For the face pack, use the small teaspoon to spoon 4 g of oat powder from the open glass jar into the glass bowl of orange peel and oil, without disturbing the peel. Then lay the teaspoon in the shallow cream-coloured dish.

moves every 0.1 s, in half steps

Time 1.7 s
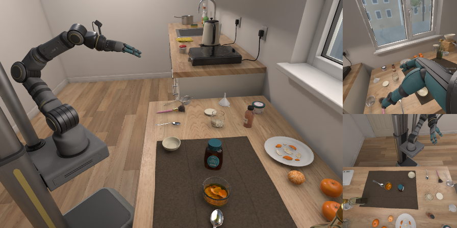C531 R453557478551557564579499438081t513490603i518589604m503590605e339570466

R502500501
Rm500499500
Ri498500500m500484499
Ri496500500m500463488
Ri496500500m501452468
R503500499i497500500m502463463
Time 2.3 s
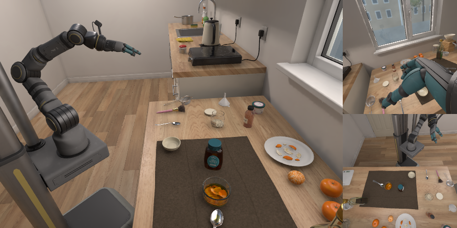C531 R453557478551557564579499438065t513490603i514589604m504546586e339570466

Rm502482471
Rm501495487
Rm500498494
Rm500500496
R504498501
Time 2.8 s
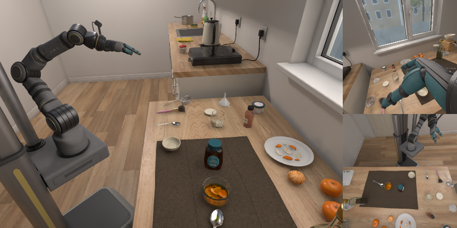C531 R453557478551557564579499438060t513489603i513589604m505536564e339570466

R511494506503498497500
R521486511506496494500
R536476518512492489500
R548466527518488483500
R561456533527486477500
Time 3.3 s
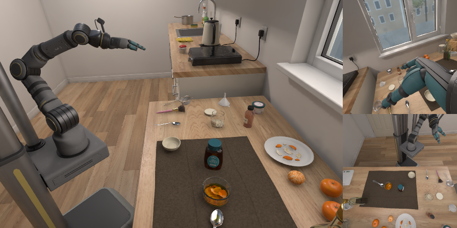C531 R459552481552548571582497442061t513489603i513589604m505537563e341566464

R573448535532488473500
R584444532539492471500e551440443
R592446527546498471500e564438435
R601456519549506474500
R609476507551518479500
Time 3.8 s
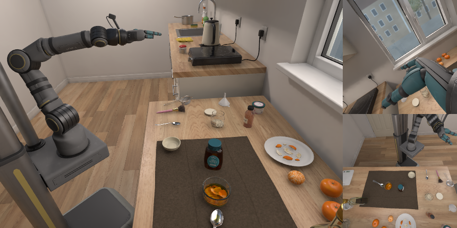C531 R478540488556514582583498444061t513489603i513589604m505537563e352554453

R618506495551530487500e606452436
R622544482548542501500e620460439
R618586474539552515500e631472449
R608626468527562532500
R589662467511566548500
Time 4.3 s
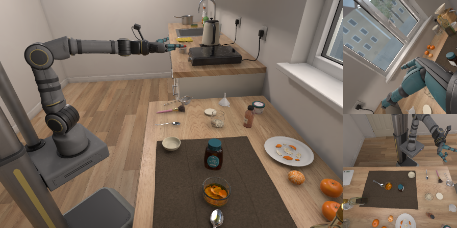C531 R503553482581497559558521422061t513489603i513589604m505537563e377546441

R564690467495566566500
R533710471480560584500e635528505
R496718482469550599500
R460716495463538610500
R429702506462524614500
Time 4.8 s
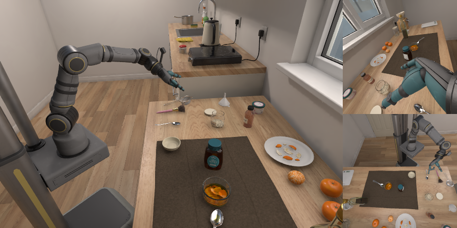C531 R505600476578559520506526404061t513489603i513589604m505537563e405552442

R408678516464512614500e588554540
R396648520470504608500e572554543
R397616525475498599500e558552541
R406586523480496584500e546546534
R424558519486494567500e535538528
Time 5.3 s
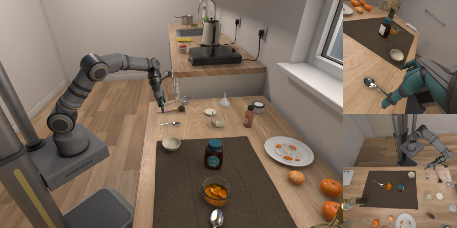C531 R482629481518598503493504400061t513489603i513589604m505537563e421563450

R445536513492494548500
R468520508496496530500
hold
R496502501
hold
hold
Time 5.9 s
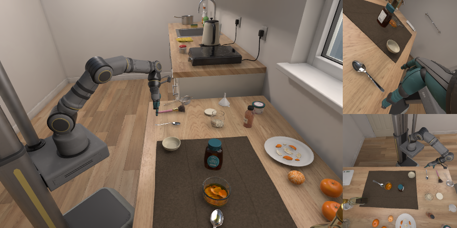C531 R476633482500600500495500400061t513489603i513589604m505537563e424567452

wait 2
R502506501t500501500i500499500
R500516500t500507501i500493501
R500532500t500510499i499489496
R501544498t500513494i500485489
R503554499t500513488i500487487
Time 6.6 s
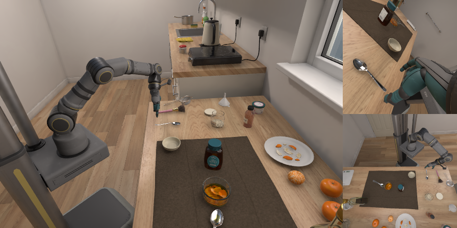C531 R476638482500600500495500400044t513500603i513576601m505537563e425568452

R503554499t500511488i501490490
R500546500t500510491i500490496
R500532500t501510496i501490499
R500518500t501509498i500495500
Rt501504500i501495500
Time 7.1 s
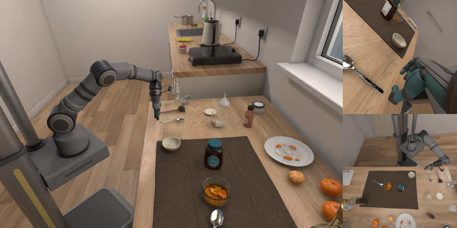C531 R476647482500600500495500400020t514516591i514560592m505537563e427571453

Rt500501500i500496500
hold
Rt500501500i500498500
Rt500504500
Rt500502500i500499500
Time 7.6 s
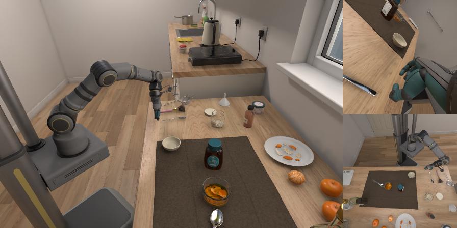C531 R476647482500600500495500400015t514519591i514557592m505537563e427571453

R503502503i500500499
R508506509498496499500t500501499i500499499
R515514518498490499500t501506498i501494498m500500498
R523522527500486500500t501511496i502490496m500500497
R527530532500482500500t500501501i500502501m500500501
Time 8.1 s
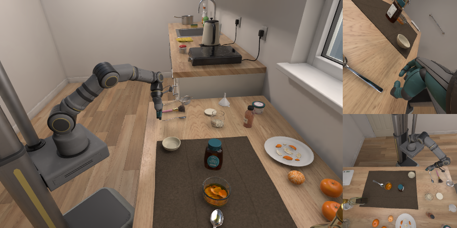C531 R479649485500600500500500400004t515526588i516550589m505537560e428573455

R530534535500480500500i499505502m500500501
R527534532500482500500
R525532527501486498500
R516526516501490498500t500499500
R509518509
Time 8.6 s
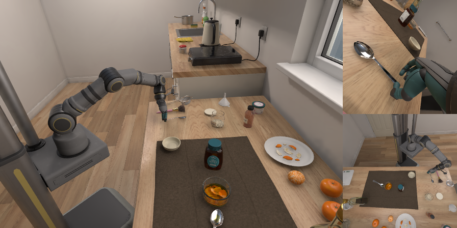C531 R484656491500600499512499401011t514522591i514557592m505537562e431581460

R503510503
hold
hold
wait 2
R500502500
R500506500
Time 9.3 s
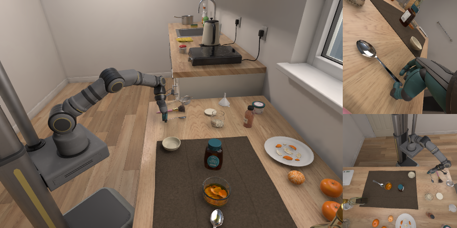C531 R484657491500600500512500401012t514522591i514557592m505537562e432582461

R500510500
R500510500
R501510498
R501510498
R500500500
R500498500
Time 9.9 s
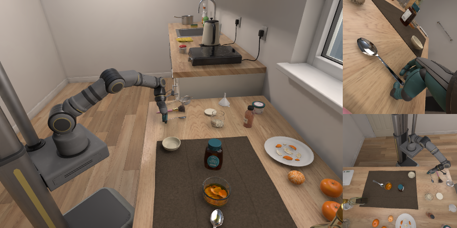C531 R484659491501600500512500401011t514522590i514556591m505537562e432582461

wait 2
Ri500501501
hold
Rt500502500i500498500
Rt501505500i501495500
hold
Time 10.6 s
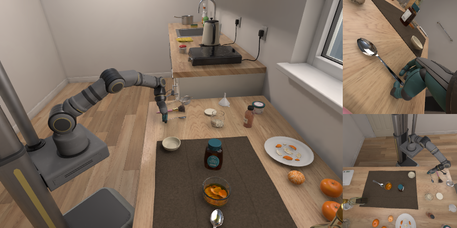C531 R484659491501600500512500401008t515525591i515554592m505537562e432582461

Ri500495500
Rt500502500i500495500
Ri500495500
Rt500501500i501495500
Rt500502500i501495500
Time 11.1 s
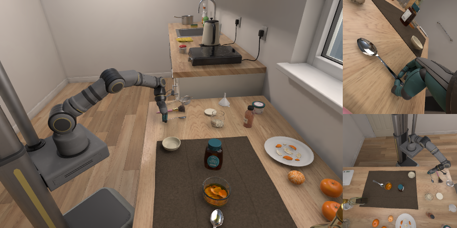C531 R484659491500600500512500401002t515528591i515548592m505537562e432582461

Rt500503500i501495500
Rt500504500
Rt500501499i500499499
R500502500t500504497i500497497m500500498
Rm500500497
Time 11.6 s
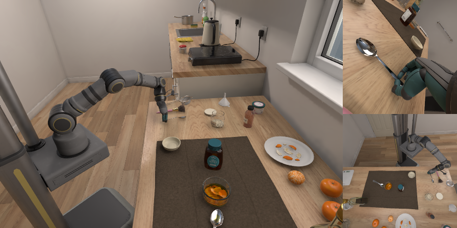C531 R484659491501600500512500401000t515529591i516545591m505537561e432582461

Rt500505497i500496498
R501502498i500497500m500500497
Rt500505498
Rm500500497
R500502500
hold
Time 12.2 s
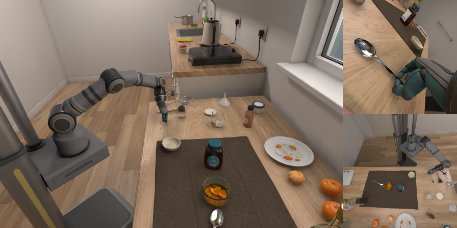C531 R484659491501600500512500401000t515528591i516544592m506537556e432582461

Rm500500498
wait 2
R501500498501498503500
R501498498500498506500
R504492495499492510500
R506488489497486514500
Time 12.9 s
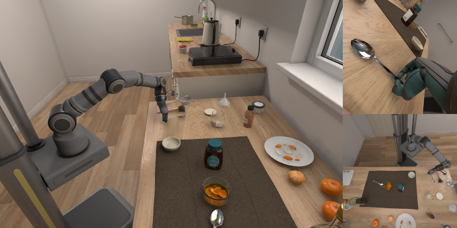C531 R484658491497600499515500401000t514529591i516544592m506537555e432583461

R508480482496478518500
R510478476496472520500
R513476473493466521500
R516476472491462520500
R520476473491458520500
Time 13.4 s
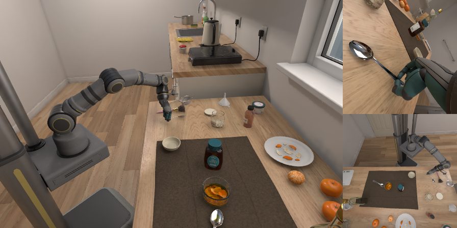C531 R486653485483598493537499407000t514529591i516544592m506537555e432581458

R522478473490458518500
R525478475490458518500
R527478477489458515500
R527478477489458515500
R528480478489458513500
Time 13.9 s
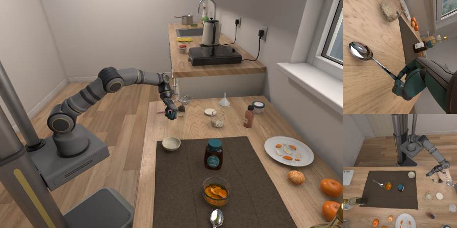C531 R491649480475594478564499423000t514529591i516544592m506537555e432579455

R528480480487458513500
R528480484487456513500t502506497m500501499
R529480489485456512500
R530480491484458509500
R531480496484458509500
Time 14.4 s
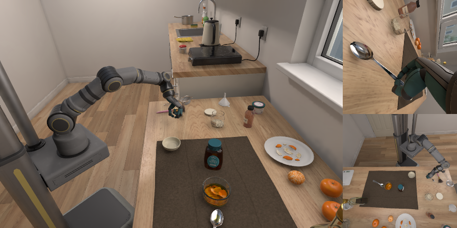C531 R498644476477589461585499447000t515529591i516544592m506538554e432577453

R532480498482458509500
R532480500483456507500
R532480500483456507500
R528480503484456505500
R528482505482458504500
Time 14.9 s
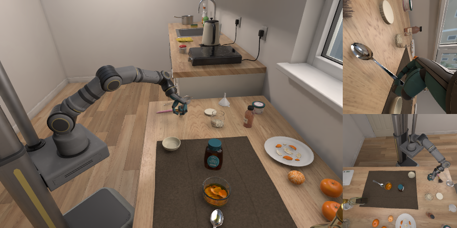C531 R504640476487582444597500477000t515529591i516544592m506538554e431576453

R526482511482458503500
R525482513481458500500
R523482514481458500500
R522484516481458500500
R520484517481458500500
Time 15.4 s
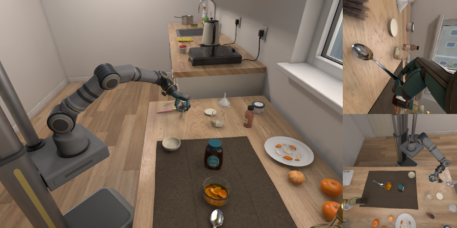C531 R510636478506573432600499508000t515529591i516544592m506538554e430574453

R519484519482458498500
R515484520480458496500
R512484521481458494500
R507484523480458491500
R507482523480458491500
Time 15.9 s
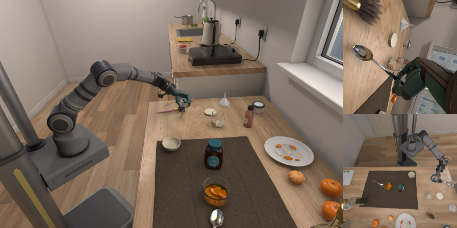C531 R514632482531561427592499538000t515529591i516544592m506538554e427571452

R509476522478462491500
R516466516479464489500
R521454511479468487500
R528442505480470485500
R533432503479472482500
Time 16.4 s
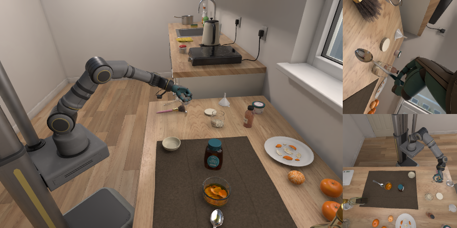C531 R519623486554546430580499561000t515529591i516544592m506538554e424566451

R536428499479474482500
R537428496479476480500
R540430494481478481500
R546440490482480484500
R553452486487484489500
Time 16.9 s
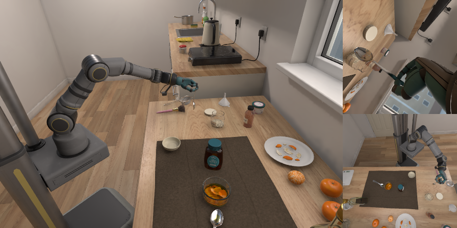C531 R528608485570528435568500573000t515529591i516544592m506538554e422564449

R561468480492490493500e521516488
R565482475495494496500e531526489
R571494471
R571498471
R573498470
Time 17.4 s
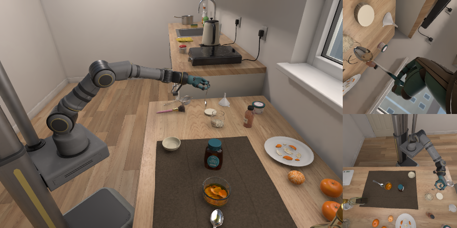C531 R542605479573524436566501575000t515529591i516544592m506538554e427569447

R571498471
R566498472
R556500477
R542500482
R529500489
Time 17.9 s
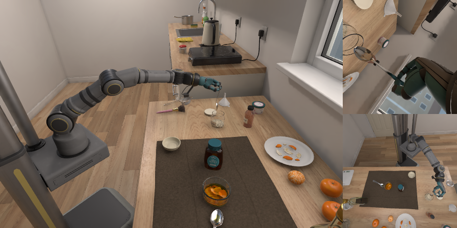C531 R555605474573524436566501575000t515529591i516544592m506538554e434579448

R517498493
R508498496501500498500
hold
hold
hold
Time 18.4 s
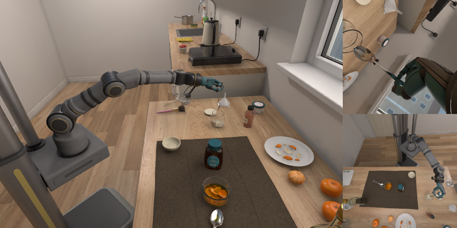C531 R556605473573524436566500575000t515529591i516544592m506538554e436581448

R497504503501500498500
R494510504503500497500
R491522508506502496500
R491532508506502496500
R492546506
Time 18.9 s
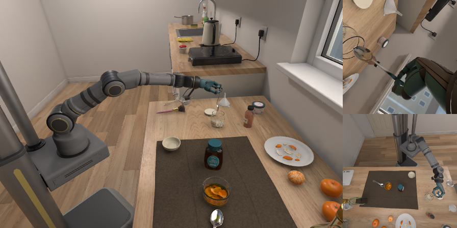C531 R555609474573524436566496575000t515529591i516544592m506538554e435581449

R495554503
R498558499503500499500
R501558498
R506550496504502501500
R509542492503500505500
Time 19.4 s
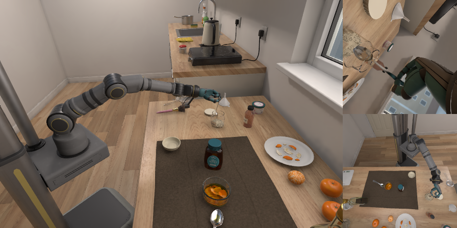C531 R555621474573525436567495574000t515529591i516544592m506538554e437584449

R515530488506500508500
R516522484508500509500
R518518483509500509500
R518516483509500509500
R518514485509500509500
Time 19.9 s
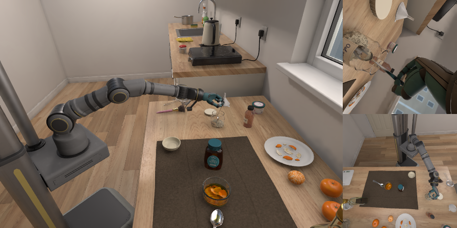C531 R559626471571533438567495574000t515529591i516544592m506538554e439589449

R518514485508500509500
R515510488506500508500
R511508491
hold
hold
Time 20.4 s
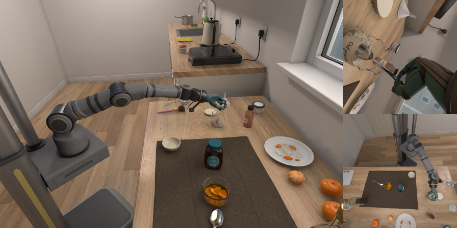C531 R561628469569538439567496574000t515529591i516544592m506538554e441593448

hold
hold
Rt500504498i500499500
Rt500501499
Rt500499500i500501500
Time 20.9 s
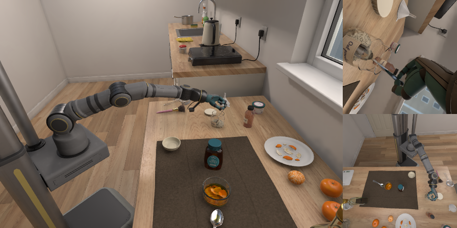C531 R561628469569538439567496574000t515528591i516544592m506538554e441593448

Rt500498500i500501500
Rt500498500i500502500
Rt500497500i499503500
Rt500494500i499509500m500499503
Rt499490500i498513500m500500505
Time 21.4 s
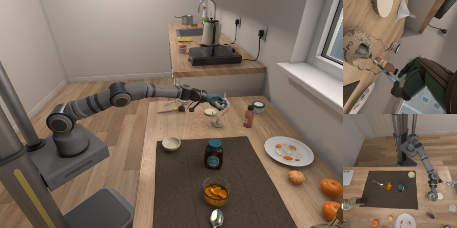C531 R561628469569538439567496574007t515524591i515550592m506537555e441593448

Ri498512499m500500505
Rt499496500i499508500m500500505
Rm500499504
hold
hold
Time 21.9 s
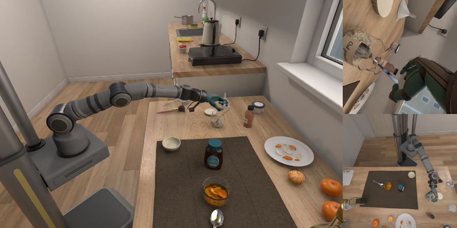C531 R561628469569538439567496574018t514518591i514561592m506536562e441593448

hold
Rm500500501
hold
hold
hold
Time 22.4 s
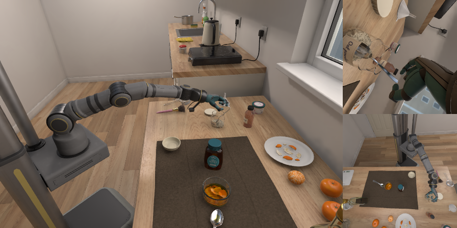C531 R561628469569538439567496574018t514518591i514561592m506536563e441593448

hold
R495492503
R489482509
R480466515
R474456521
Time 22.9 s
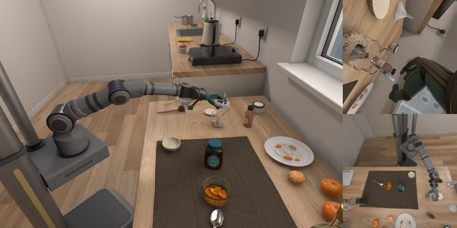C531 R559625471570538439567496574018t514518591i514561592m506536563e440590448

R476456521
R480464516
R489478509
hold
hold
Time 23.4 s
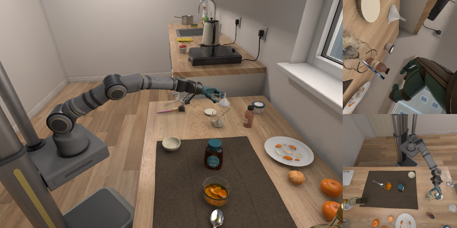C531 R556619473570538439567496574018t514518591i514561592m506536563e437584448

hold
hold
hold
hold
hold
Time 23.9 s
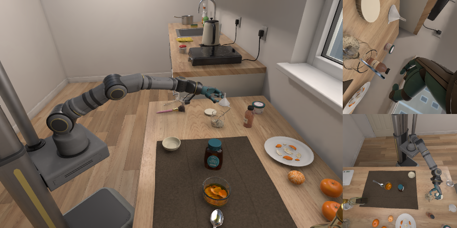C531 R556619473569538439567496574018t514518591i514561592m506536563e437584448

hold
hold
hold
hold
hold
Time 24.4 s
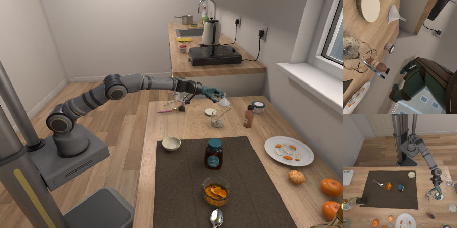C531 R556619473569538439567496574018t514518591i514561592m506536563e437584448

hold
hold
hold
hold
Re503504492
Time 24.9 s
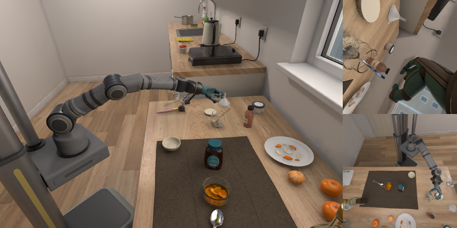C531 R556619473569538439567496574018t514518591i514561592m506536563e437584448

R499500502e508508484
Re510512476
Re511516474
Re511518472
Re511522472
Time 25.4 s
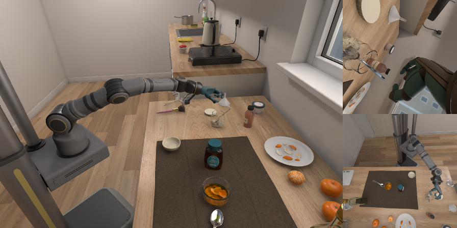C531 R556619474569538439567496574018t514518591i514561592m506536563e439587444

hold
R501498498
hold
hold
hold
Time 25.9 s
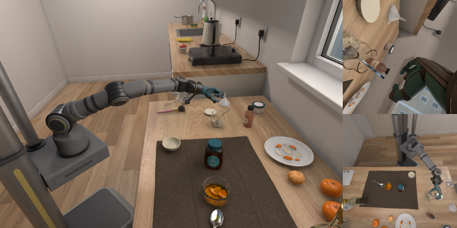C531 R556619473569538439567496574018t514518591i514561592m506536563e440589441

hold
Rt500499501i500502502m500500501
Rt501494508i500509510m499502513
Rt501483513i501519513m498512530
Rt501476511i502522510m498538540
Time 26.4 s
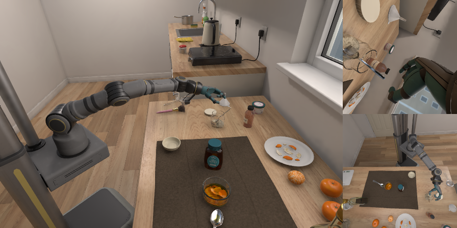C531 R556619473569538439567496574037t515508601i514575604m504540583e440589441

Rt499478505i504517504m499550530
Rt498486500m500538514
Ri502504499m500522501
Rm500510499
Ri501503499
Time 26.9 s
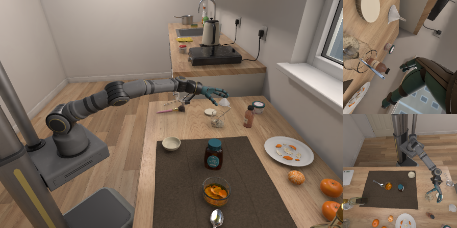C531 R556619473569538439567496574081t513490603i517588605m503588605e440589441

Rm500503500
R500498500504500501500t500505501i500494501m500493500
R501498498510502501500t500511501i500488501m500488500
R501494496518506502500t500513501i500489500m500488500
R500492494528512503500t500513500m500488500e503506491
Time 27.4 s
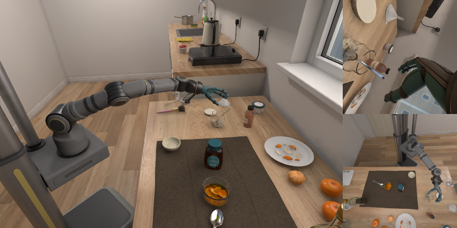C531 R556619473568543441569491572063t513501605i518576606m503578605e440588441

R501490490540516507500t500511500i500494499m500488500
R503488486552520507500t500512500i500489500m500488500
R503486484563522508500t500513500i500488500m500488500
R502484482569526508500t500511500i500488500m500490500
R502486482570526511500t500503500i500495500m500495500
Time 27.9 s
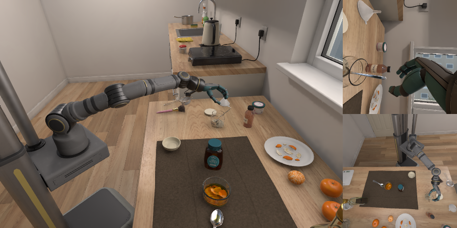C531 R556617471556569454580469551031t513517605i518562605m503561605e441589438

R503486480570528511500t500503500i500495500m500496500
R503488480573528510500t500501500i500498500m500499500
R501490479573528510500t500506499i500496499m500498499
R501492477573528510500t500501500i500499500m500499500
R501494479573526510500t500504499i500497499m500498499
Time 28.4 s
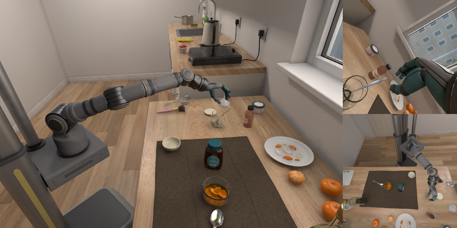C531 R556616467544589488590458513025t513521604i518558605m504558605e441590434

R501496477573528510500t500499500i500501500m500500501
R501498477573528510500
R501500477571528509500
R501502479571526509500
R499504478573526510500
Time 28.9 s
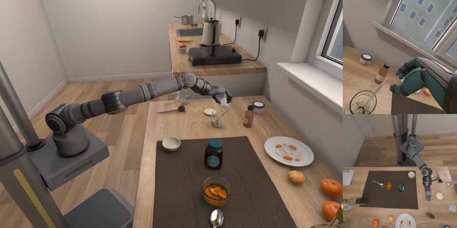C531 R556616464539588528591467473026t513520604i518559605m504559606e441590427

R499508478573526510500
R499510478572528511500
R499512478572528511500
R498514480573528510500e494520454
R498516480573526510500e492522453
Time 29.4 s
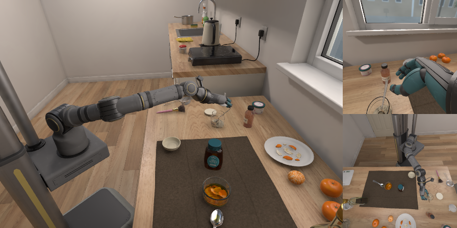C531 R556617460543566562583497445026t513520604i518559605m504559606e439593418

R498518480573526510500e493520458
R497518482573528510500e490518461
R497520482570528511500
R498520487568526510500
R499522489563524508500
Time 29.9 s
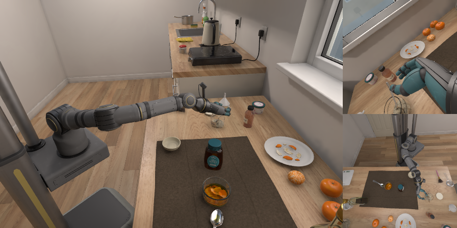C531 R556620457553535577572531437026t513520604i518559605m504559606e437597410

R501524496554520508500
R506526502542516506500
R510528508532512504500
R514530515520508503500
R515530520
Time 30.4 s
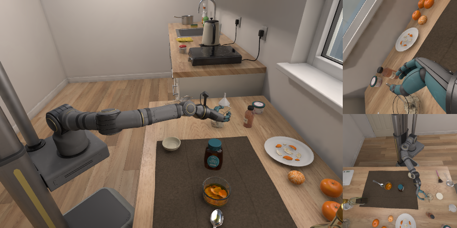C531 R557625458561513578563552442026t513520604i518559605m504559606e438601409

R514528522
R513524517
R512518515
R509512511
R506506508
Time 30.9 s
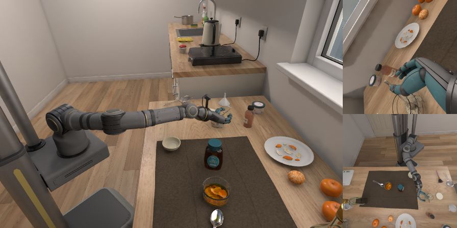C531 R560630461561512578562553443026t513520604i518559605m504559606e440604413

hold
hold
hold
hold
hold
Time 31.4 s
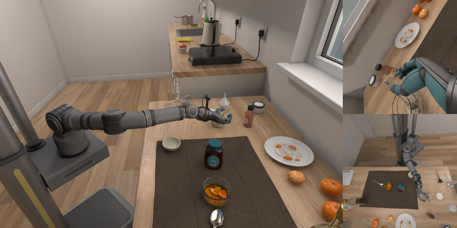C531 R560630462561512578562553443026t513520604i518559605m504559606e441605414

hold
hold
R501500503503498499500
R503502505503496499500
R507502511504492499500
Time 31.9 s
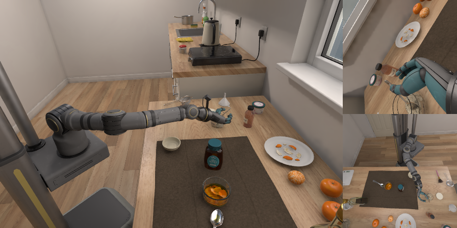C531 R561631462560511579563554444026t513520604i518559605m504559606e441605414

R510502514507490498500
R513502517509488499500
R513504517509486497500
R515504520509486497500
R512506515509486497500
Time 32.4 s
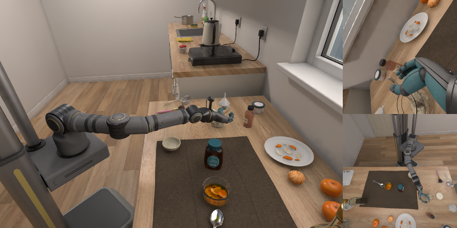C531 R563631466553505585569556454026t513520604i518559605m504559606e443613419

R511506512507490498500
R506506508505492497500
R503504505503496499500
R501500503
hold
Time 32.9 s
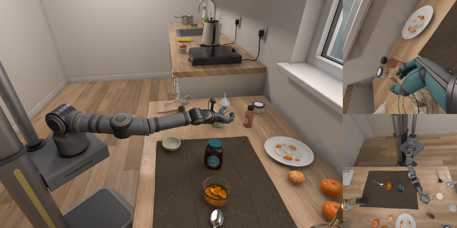C531 R564632467549502587571557459026t513520604i518559605m504559606e444617425

hold
hold
hold
Ri500501500m500498499
Rt500504500i500496500m500494499
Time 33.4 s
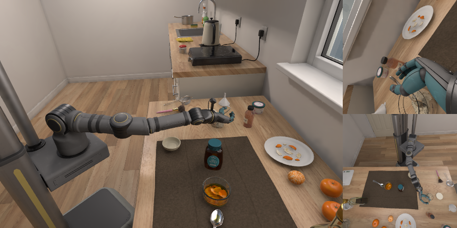C531 R564632467549502587571557459026t513520604i518559605m504558605e444617425

hold
Rt500504500m500495500
Rt500504500i500496500m500496500
Ri500496500m500496500
Rt500503500m500495500
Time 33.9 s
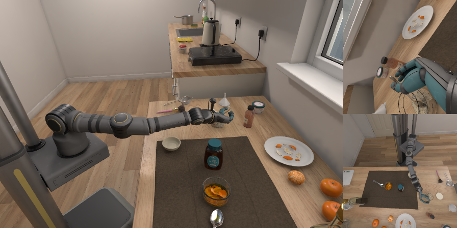C531 R564632467549502587571557459013t513526604i518553605m504550605e444617425

Rt500504500i500496500m500496500
Ri500496500m500495500
Rt500504500i500496500m500495500
Rt500504500i500496500m500495500
Rt500504500i500496500
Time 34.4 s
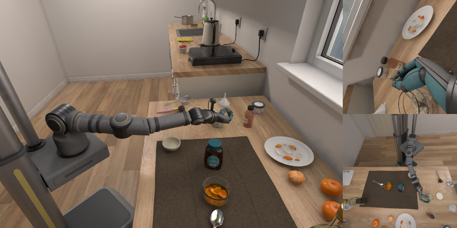C531 R564632467549502587571557459002t513531604i518547605m503543605e444617425

Rt500504500i500496500
Rt500499500i500495500m500500499
Rt500503499i500499499m500498499
Rt500508497i500497498m500496498
Rt501514495i499495497m500495498
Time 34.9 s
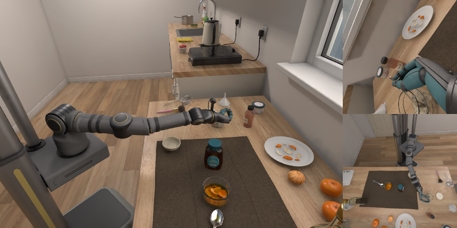C531 R564632467549502587571557459000t513532604i518544605m503543605e444617425

Ri499494497
Rm501495498
Rm501494497
hold
hold
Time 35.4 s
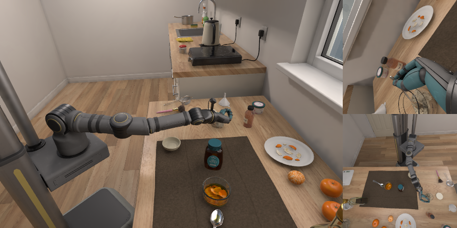C531 R564632467549502587571557459000t513533604i517544604m504543605e444617425

hold
hold
hold
hold
hold
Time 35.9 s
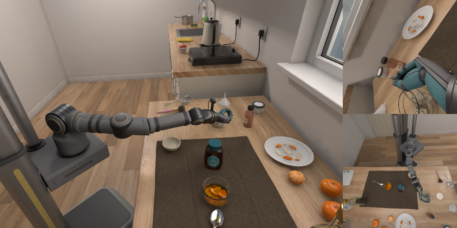C531 R564632467549502587571557459000t513533604i517544604m504543605e444617425

hold
hold
hold
hold
hold
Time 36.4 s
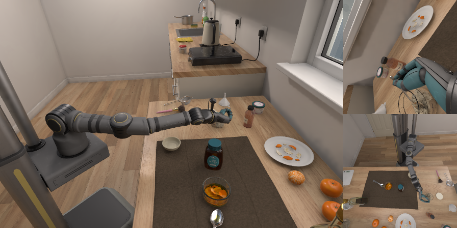C531 R564632467549502587571557459000t513533604i517544604m504543605e444617425

hold
hold
hold
hold
hold
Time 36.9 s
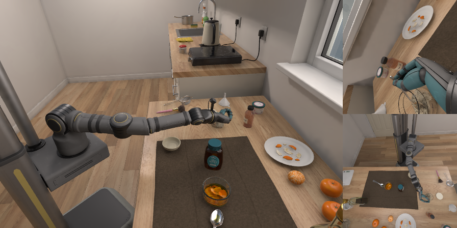C531 R564632467549502587571557459000t513533604i517544604m504543605e444617425

hold
hold
hold
hold
hold
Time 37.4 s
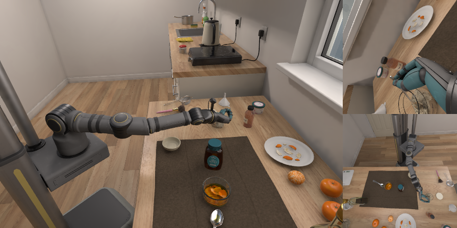C531 R564632467549502587571557459000t513533604i517544604m504543605e444617425

hold
hold
hold
hold
hold
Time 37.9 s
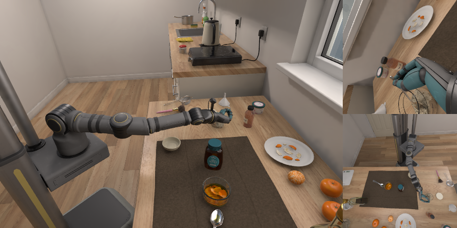C531 R564632467549502587571557459000t513533604i517544604m504543605e444617425

Ri500495498
hold
hold
hold
hold
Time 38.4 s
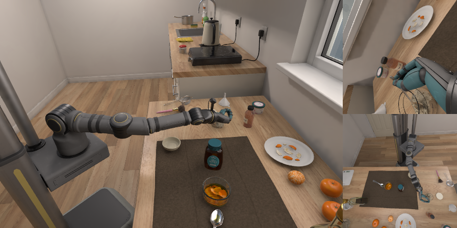C531 R564632467549502587571557459000t513533604i517544604m504543605e444617425

hold
hold
hold
hold
hold
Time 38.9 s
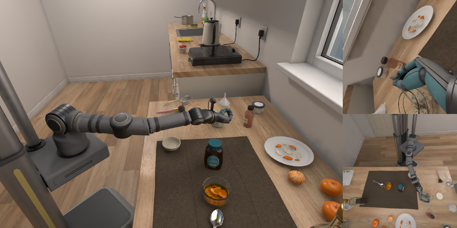C531 R564632467549502587571557459000t513533604i517544604m504543605e444617425

hold
R498494499498506499500
R496494501498512499500
R491492501497518497500
R489496501497520497500
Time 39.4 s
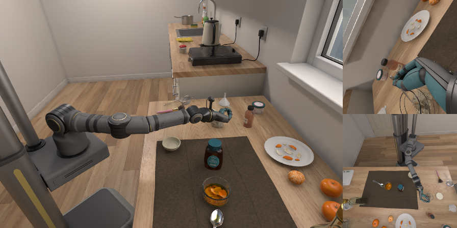C531 R564631468555502583569555453000t513533604i517544604m504543605e443614421

R488498498497522497500
R485500495497524501500
R483498494498530499500
R481490494499538497500e496492482
R482482496498544493500e497502491
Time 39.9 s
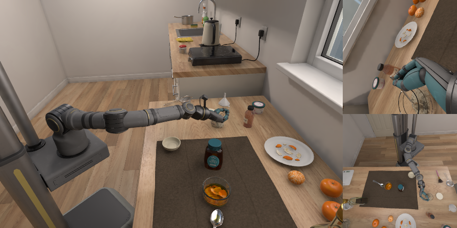C531 R561631466572504570558553438000t513533604i517544604m504542605e442606417

R482478496496546492500e501498504
R480482497494546492500e507502517
R479484499494546494500
R480486497494548494500
R481486500494546494500
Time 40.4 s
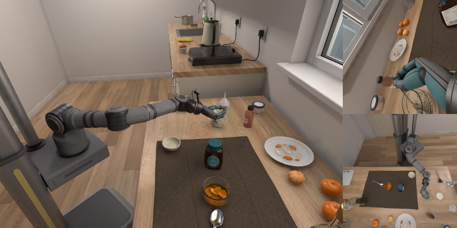C531 R557627464591502542536548420000t513533604i517544604m504542605e442605420

R484486499492544493500
R485484499489540494500
R487482500483532494500
R489482503477522494500
R491488503475512494500
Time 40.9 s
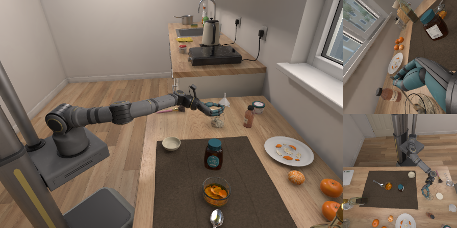C531 R554624463598501519518536408000t513533604i517544604m504542605e444605430

R491498503478504495500
R489508503484502497500
R487516502i500496499m500494497
R489520503500498500500
R491522503508494503500
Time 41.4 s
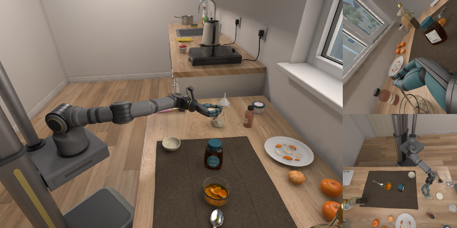C531 R552626464598500518518528406000t513534604i517545605m503542605e444605431

R496520501518490504500i500494498
R500518500523486506500
R508516496527484507500
R514514496527484507500
R516512495525486508500
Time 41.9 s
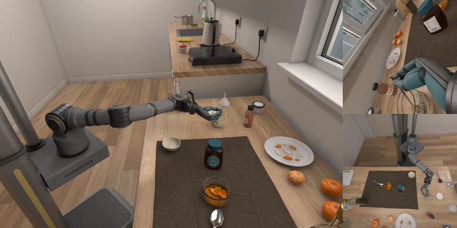C531 R553630464596500528525545414000t513534604i518544605m503542605e443605425

R518512496525488508500
R516512495525488508500
R516512495527490509500e499514485
R514510490528494509500e499516485
R512508489530498510500
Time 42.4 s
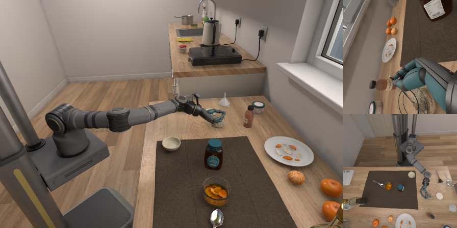C531 R557632463594500535527562426000t513534604i518544605m503542605e443607421

R509502484530500510500
R509498480530500510500
R508496477530500512500
R508496475532498513500
R509496473534500513500
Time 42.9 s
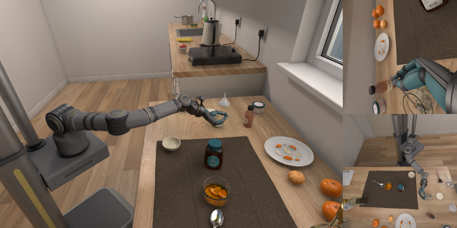C531 R558632458594500535521579443000t513534604i518544605m503542605e442608418

R511500472536500512500
R511502474540500513500
R508506475541500516500
R507508479541498516500
R506510483543500516500
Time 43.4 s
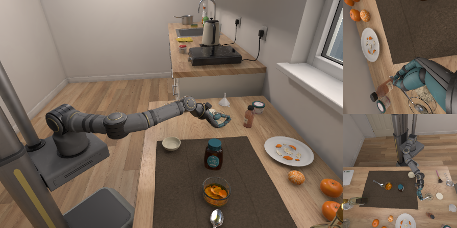C531 R560633453594500535512594469000t513534604i518544605m503542605e441610415

R505510485543500516500
R503506491543500516500
R503496492542500514500
R501488496538500513500
R501484498530500510500
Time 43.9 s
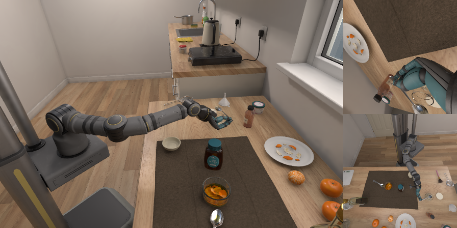C531 R561633451594500534501600499000t513534604i518544605m503542605e441613415

R499484502521498507500
R499490502
hold
hold
hold
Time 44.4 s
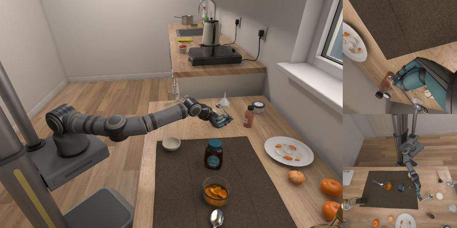C531 R561632451594499535499600506000t513534604i518544605m503542605e442613415

hold
hold
hold
hold
R500500500496502501500
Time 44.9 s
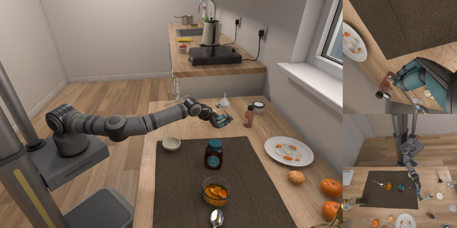C531 R561632451594499535499600505000t513534604i518544605m503542605e442613415

R500502500488502498500
R497506501478504497500
R497508501468504494500
R497504503461506491500
R496500505457506490500
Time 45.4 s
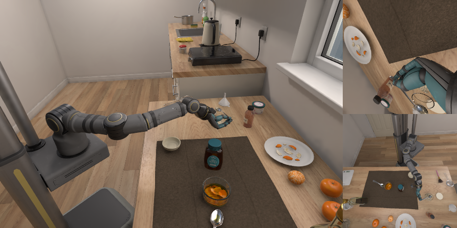C531 R561633451595503532502599485000t513534604i518544605m503542605e442611416

R496492507455504489500e503484509
R497484509456502487500e504486512
R497478509456502485500
R496474511457500484500
R494476511455502483500
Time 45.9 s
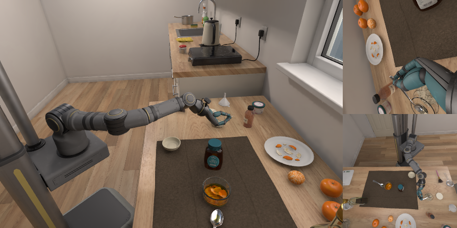C531 R560630453595503530512588454000t513534604i518544605m503542605e442607417

R493474515455502483500
R492478518454504485500
R491478522456504485500
R491482522456504485500
R488482523456506485500
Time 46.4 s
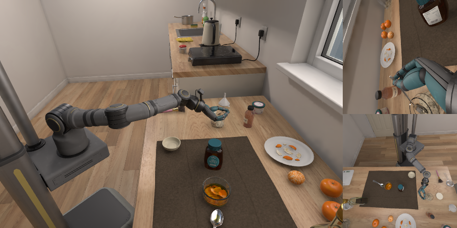C531 R558625457596502527519566428000t513534604i518544605m503542605e443603421

R488484523456506485500
R487484525456506485500
R489488526456506485500
R489490528456506485500
R491494528458508486500
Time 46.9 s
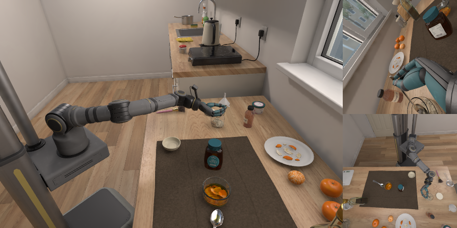C531 R556623462597499522521537410000t513534604i518544605m503542605e444602428

R491496527460508489500
R495502522467506491500
R499508515477504494500
R506516506
R509522503t500510496i499494497m501494496
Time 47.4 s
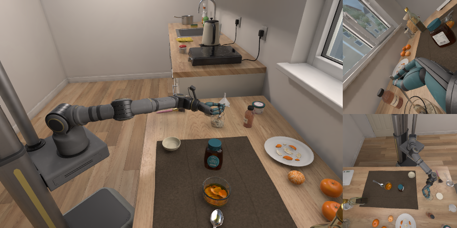C531 R556624465598498519519518404000t513534604i518544605m503542605e444604436

R512524502504504499500
R510522501510506501500
R505522504518510504500
R499520502524514504500
R491516501528516505500
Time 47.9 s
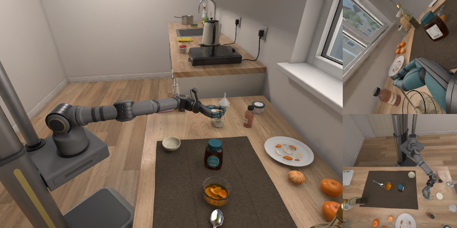C531 R557629465599498513513529405000t513533604i517544605m504541604e444609441

R489514496528518505500
R485512495526518504500
R485512493525518502500
R484512492525514502500
R485510493527512503500
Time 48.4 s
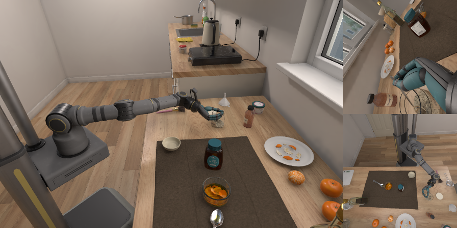C531 R554632464600499500501547412000t513533604i517544604m504541604e444610444

R489508490528508503500
R492508487531504502500
R494504481533502503500e503494454
R497500478533500503500e502498450
R499496477534500501500e499494451
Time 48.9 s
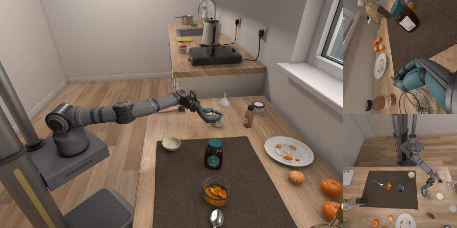C531 R552633460600501497497566425000t513533604i517544604m504542604e445609437

R503496473534500501500e497494453
R501496473537500502500
R501500471539500503500
R501500473542498501500
R503504473544498502500
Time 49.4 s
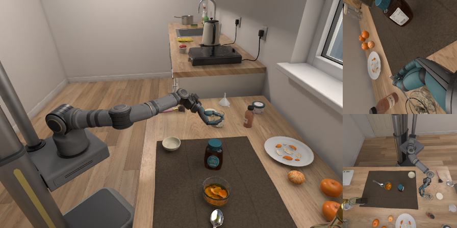C531 R553633454600503498497584446000t513533604i517544604m504542604e444608427

R501508477546500503500
R501510479546500503500
R501508484546500501500
R500504487546500501500
R501498492546500501500t499511496i500495498m500495498
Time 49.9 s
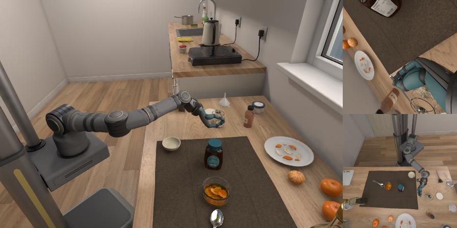C531 R553635451600504499496597478000t513533604i517544604m504542604e442610418

R499490496542500501500
R501482498534500501500
R501482498525500502500
R500488500
R500494500506498500500
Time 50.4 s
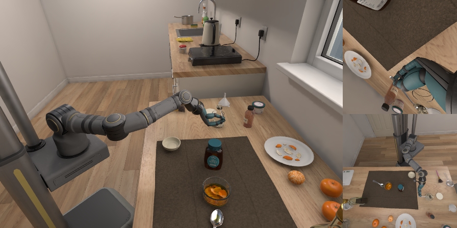C531 R553632450600505500495600498000t512533604i517544604m503542605e441611414

hold
hold
hold
hold
hold
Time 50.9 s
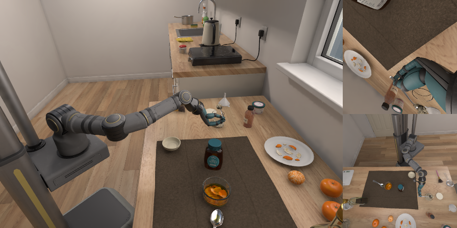C531 R553632450600505501495600499000t512533604i517544604m503542605e441611413

R497492495
R495484490499502502500
R492470478
R491460472499502502500
R489446458497502501500e489482475
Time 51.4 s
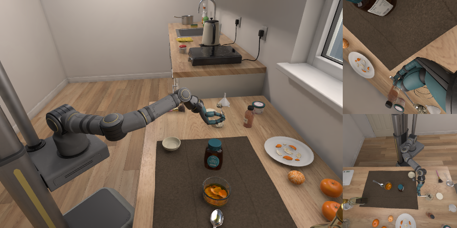C531 R552627446600506500494600498000t512533604i517544604m503542605e440609411

R485436451497502503500e486478472
R482432446497502503500
R482432441497504503500t501511496m501494496
R480440434497506503500
R476450427497506501500
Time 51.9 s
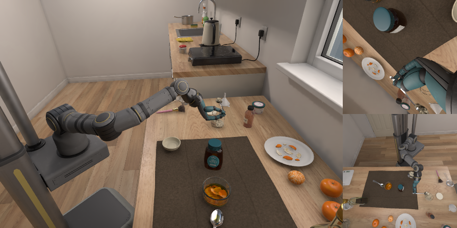C531 R548614434600508497492600496000t512533604i517544604m503542605e437603405

R472464413497508501500
R470478399497510501500
R467486390497510501500e458504442
R465492385497512501500e456508443
R463496382497512501500
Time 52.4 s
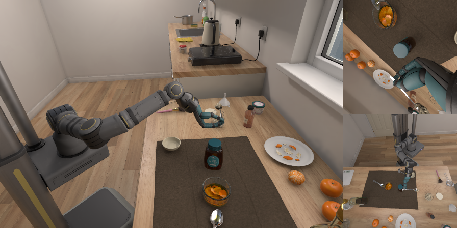C531 R541609411599508490491599495000t512533604i517544604m503542604e429602393

R463498382497512501500
R465496385497512501500
R463496384496512501500
R463496382496512501500
R463496382496512501500e458508467
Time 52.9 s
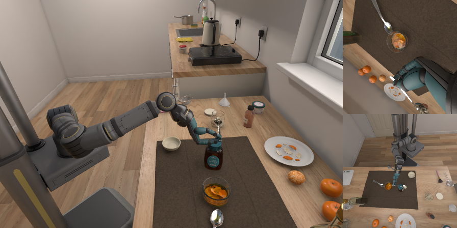C531 R533609385598508481490599493000t512533604i517544604m503542604e418603384

R465496383497514501500e463510473
R465496385497514501500
R465498385496512501500
R467504392494512500500
R470512401491510501500
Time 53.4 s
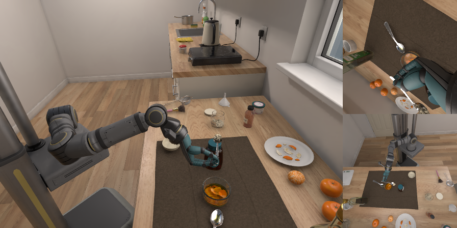C531 R525609360596508472489599491000t512533604i517544604m503542604e411604378

R474524413486508504500
R478536427484506505500
R483548437479506506500
R485554449477506507500
R488556454474504508500e492524493
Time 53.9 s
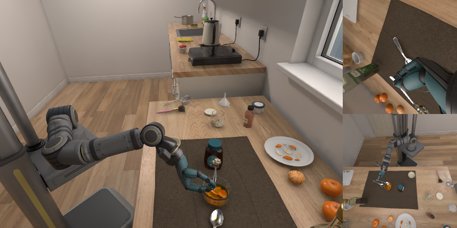C531 R521618345594508466484596478000t512533604i517544604m503542604e406606376

R490550461472504509500
R493542470469502511500
R497528484466502512500
R499514497462502513500
R503500509460502512500
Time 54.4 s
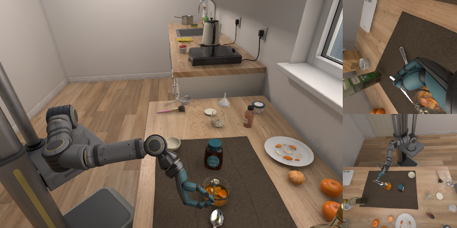C531 R519625340593507463476587456000t512533604i517544604m503542604e405609375

R506494519460500514500
R509488524460500514500
R510486527462500513500
R508486526465500511500
R508486526467500510500
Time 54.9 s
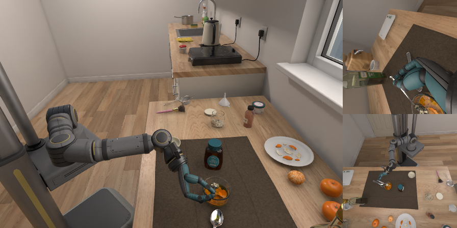C531 R521623345592505462469568434000t512533604i517544604m503542604e408605377

R508486526469500511500
R508486526471500511500
R510484527472500509500
R508486526472500509500e519492513
R508486526472500509500e519496513
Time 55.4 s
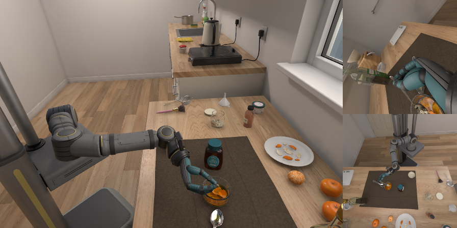C531 R523620350592504461464550421000t512533604i517544604m503542604e412602379

R508486526470500509500
R509484524470500509500
R510486527472500509500
R509486524472502509500
R508486526472500509500
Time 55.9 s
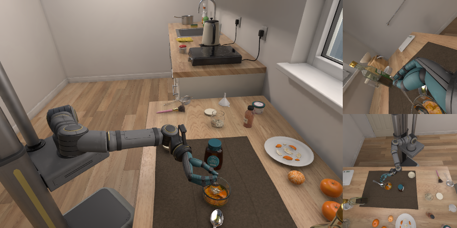C531 R525617355592502460461529412000t512533604i517544604m503542604e416600382

R508488522474500508500t502512496m501495498
R508488522477500507500
R506490515484500505500
R504494512488500504500
hold
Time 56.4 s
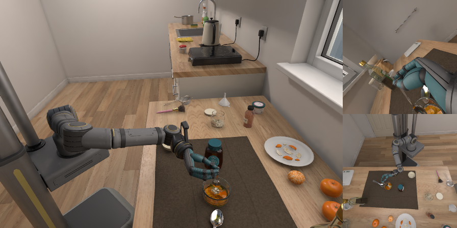C531 R526615358592500460460514409000t513534604i517545605m503542605e419599385

R501498504
hold
hold
hold
hold
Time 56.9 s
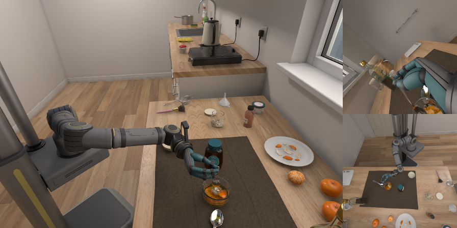C531 R526615358592500460460514409000t513534604i517545605m503542605e419599385

R499498502
hold
hold
hold
hold
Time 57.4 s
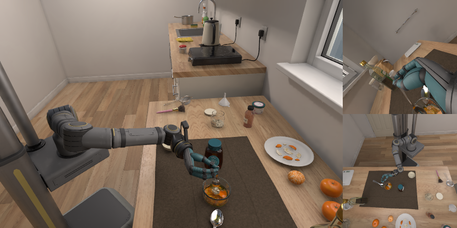C531 R526615358592500460460514409000t513534604i517545605m503542605e419599385

hold
hold
hold
hold
Rt500511496
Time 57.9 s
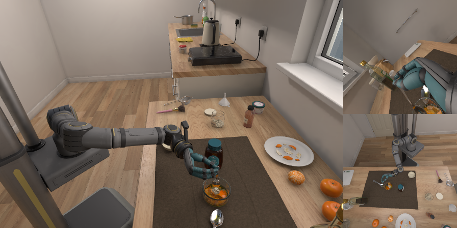C531 R526615358592500460460514409000t513534604i517545605m503542605e419599385

hold
hold
hold
hold
hold
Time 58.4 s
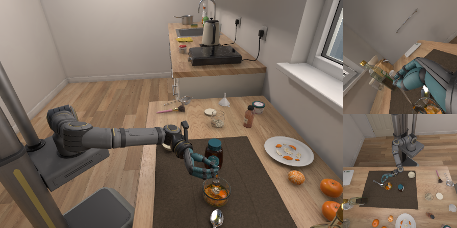C531 R526615358592500460460514409000t513534604i517545605m503542605e419599385

hold
hold
hold
hold
hold
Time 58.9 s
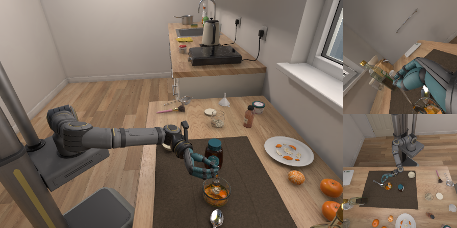C531 R526615358592500460460514409000t513534604i517545605m503542605e419599385

hold
hold
hold
hold
hold
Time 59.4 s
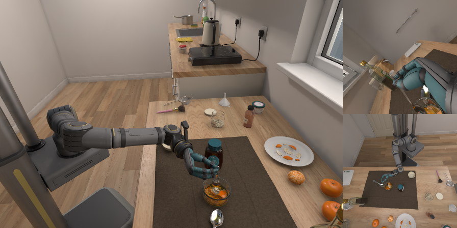C531 R526615358592500460460514409000t513534604i517545605m503542605e419599385

hold
hold
hold
hold
hold
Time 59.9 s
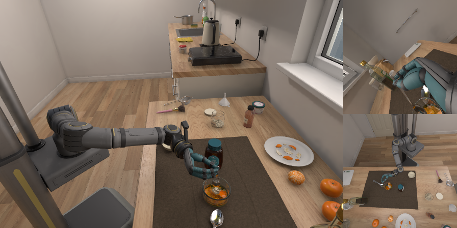C531 R526615358592500460460514409000t513534604i517545605m503542605e419599385

hold
hold
hold
hold
hold
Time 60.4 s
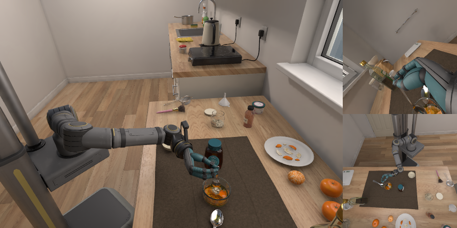C531 R526615358592500460460514409000t513534604i517545605m503542605e419599385

hold
hold
hold
hold
hold
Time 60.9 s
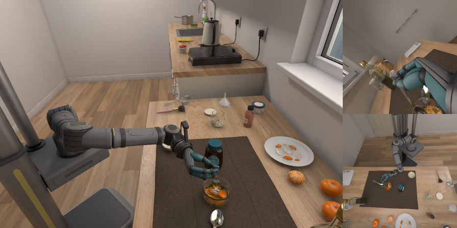C531 R526615358592500460460514409000t513534604i517545605m503542605e419599385

hold
hold
hold
hold
hold
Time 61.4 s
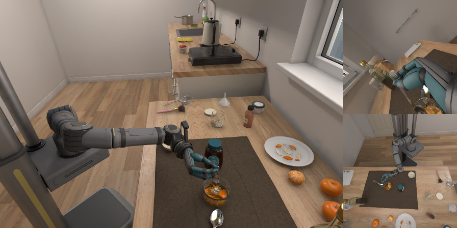C531 R526615358592500460460514409000t513534604i517545605m503542605e419599385

hold
hold
hold
hold
hold
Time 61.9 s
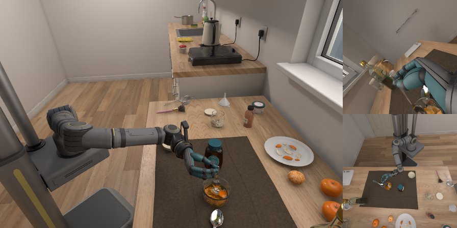C531 R526615358592500460460514409000t513534604i517545605m503542605e419599385

hold
hold
hold
hold
hold
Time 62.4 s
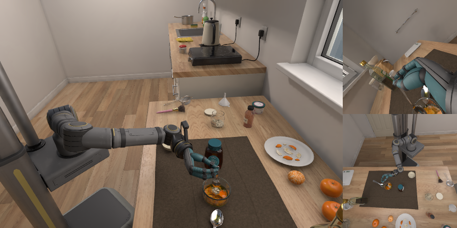C531 R526615358592500460460514409000t513534604i517545605m503542605e419599385

hold
hold
hold
hold
hold
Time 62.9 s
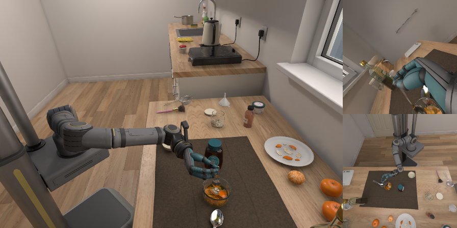C531 R526615358592500460460514409000t513534604i517545605m503542605e419599385

hold
hold
hold
hold
hold
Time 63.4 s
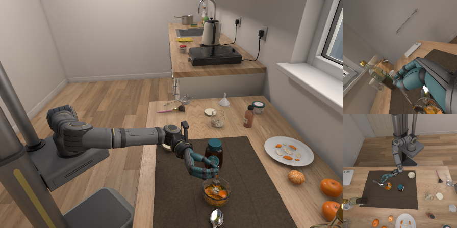C531 R526615358592500460460514409000t513534604i517545605m503542605e419599385

hold
hold
hold
hold
hold
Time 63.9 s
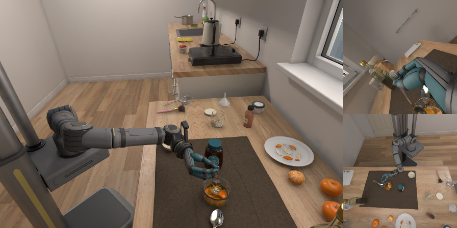C531 R526615358592500460460514409000t513534604i517545605m503542605e419599385

hold
hold
hold
R503486505503498499500
R503470509505498497500
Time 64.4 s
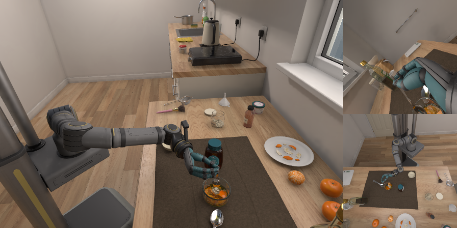C531 R526614359592500460461514409000t513534604i517545605m503542605e419598385

R506442519509494497500
R508422526515492494500e489472501
R511410535517488493500e489472501
R512412546517486493500
R518428565514484496500
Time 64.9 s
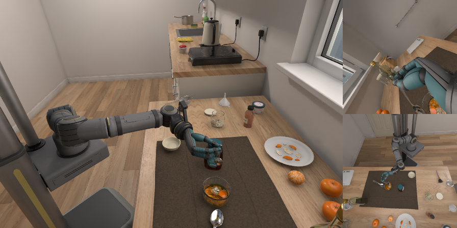C531 R528598365594500467468526409000t513534604i517545605m503542605e417593385

R526450587509482497500
R533472610507480498500
R535490621504480499500
R537496630503478499500
R537500630500478500500e540504539
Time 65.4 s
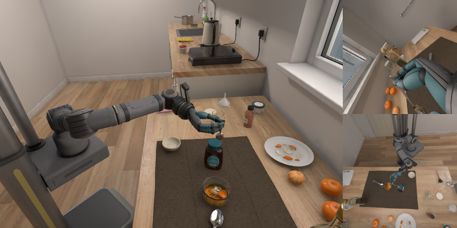C531 R535593390598501481482530406000t513534604i517545605m503542605e422589391

R539500631500478500500e542508544
R539500631502478501500e543508548
R539500631502478501500e544508553
R537500630502478501500
R537500630503478499500
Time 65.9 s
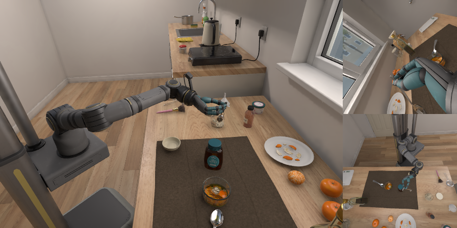C531 R543593418600501497497531405000t513534604i517545605m503542605e431591401

R537500630503480499500
R537502628503480499500
R536504626500480500500
R533512614500480500500
R527522602498484499500
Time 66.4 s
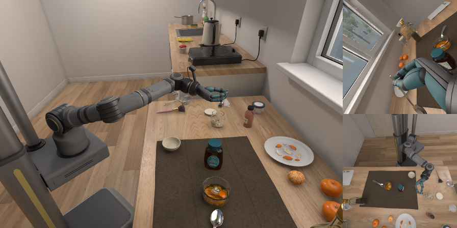C531 R551594445599501512511532406000t513534604i517545605m503542605e439593417

R522538585498488499500
R518550573496490499500e518534546
R515556562496492499500
R511560554494492498500
R509562543494494498500
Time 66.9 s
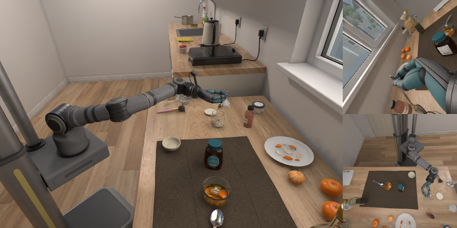C531 R555605460598500518517529406000t513534604i517545605m503542605e443599427

R504562533492496497500
R501566522490498499500
R499566515488500498500
R500560513486500497500
R500554513485500495500
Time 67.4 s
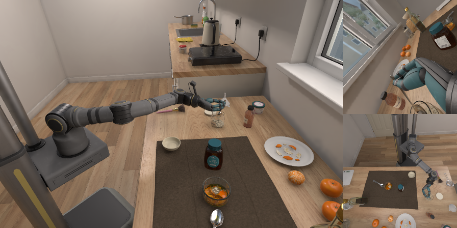C531 R555619464598500519519521404000t513534604i517545605m503542605e444605431

R501542515480500496500
R504534518477500494500
R507526517480502496500
R508522513
R506520506506504500500
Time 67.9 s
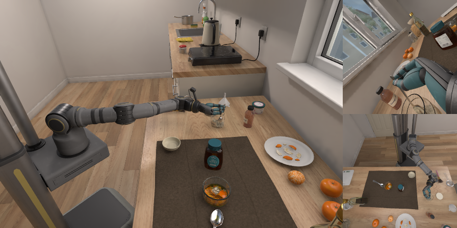C531 R557626467598500519519508402000t513534604i517545605m503542605e445610438

R506516500520508504500
R503514497532510506500
R502514494535512508500
R496512492534514505500
R490512492530516506500
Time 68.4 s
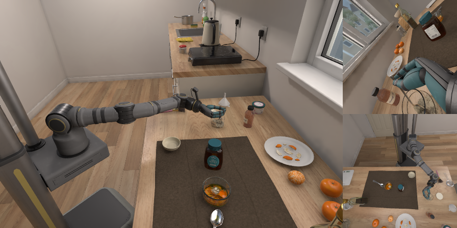C531 R557629466599500511510530405000t513534604i517545605m503542605e444612442

R485512493526516504500
R484512492526518504500
R484512491527516503500
R486512491527512503500
R487510489529508501500t500512495i500495498m501494496
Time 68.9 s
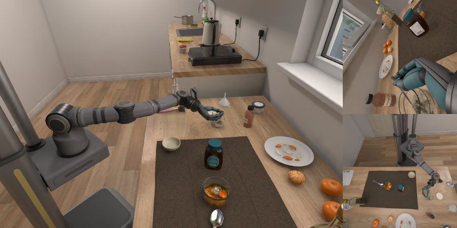C531 R554632464600502500499548412000t513534604i517545605m503542605e444613443

R492506487531504502500
R495502484531502502500e503500459
R499498478531500502500
R500496475533500503500
R501492473535500501500
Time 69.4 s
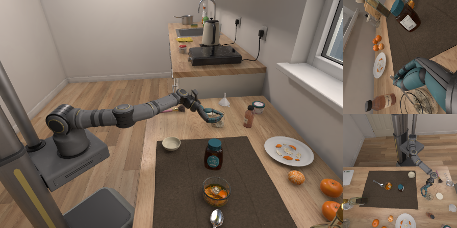C531 R553633460600503499497568426000t513534604i518545605m504543605e445612435

R501496473537500502500
R501498471537500502500
R501502471540500501500
R501504473544500502500
R500508475546500501500
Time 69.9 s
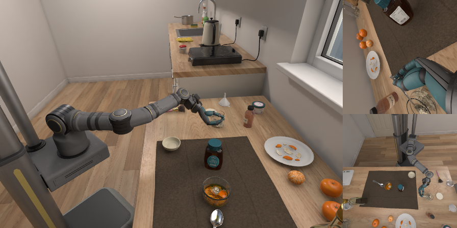C531 R553633454600504500496584447000t513534604i518545605m504543605e444612425

R501508479546498501500
R501510484546498501500
R500506487547500503500
R501498492546500503500
R500490494544500502500e494518479
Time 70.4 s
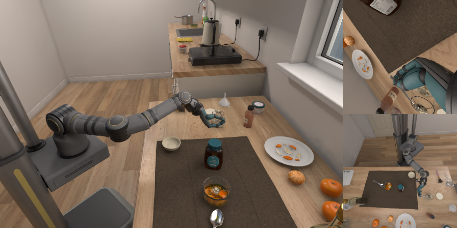C531 R553634450600505501495598482000t513534604i518545605m504543605e442615417

R501484496534500501500
R500482500525500500500
hold
hold
hold
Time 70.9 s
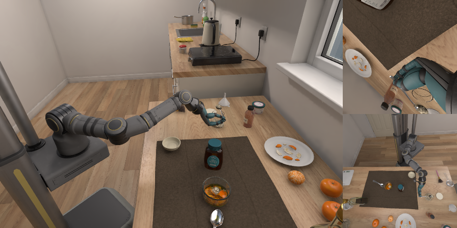C531 R553632450600505502495600496000t513534604i518545605m504543605e441617415

hold
hold
hold
hold
hold
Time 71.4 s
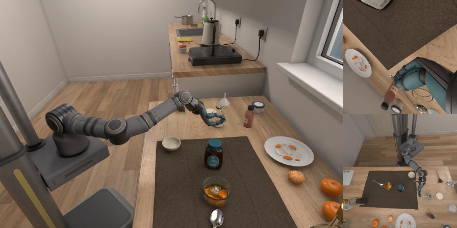C531 R553632450600505502495600496000t513534604i518545605m504543605e441617415

hold
hold
Rt501511495m500492496
hold
hold
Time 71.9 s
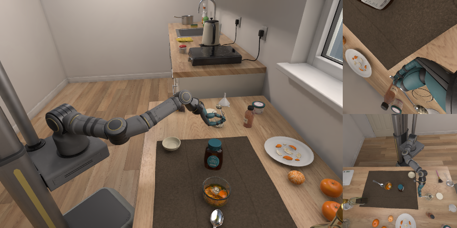C531 R553632450600505502495600496000t513534603i518545605m504542605e441617415

hold
hold
hold
hold
hold
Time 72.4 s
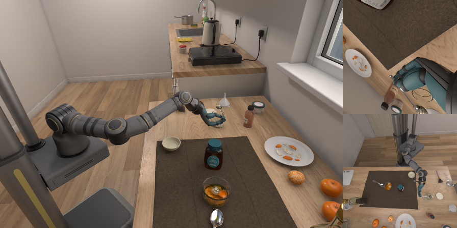C531 R553632450600505502495600496000t513534603i518545605m504542605e441617415

hold
hold
hold
hold
hold
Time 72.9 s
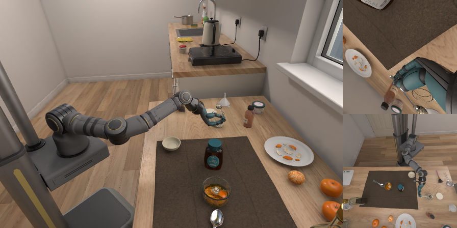C531 R553632450600505502495600496000t513534603i518545605m504542605e441617415

hold
hold
hold
hold
hold
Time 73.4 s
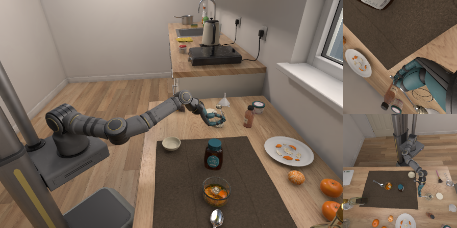C531 R553632450600505502495600496000t513534603i518545605m504542605e441617415

hold
hold
hold
hold
hold
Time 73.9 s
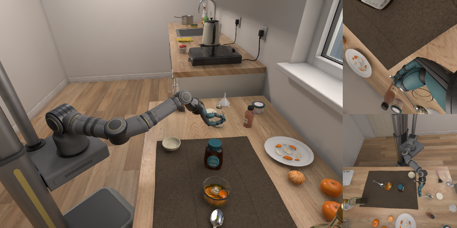C531 R553632450600505502495600496000t513534603i518545605m504542605e441617415

hold
hold
hold
hold
hold
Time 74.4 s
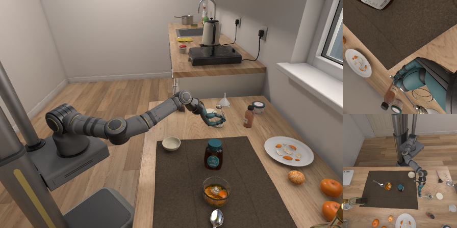C531 R553632450600505502495600496000t513534603i518545605m504542605e441617415

hold
hold
hold
R497492495t502511496m500494497
R496484488499500502500
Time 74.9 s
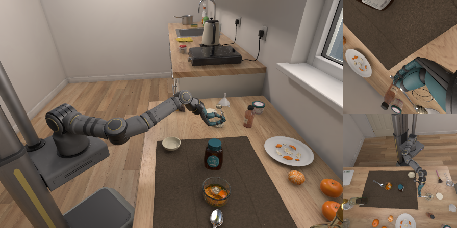C531 R553631450600505502495600496000t513534603i518545605m504542605e441617415

R492470478
R491458470499502504500
R488444460499504504500
R485436451499506504500
R482432446499504504500
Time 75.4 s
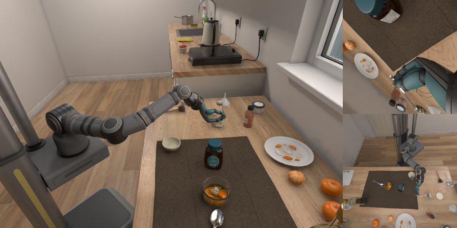C531 R551621442600507500493600495000t514534603i518545605m505542605e440612411

R482432441496504505500
R479440436496506505500
R479450425497508503500
R473464411497510501500
R470478399497510501500e471502448
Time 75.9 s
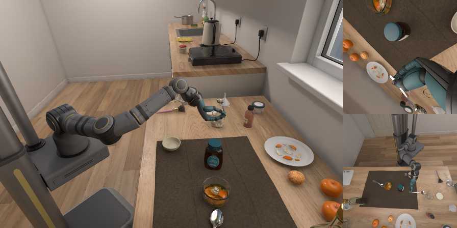C531 R546610426599510495490599493000t514534603i518545605m505542605e436607404

R467488392497510501500e466512444
R464494387497512501500
R463496384497512501500
R463494382496512501500
R463496382496512501500
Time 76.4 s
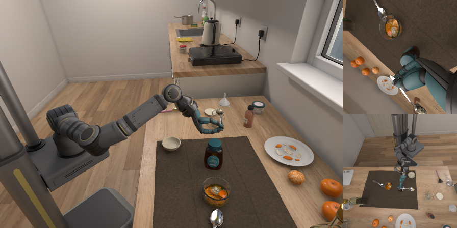C531 R538609401599510486489599492000t514534603i518545605m505542605e428609391

R465496383497512501500
R463496382497512501500
R463496382497512501500e461506466
R463496384496514501500e461512470
R465498385496514501500
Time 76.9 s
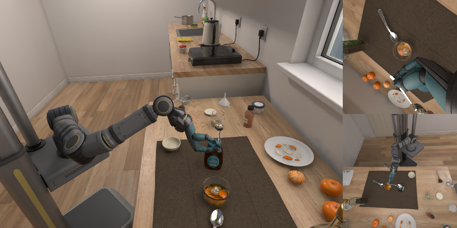C531 R530608375597510477487599491000t514534603i518545605m505542605e419610383

R466500387496512501500
R467504392496512501500
R470512401491510501500
R474524413486508504500
R480536428482506504500
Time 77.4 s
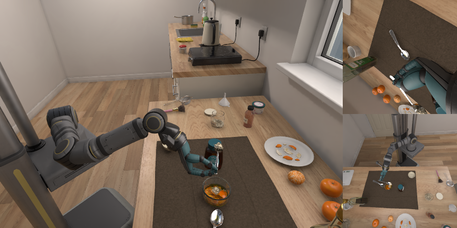C531 R523611353595510470485598486000t514534603i518545605m505542605e412611379

R484546440479506506500
R486554447477506507500
R487556451476504509500
R490550461472504509500
R493542470469502511500e492518497
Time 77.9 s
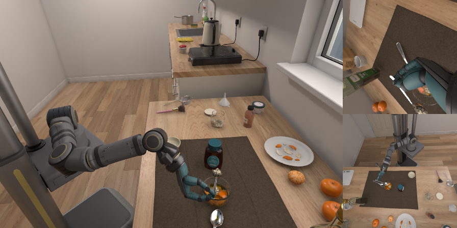C531 R520622342593509465479593469000t514534603i518545605m505542605e408614377

R496528486466502512500
R499516497464502513500
R503502509460502512500
R506494519458500513500
R509488524460500514500
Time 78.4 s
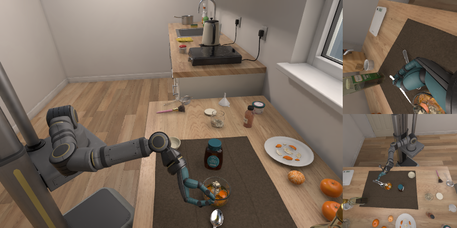C531 R520624342592508462470578445000t514534603i518545605m505542605e409615377

R508486526462500513500
R508486526465500511500
R510486527467500510500
R510486527469500511500
R510486527472500509500
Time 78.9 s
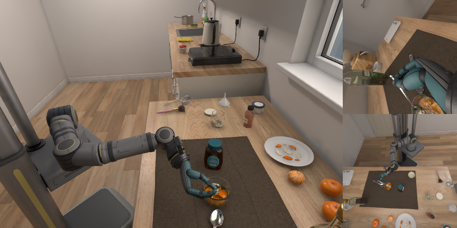C531 R522621347591506460464559427000t514534604i518545605m505542605e412611378

R508486526472500509500e514494509
R508486526472500509500e518494510
R508486526472500509500t500510497i500494498m499494497e518496510
R508486526470500509500
R508486526470500509500
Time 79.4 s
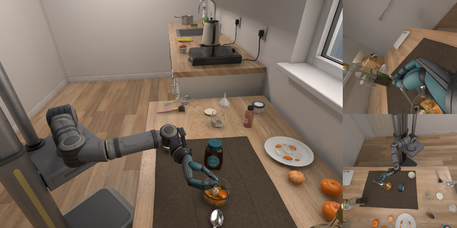C531 R524618352591504459461539417000t513534604i518544605m503542605e415610380

R508486526470500509500
R508486526472500509500t501511496m501496498
R509486524472500509500
R508488522473500510500
R508488522476500509500
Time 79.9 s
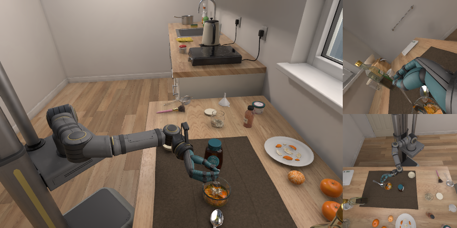C531 R526616357591502459459518411000t513534604i518544605m504542605e418607383

R505492516484502505500
R504494512489500503500
hold
R501496503497500501500
hold
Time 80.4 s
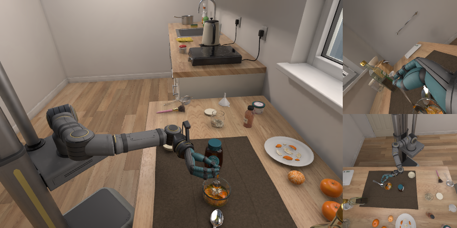C531 R526615359591501458459511410000t513534604i518544605m504542605e419606384

R499498502
hold
hold
hold
hold
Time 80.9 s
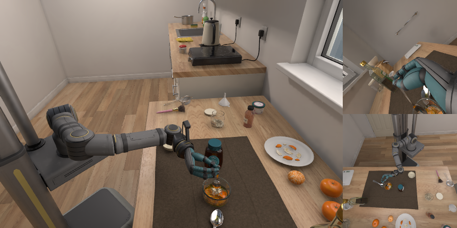C531 R526615359591501458458511410000t513534604i518544605m504542605e419606384

hold
hold
hold
hold
hold
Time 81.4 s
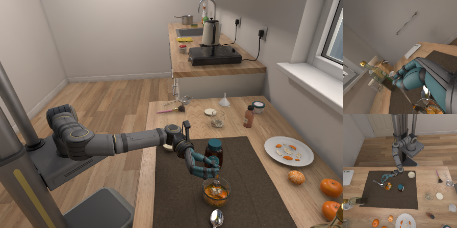C531 R526615359591501458458511410000t513534604i518544605m504542605e419606384

hold
hold
hold
hold
hold
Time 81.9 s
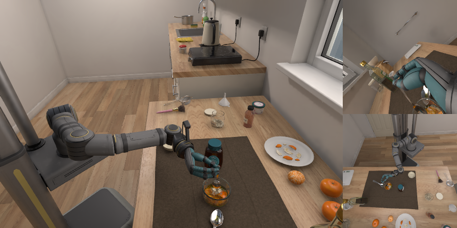C531 R526615359591501458458511410000t513534604i518544605m504542605e419606384

hold
hold
hold
hold
hold
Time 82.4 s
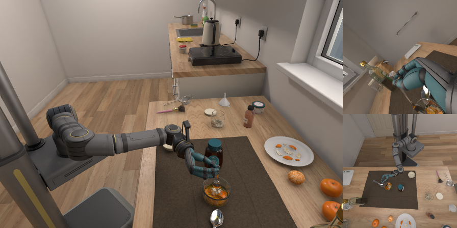C531 R526615359591501458458511410000t513534604i518544605m504542605e419606384

hold
hold
hold
hold
hold
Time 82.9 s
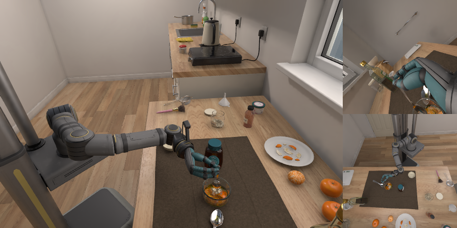C531 R526615359591501458458511410000t513534604i518544605m504542605e419606384

hold
hold
hold
hold
hold
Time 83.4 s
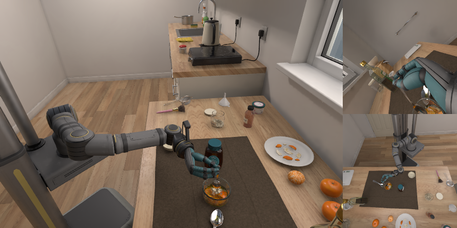C531 R526615359591501458458511410000t513534604i518544605m504542605e419606384

hold
hold
hold
hold
hold
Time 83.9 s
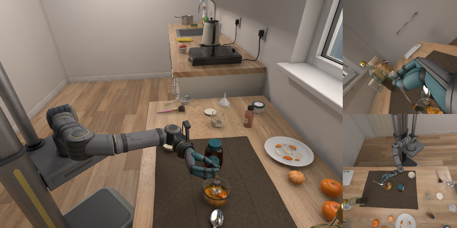C531 R526615359591501458458511410000t513534604i518544605m504542605e419606384

hold
hold
hold
hold
hold
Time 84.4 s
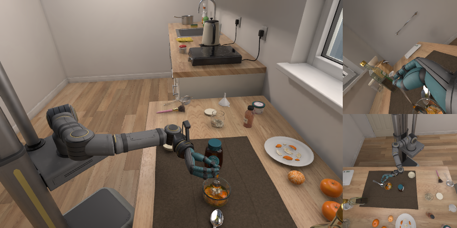C531 R526615359591501458458511410000t513534604i518544605m504542605e419606384

R497494503503498499500
R494490506507494498500
R487482508514490496500
R483476513523486495500
R475470519530482493500
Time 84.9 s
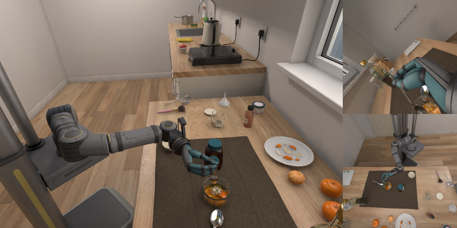C531 R524612360593502464464521409000t513534604i518544605m504542605e416605381

R472470527534478494500
R468474538537476497500
R469484549535476503500e449504475
R470496564535474508500
R471508575534472513500
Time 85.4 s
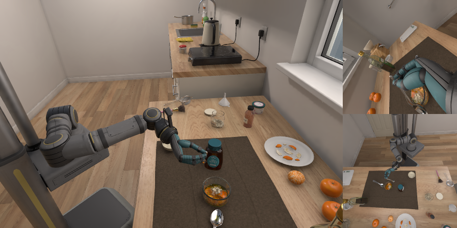C531 R518609370598510482480544413000t513534604i518544605m504542605e405604376

R471514581532470517500
R472518583532470519500
R472520583532470519500
R473522586532470519500
R474522584532470519500e489520494
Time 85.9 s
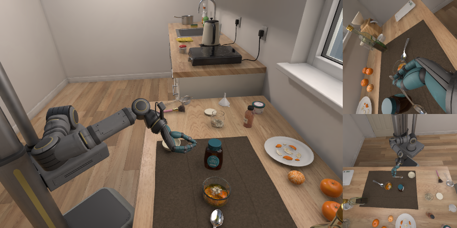C531 R511613389597524508491562422000t513534604i518544605m504542605e400605373

R474522584532470519500t502511495i499494497m500494497e495526496
R476526578530474518500
R478530573527476520500
R481538563523482518500
R484542554519484519500
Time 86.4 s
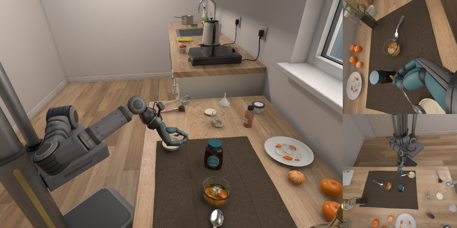C531 R506619404590532528494575434000t514534604i518544604m503542605e400610373

R489550545515490520500
R492554537512494521500
R493556534510496520500
R494556530509496518500
R495554528509496518500e516522508
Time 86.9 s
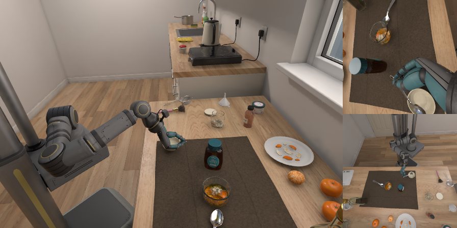C531 R504632413583542537486580441000t514534604i518544604m503542605e402612374

R496548524508498515500
R497540516508498513500
R499536510507498511500
R501528504506498508500
R501524503506500506500
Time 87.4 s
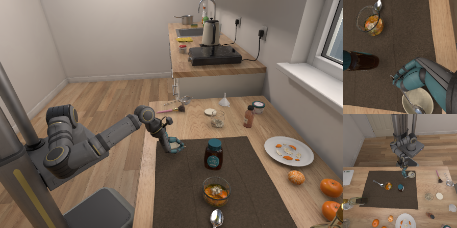C531 R503640415579546541480581446000t514534604i518544604m503542605e404616375

R502522501506500506500
R503522499506500506500
R503520499506500506500
R503516499
R500512500503500503500
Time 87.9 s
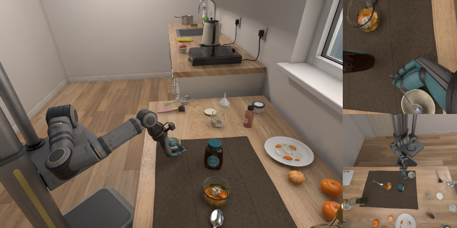C531 R504645415577548543477583449000t514534604i518544604m503542605e405618375

R500508500t500511496
R500506500502500501500
hold
hold
hold
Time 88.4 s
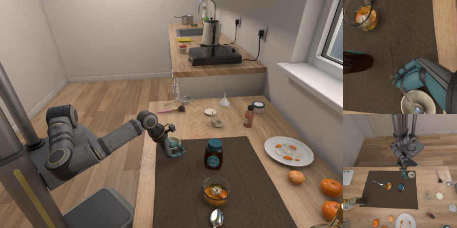C531 R504646415577548543476583450000t513534604i518544604m503542605e404619375

hold
hold
hold
Rt501506498i499497499m501497498
Rt500501500i500499500m500499500
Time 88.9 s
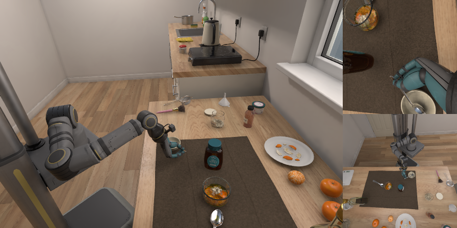C531 R504646415577548543476583450000t513533604i518544604m503542605e404619375

Rt500499500i500501500m500501500
Rt500498500i500502500m500501500
Rt500498500i500503500m500502500
Rt500498500i500503500m500503500
Rt500492500i500508500m500512499
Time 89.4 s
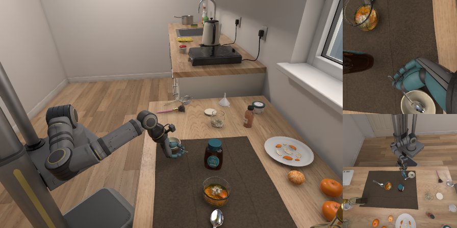C531 R504646415577548543476583450004t513530604i518548605m503545605e404619375

Rt500486500i500514500m500516499
Rt500486501i500514501m500516500
hold
Rt500496500
Rm501502500
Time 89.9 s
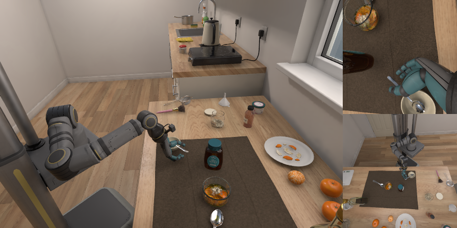C531 R504646415577548543476583450034t513516605i518562606m503563605e404619375

hold
hold
Rt500499500
hold
Ri500501500
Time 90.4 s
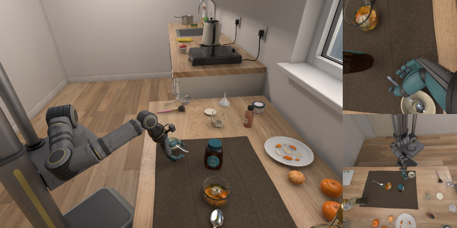C531 R504646415577548543476583450035t513516604i518562606m504563605e404619375

hold
hold
hold
hold
hold
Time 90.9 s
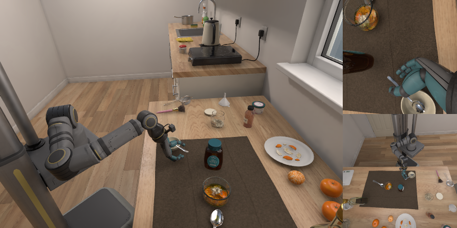C531 R504646415577548543476583450035t513516604i518563606m504563605e404619375

hold
R496498499
R492494497
R484490491
R477486488
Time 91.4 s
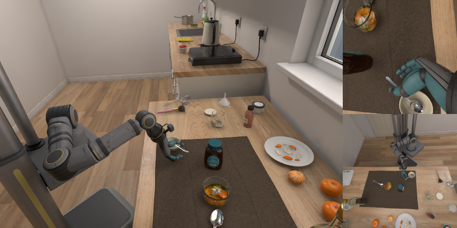C531 R502645414577547543476583450035t513516604i518563606m504563605e403618375

R470480482
R466468480e468496487
R468452481e474488489
R472434484e482480492
R477414488e491468495
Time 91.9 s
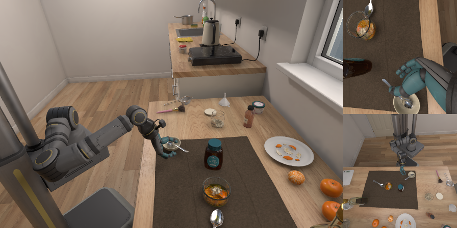C531 R495635410577547543477583450035t513516604i518563606m504563605e397616372

R482402490e501462498
R485400493
R489410494
R491432497
R494452498
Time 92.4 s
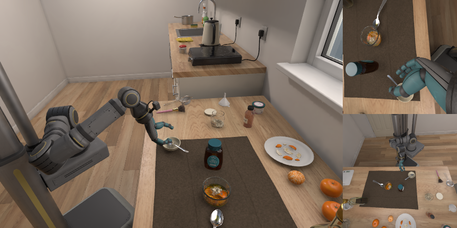C531 R492617408577548543476583450035t513516604i518563606m504563605e398608372

R497472501
hold
hold
hold
hold
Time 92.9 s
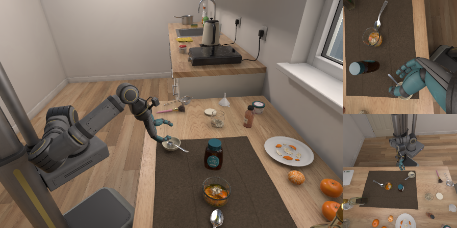C531 R492614408577548543476583450035t513516604i518563606m504563605e398606373

hold
R502500501
hold
hold
hold
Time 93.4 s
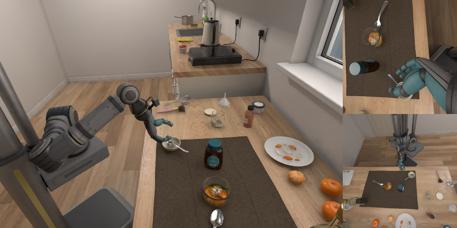C531 R492614408577548543476583450035t513516604i518563606m504563605e398606373

hold
hold
hold
hold
hold
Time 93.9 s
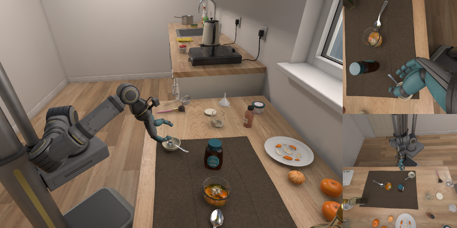C531 R492614408577548543476583450035t513516604i518563606m504563605e398606373

hold
hold
hold
hold
hold
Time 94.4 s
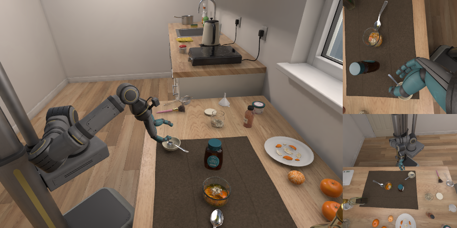C531 R492614408577548543476583450035t513516604i518563606m504563605e398606373

hold
hold
hold
hold
hold
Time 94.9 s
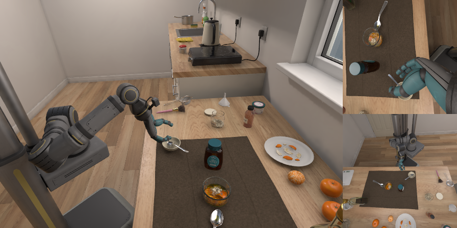C531 R492614408577548543476583450035t513516604i518563606m504563605e398606373

done
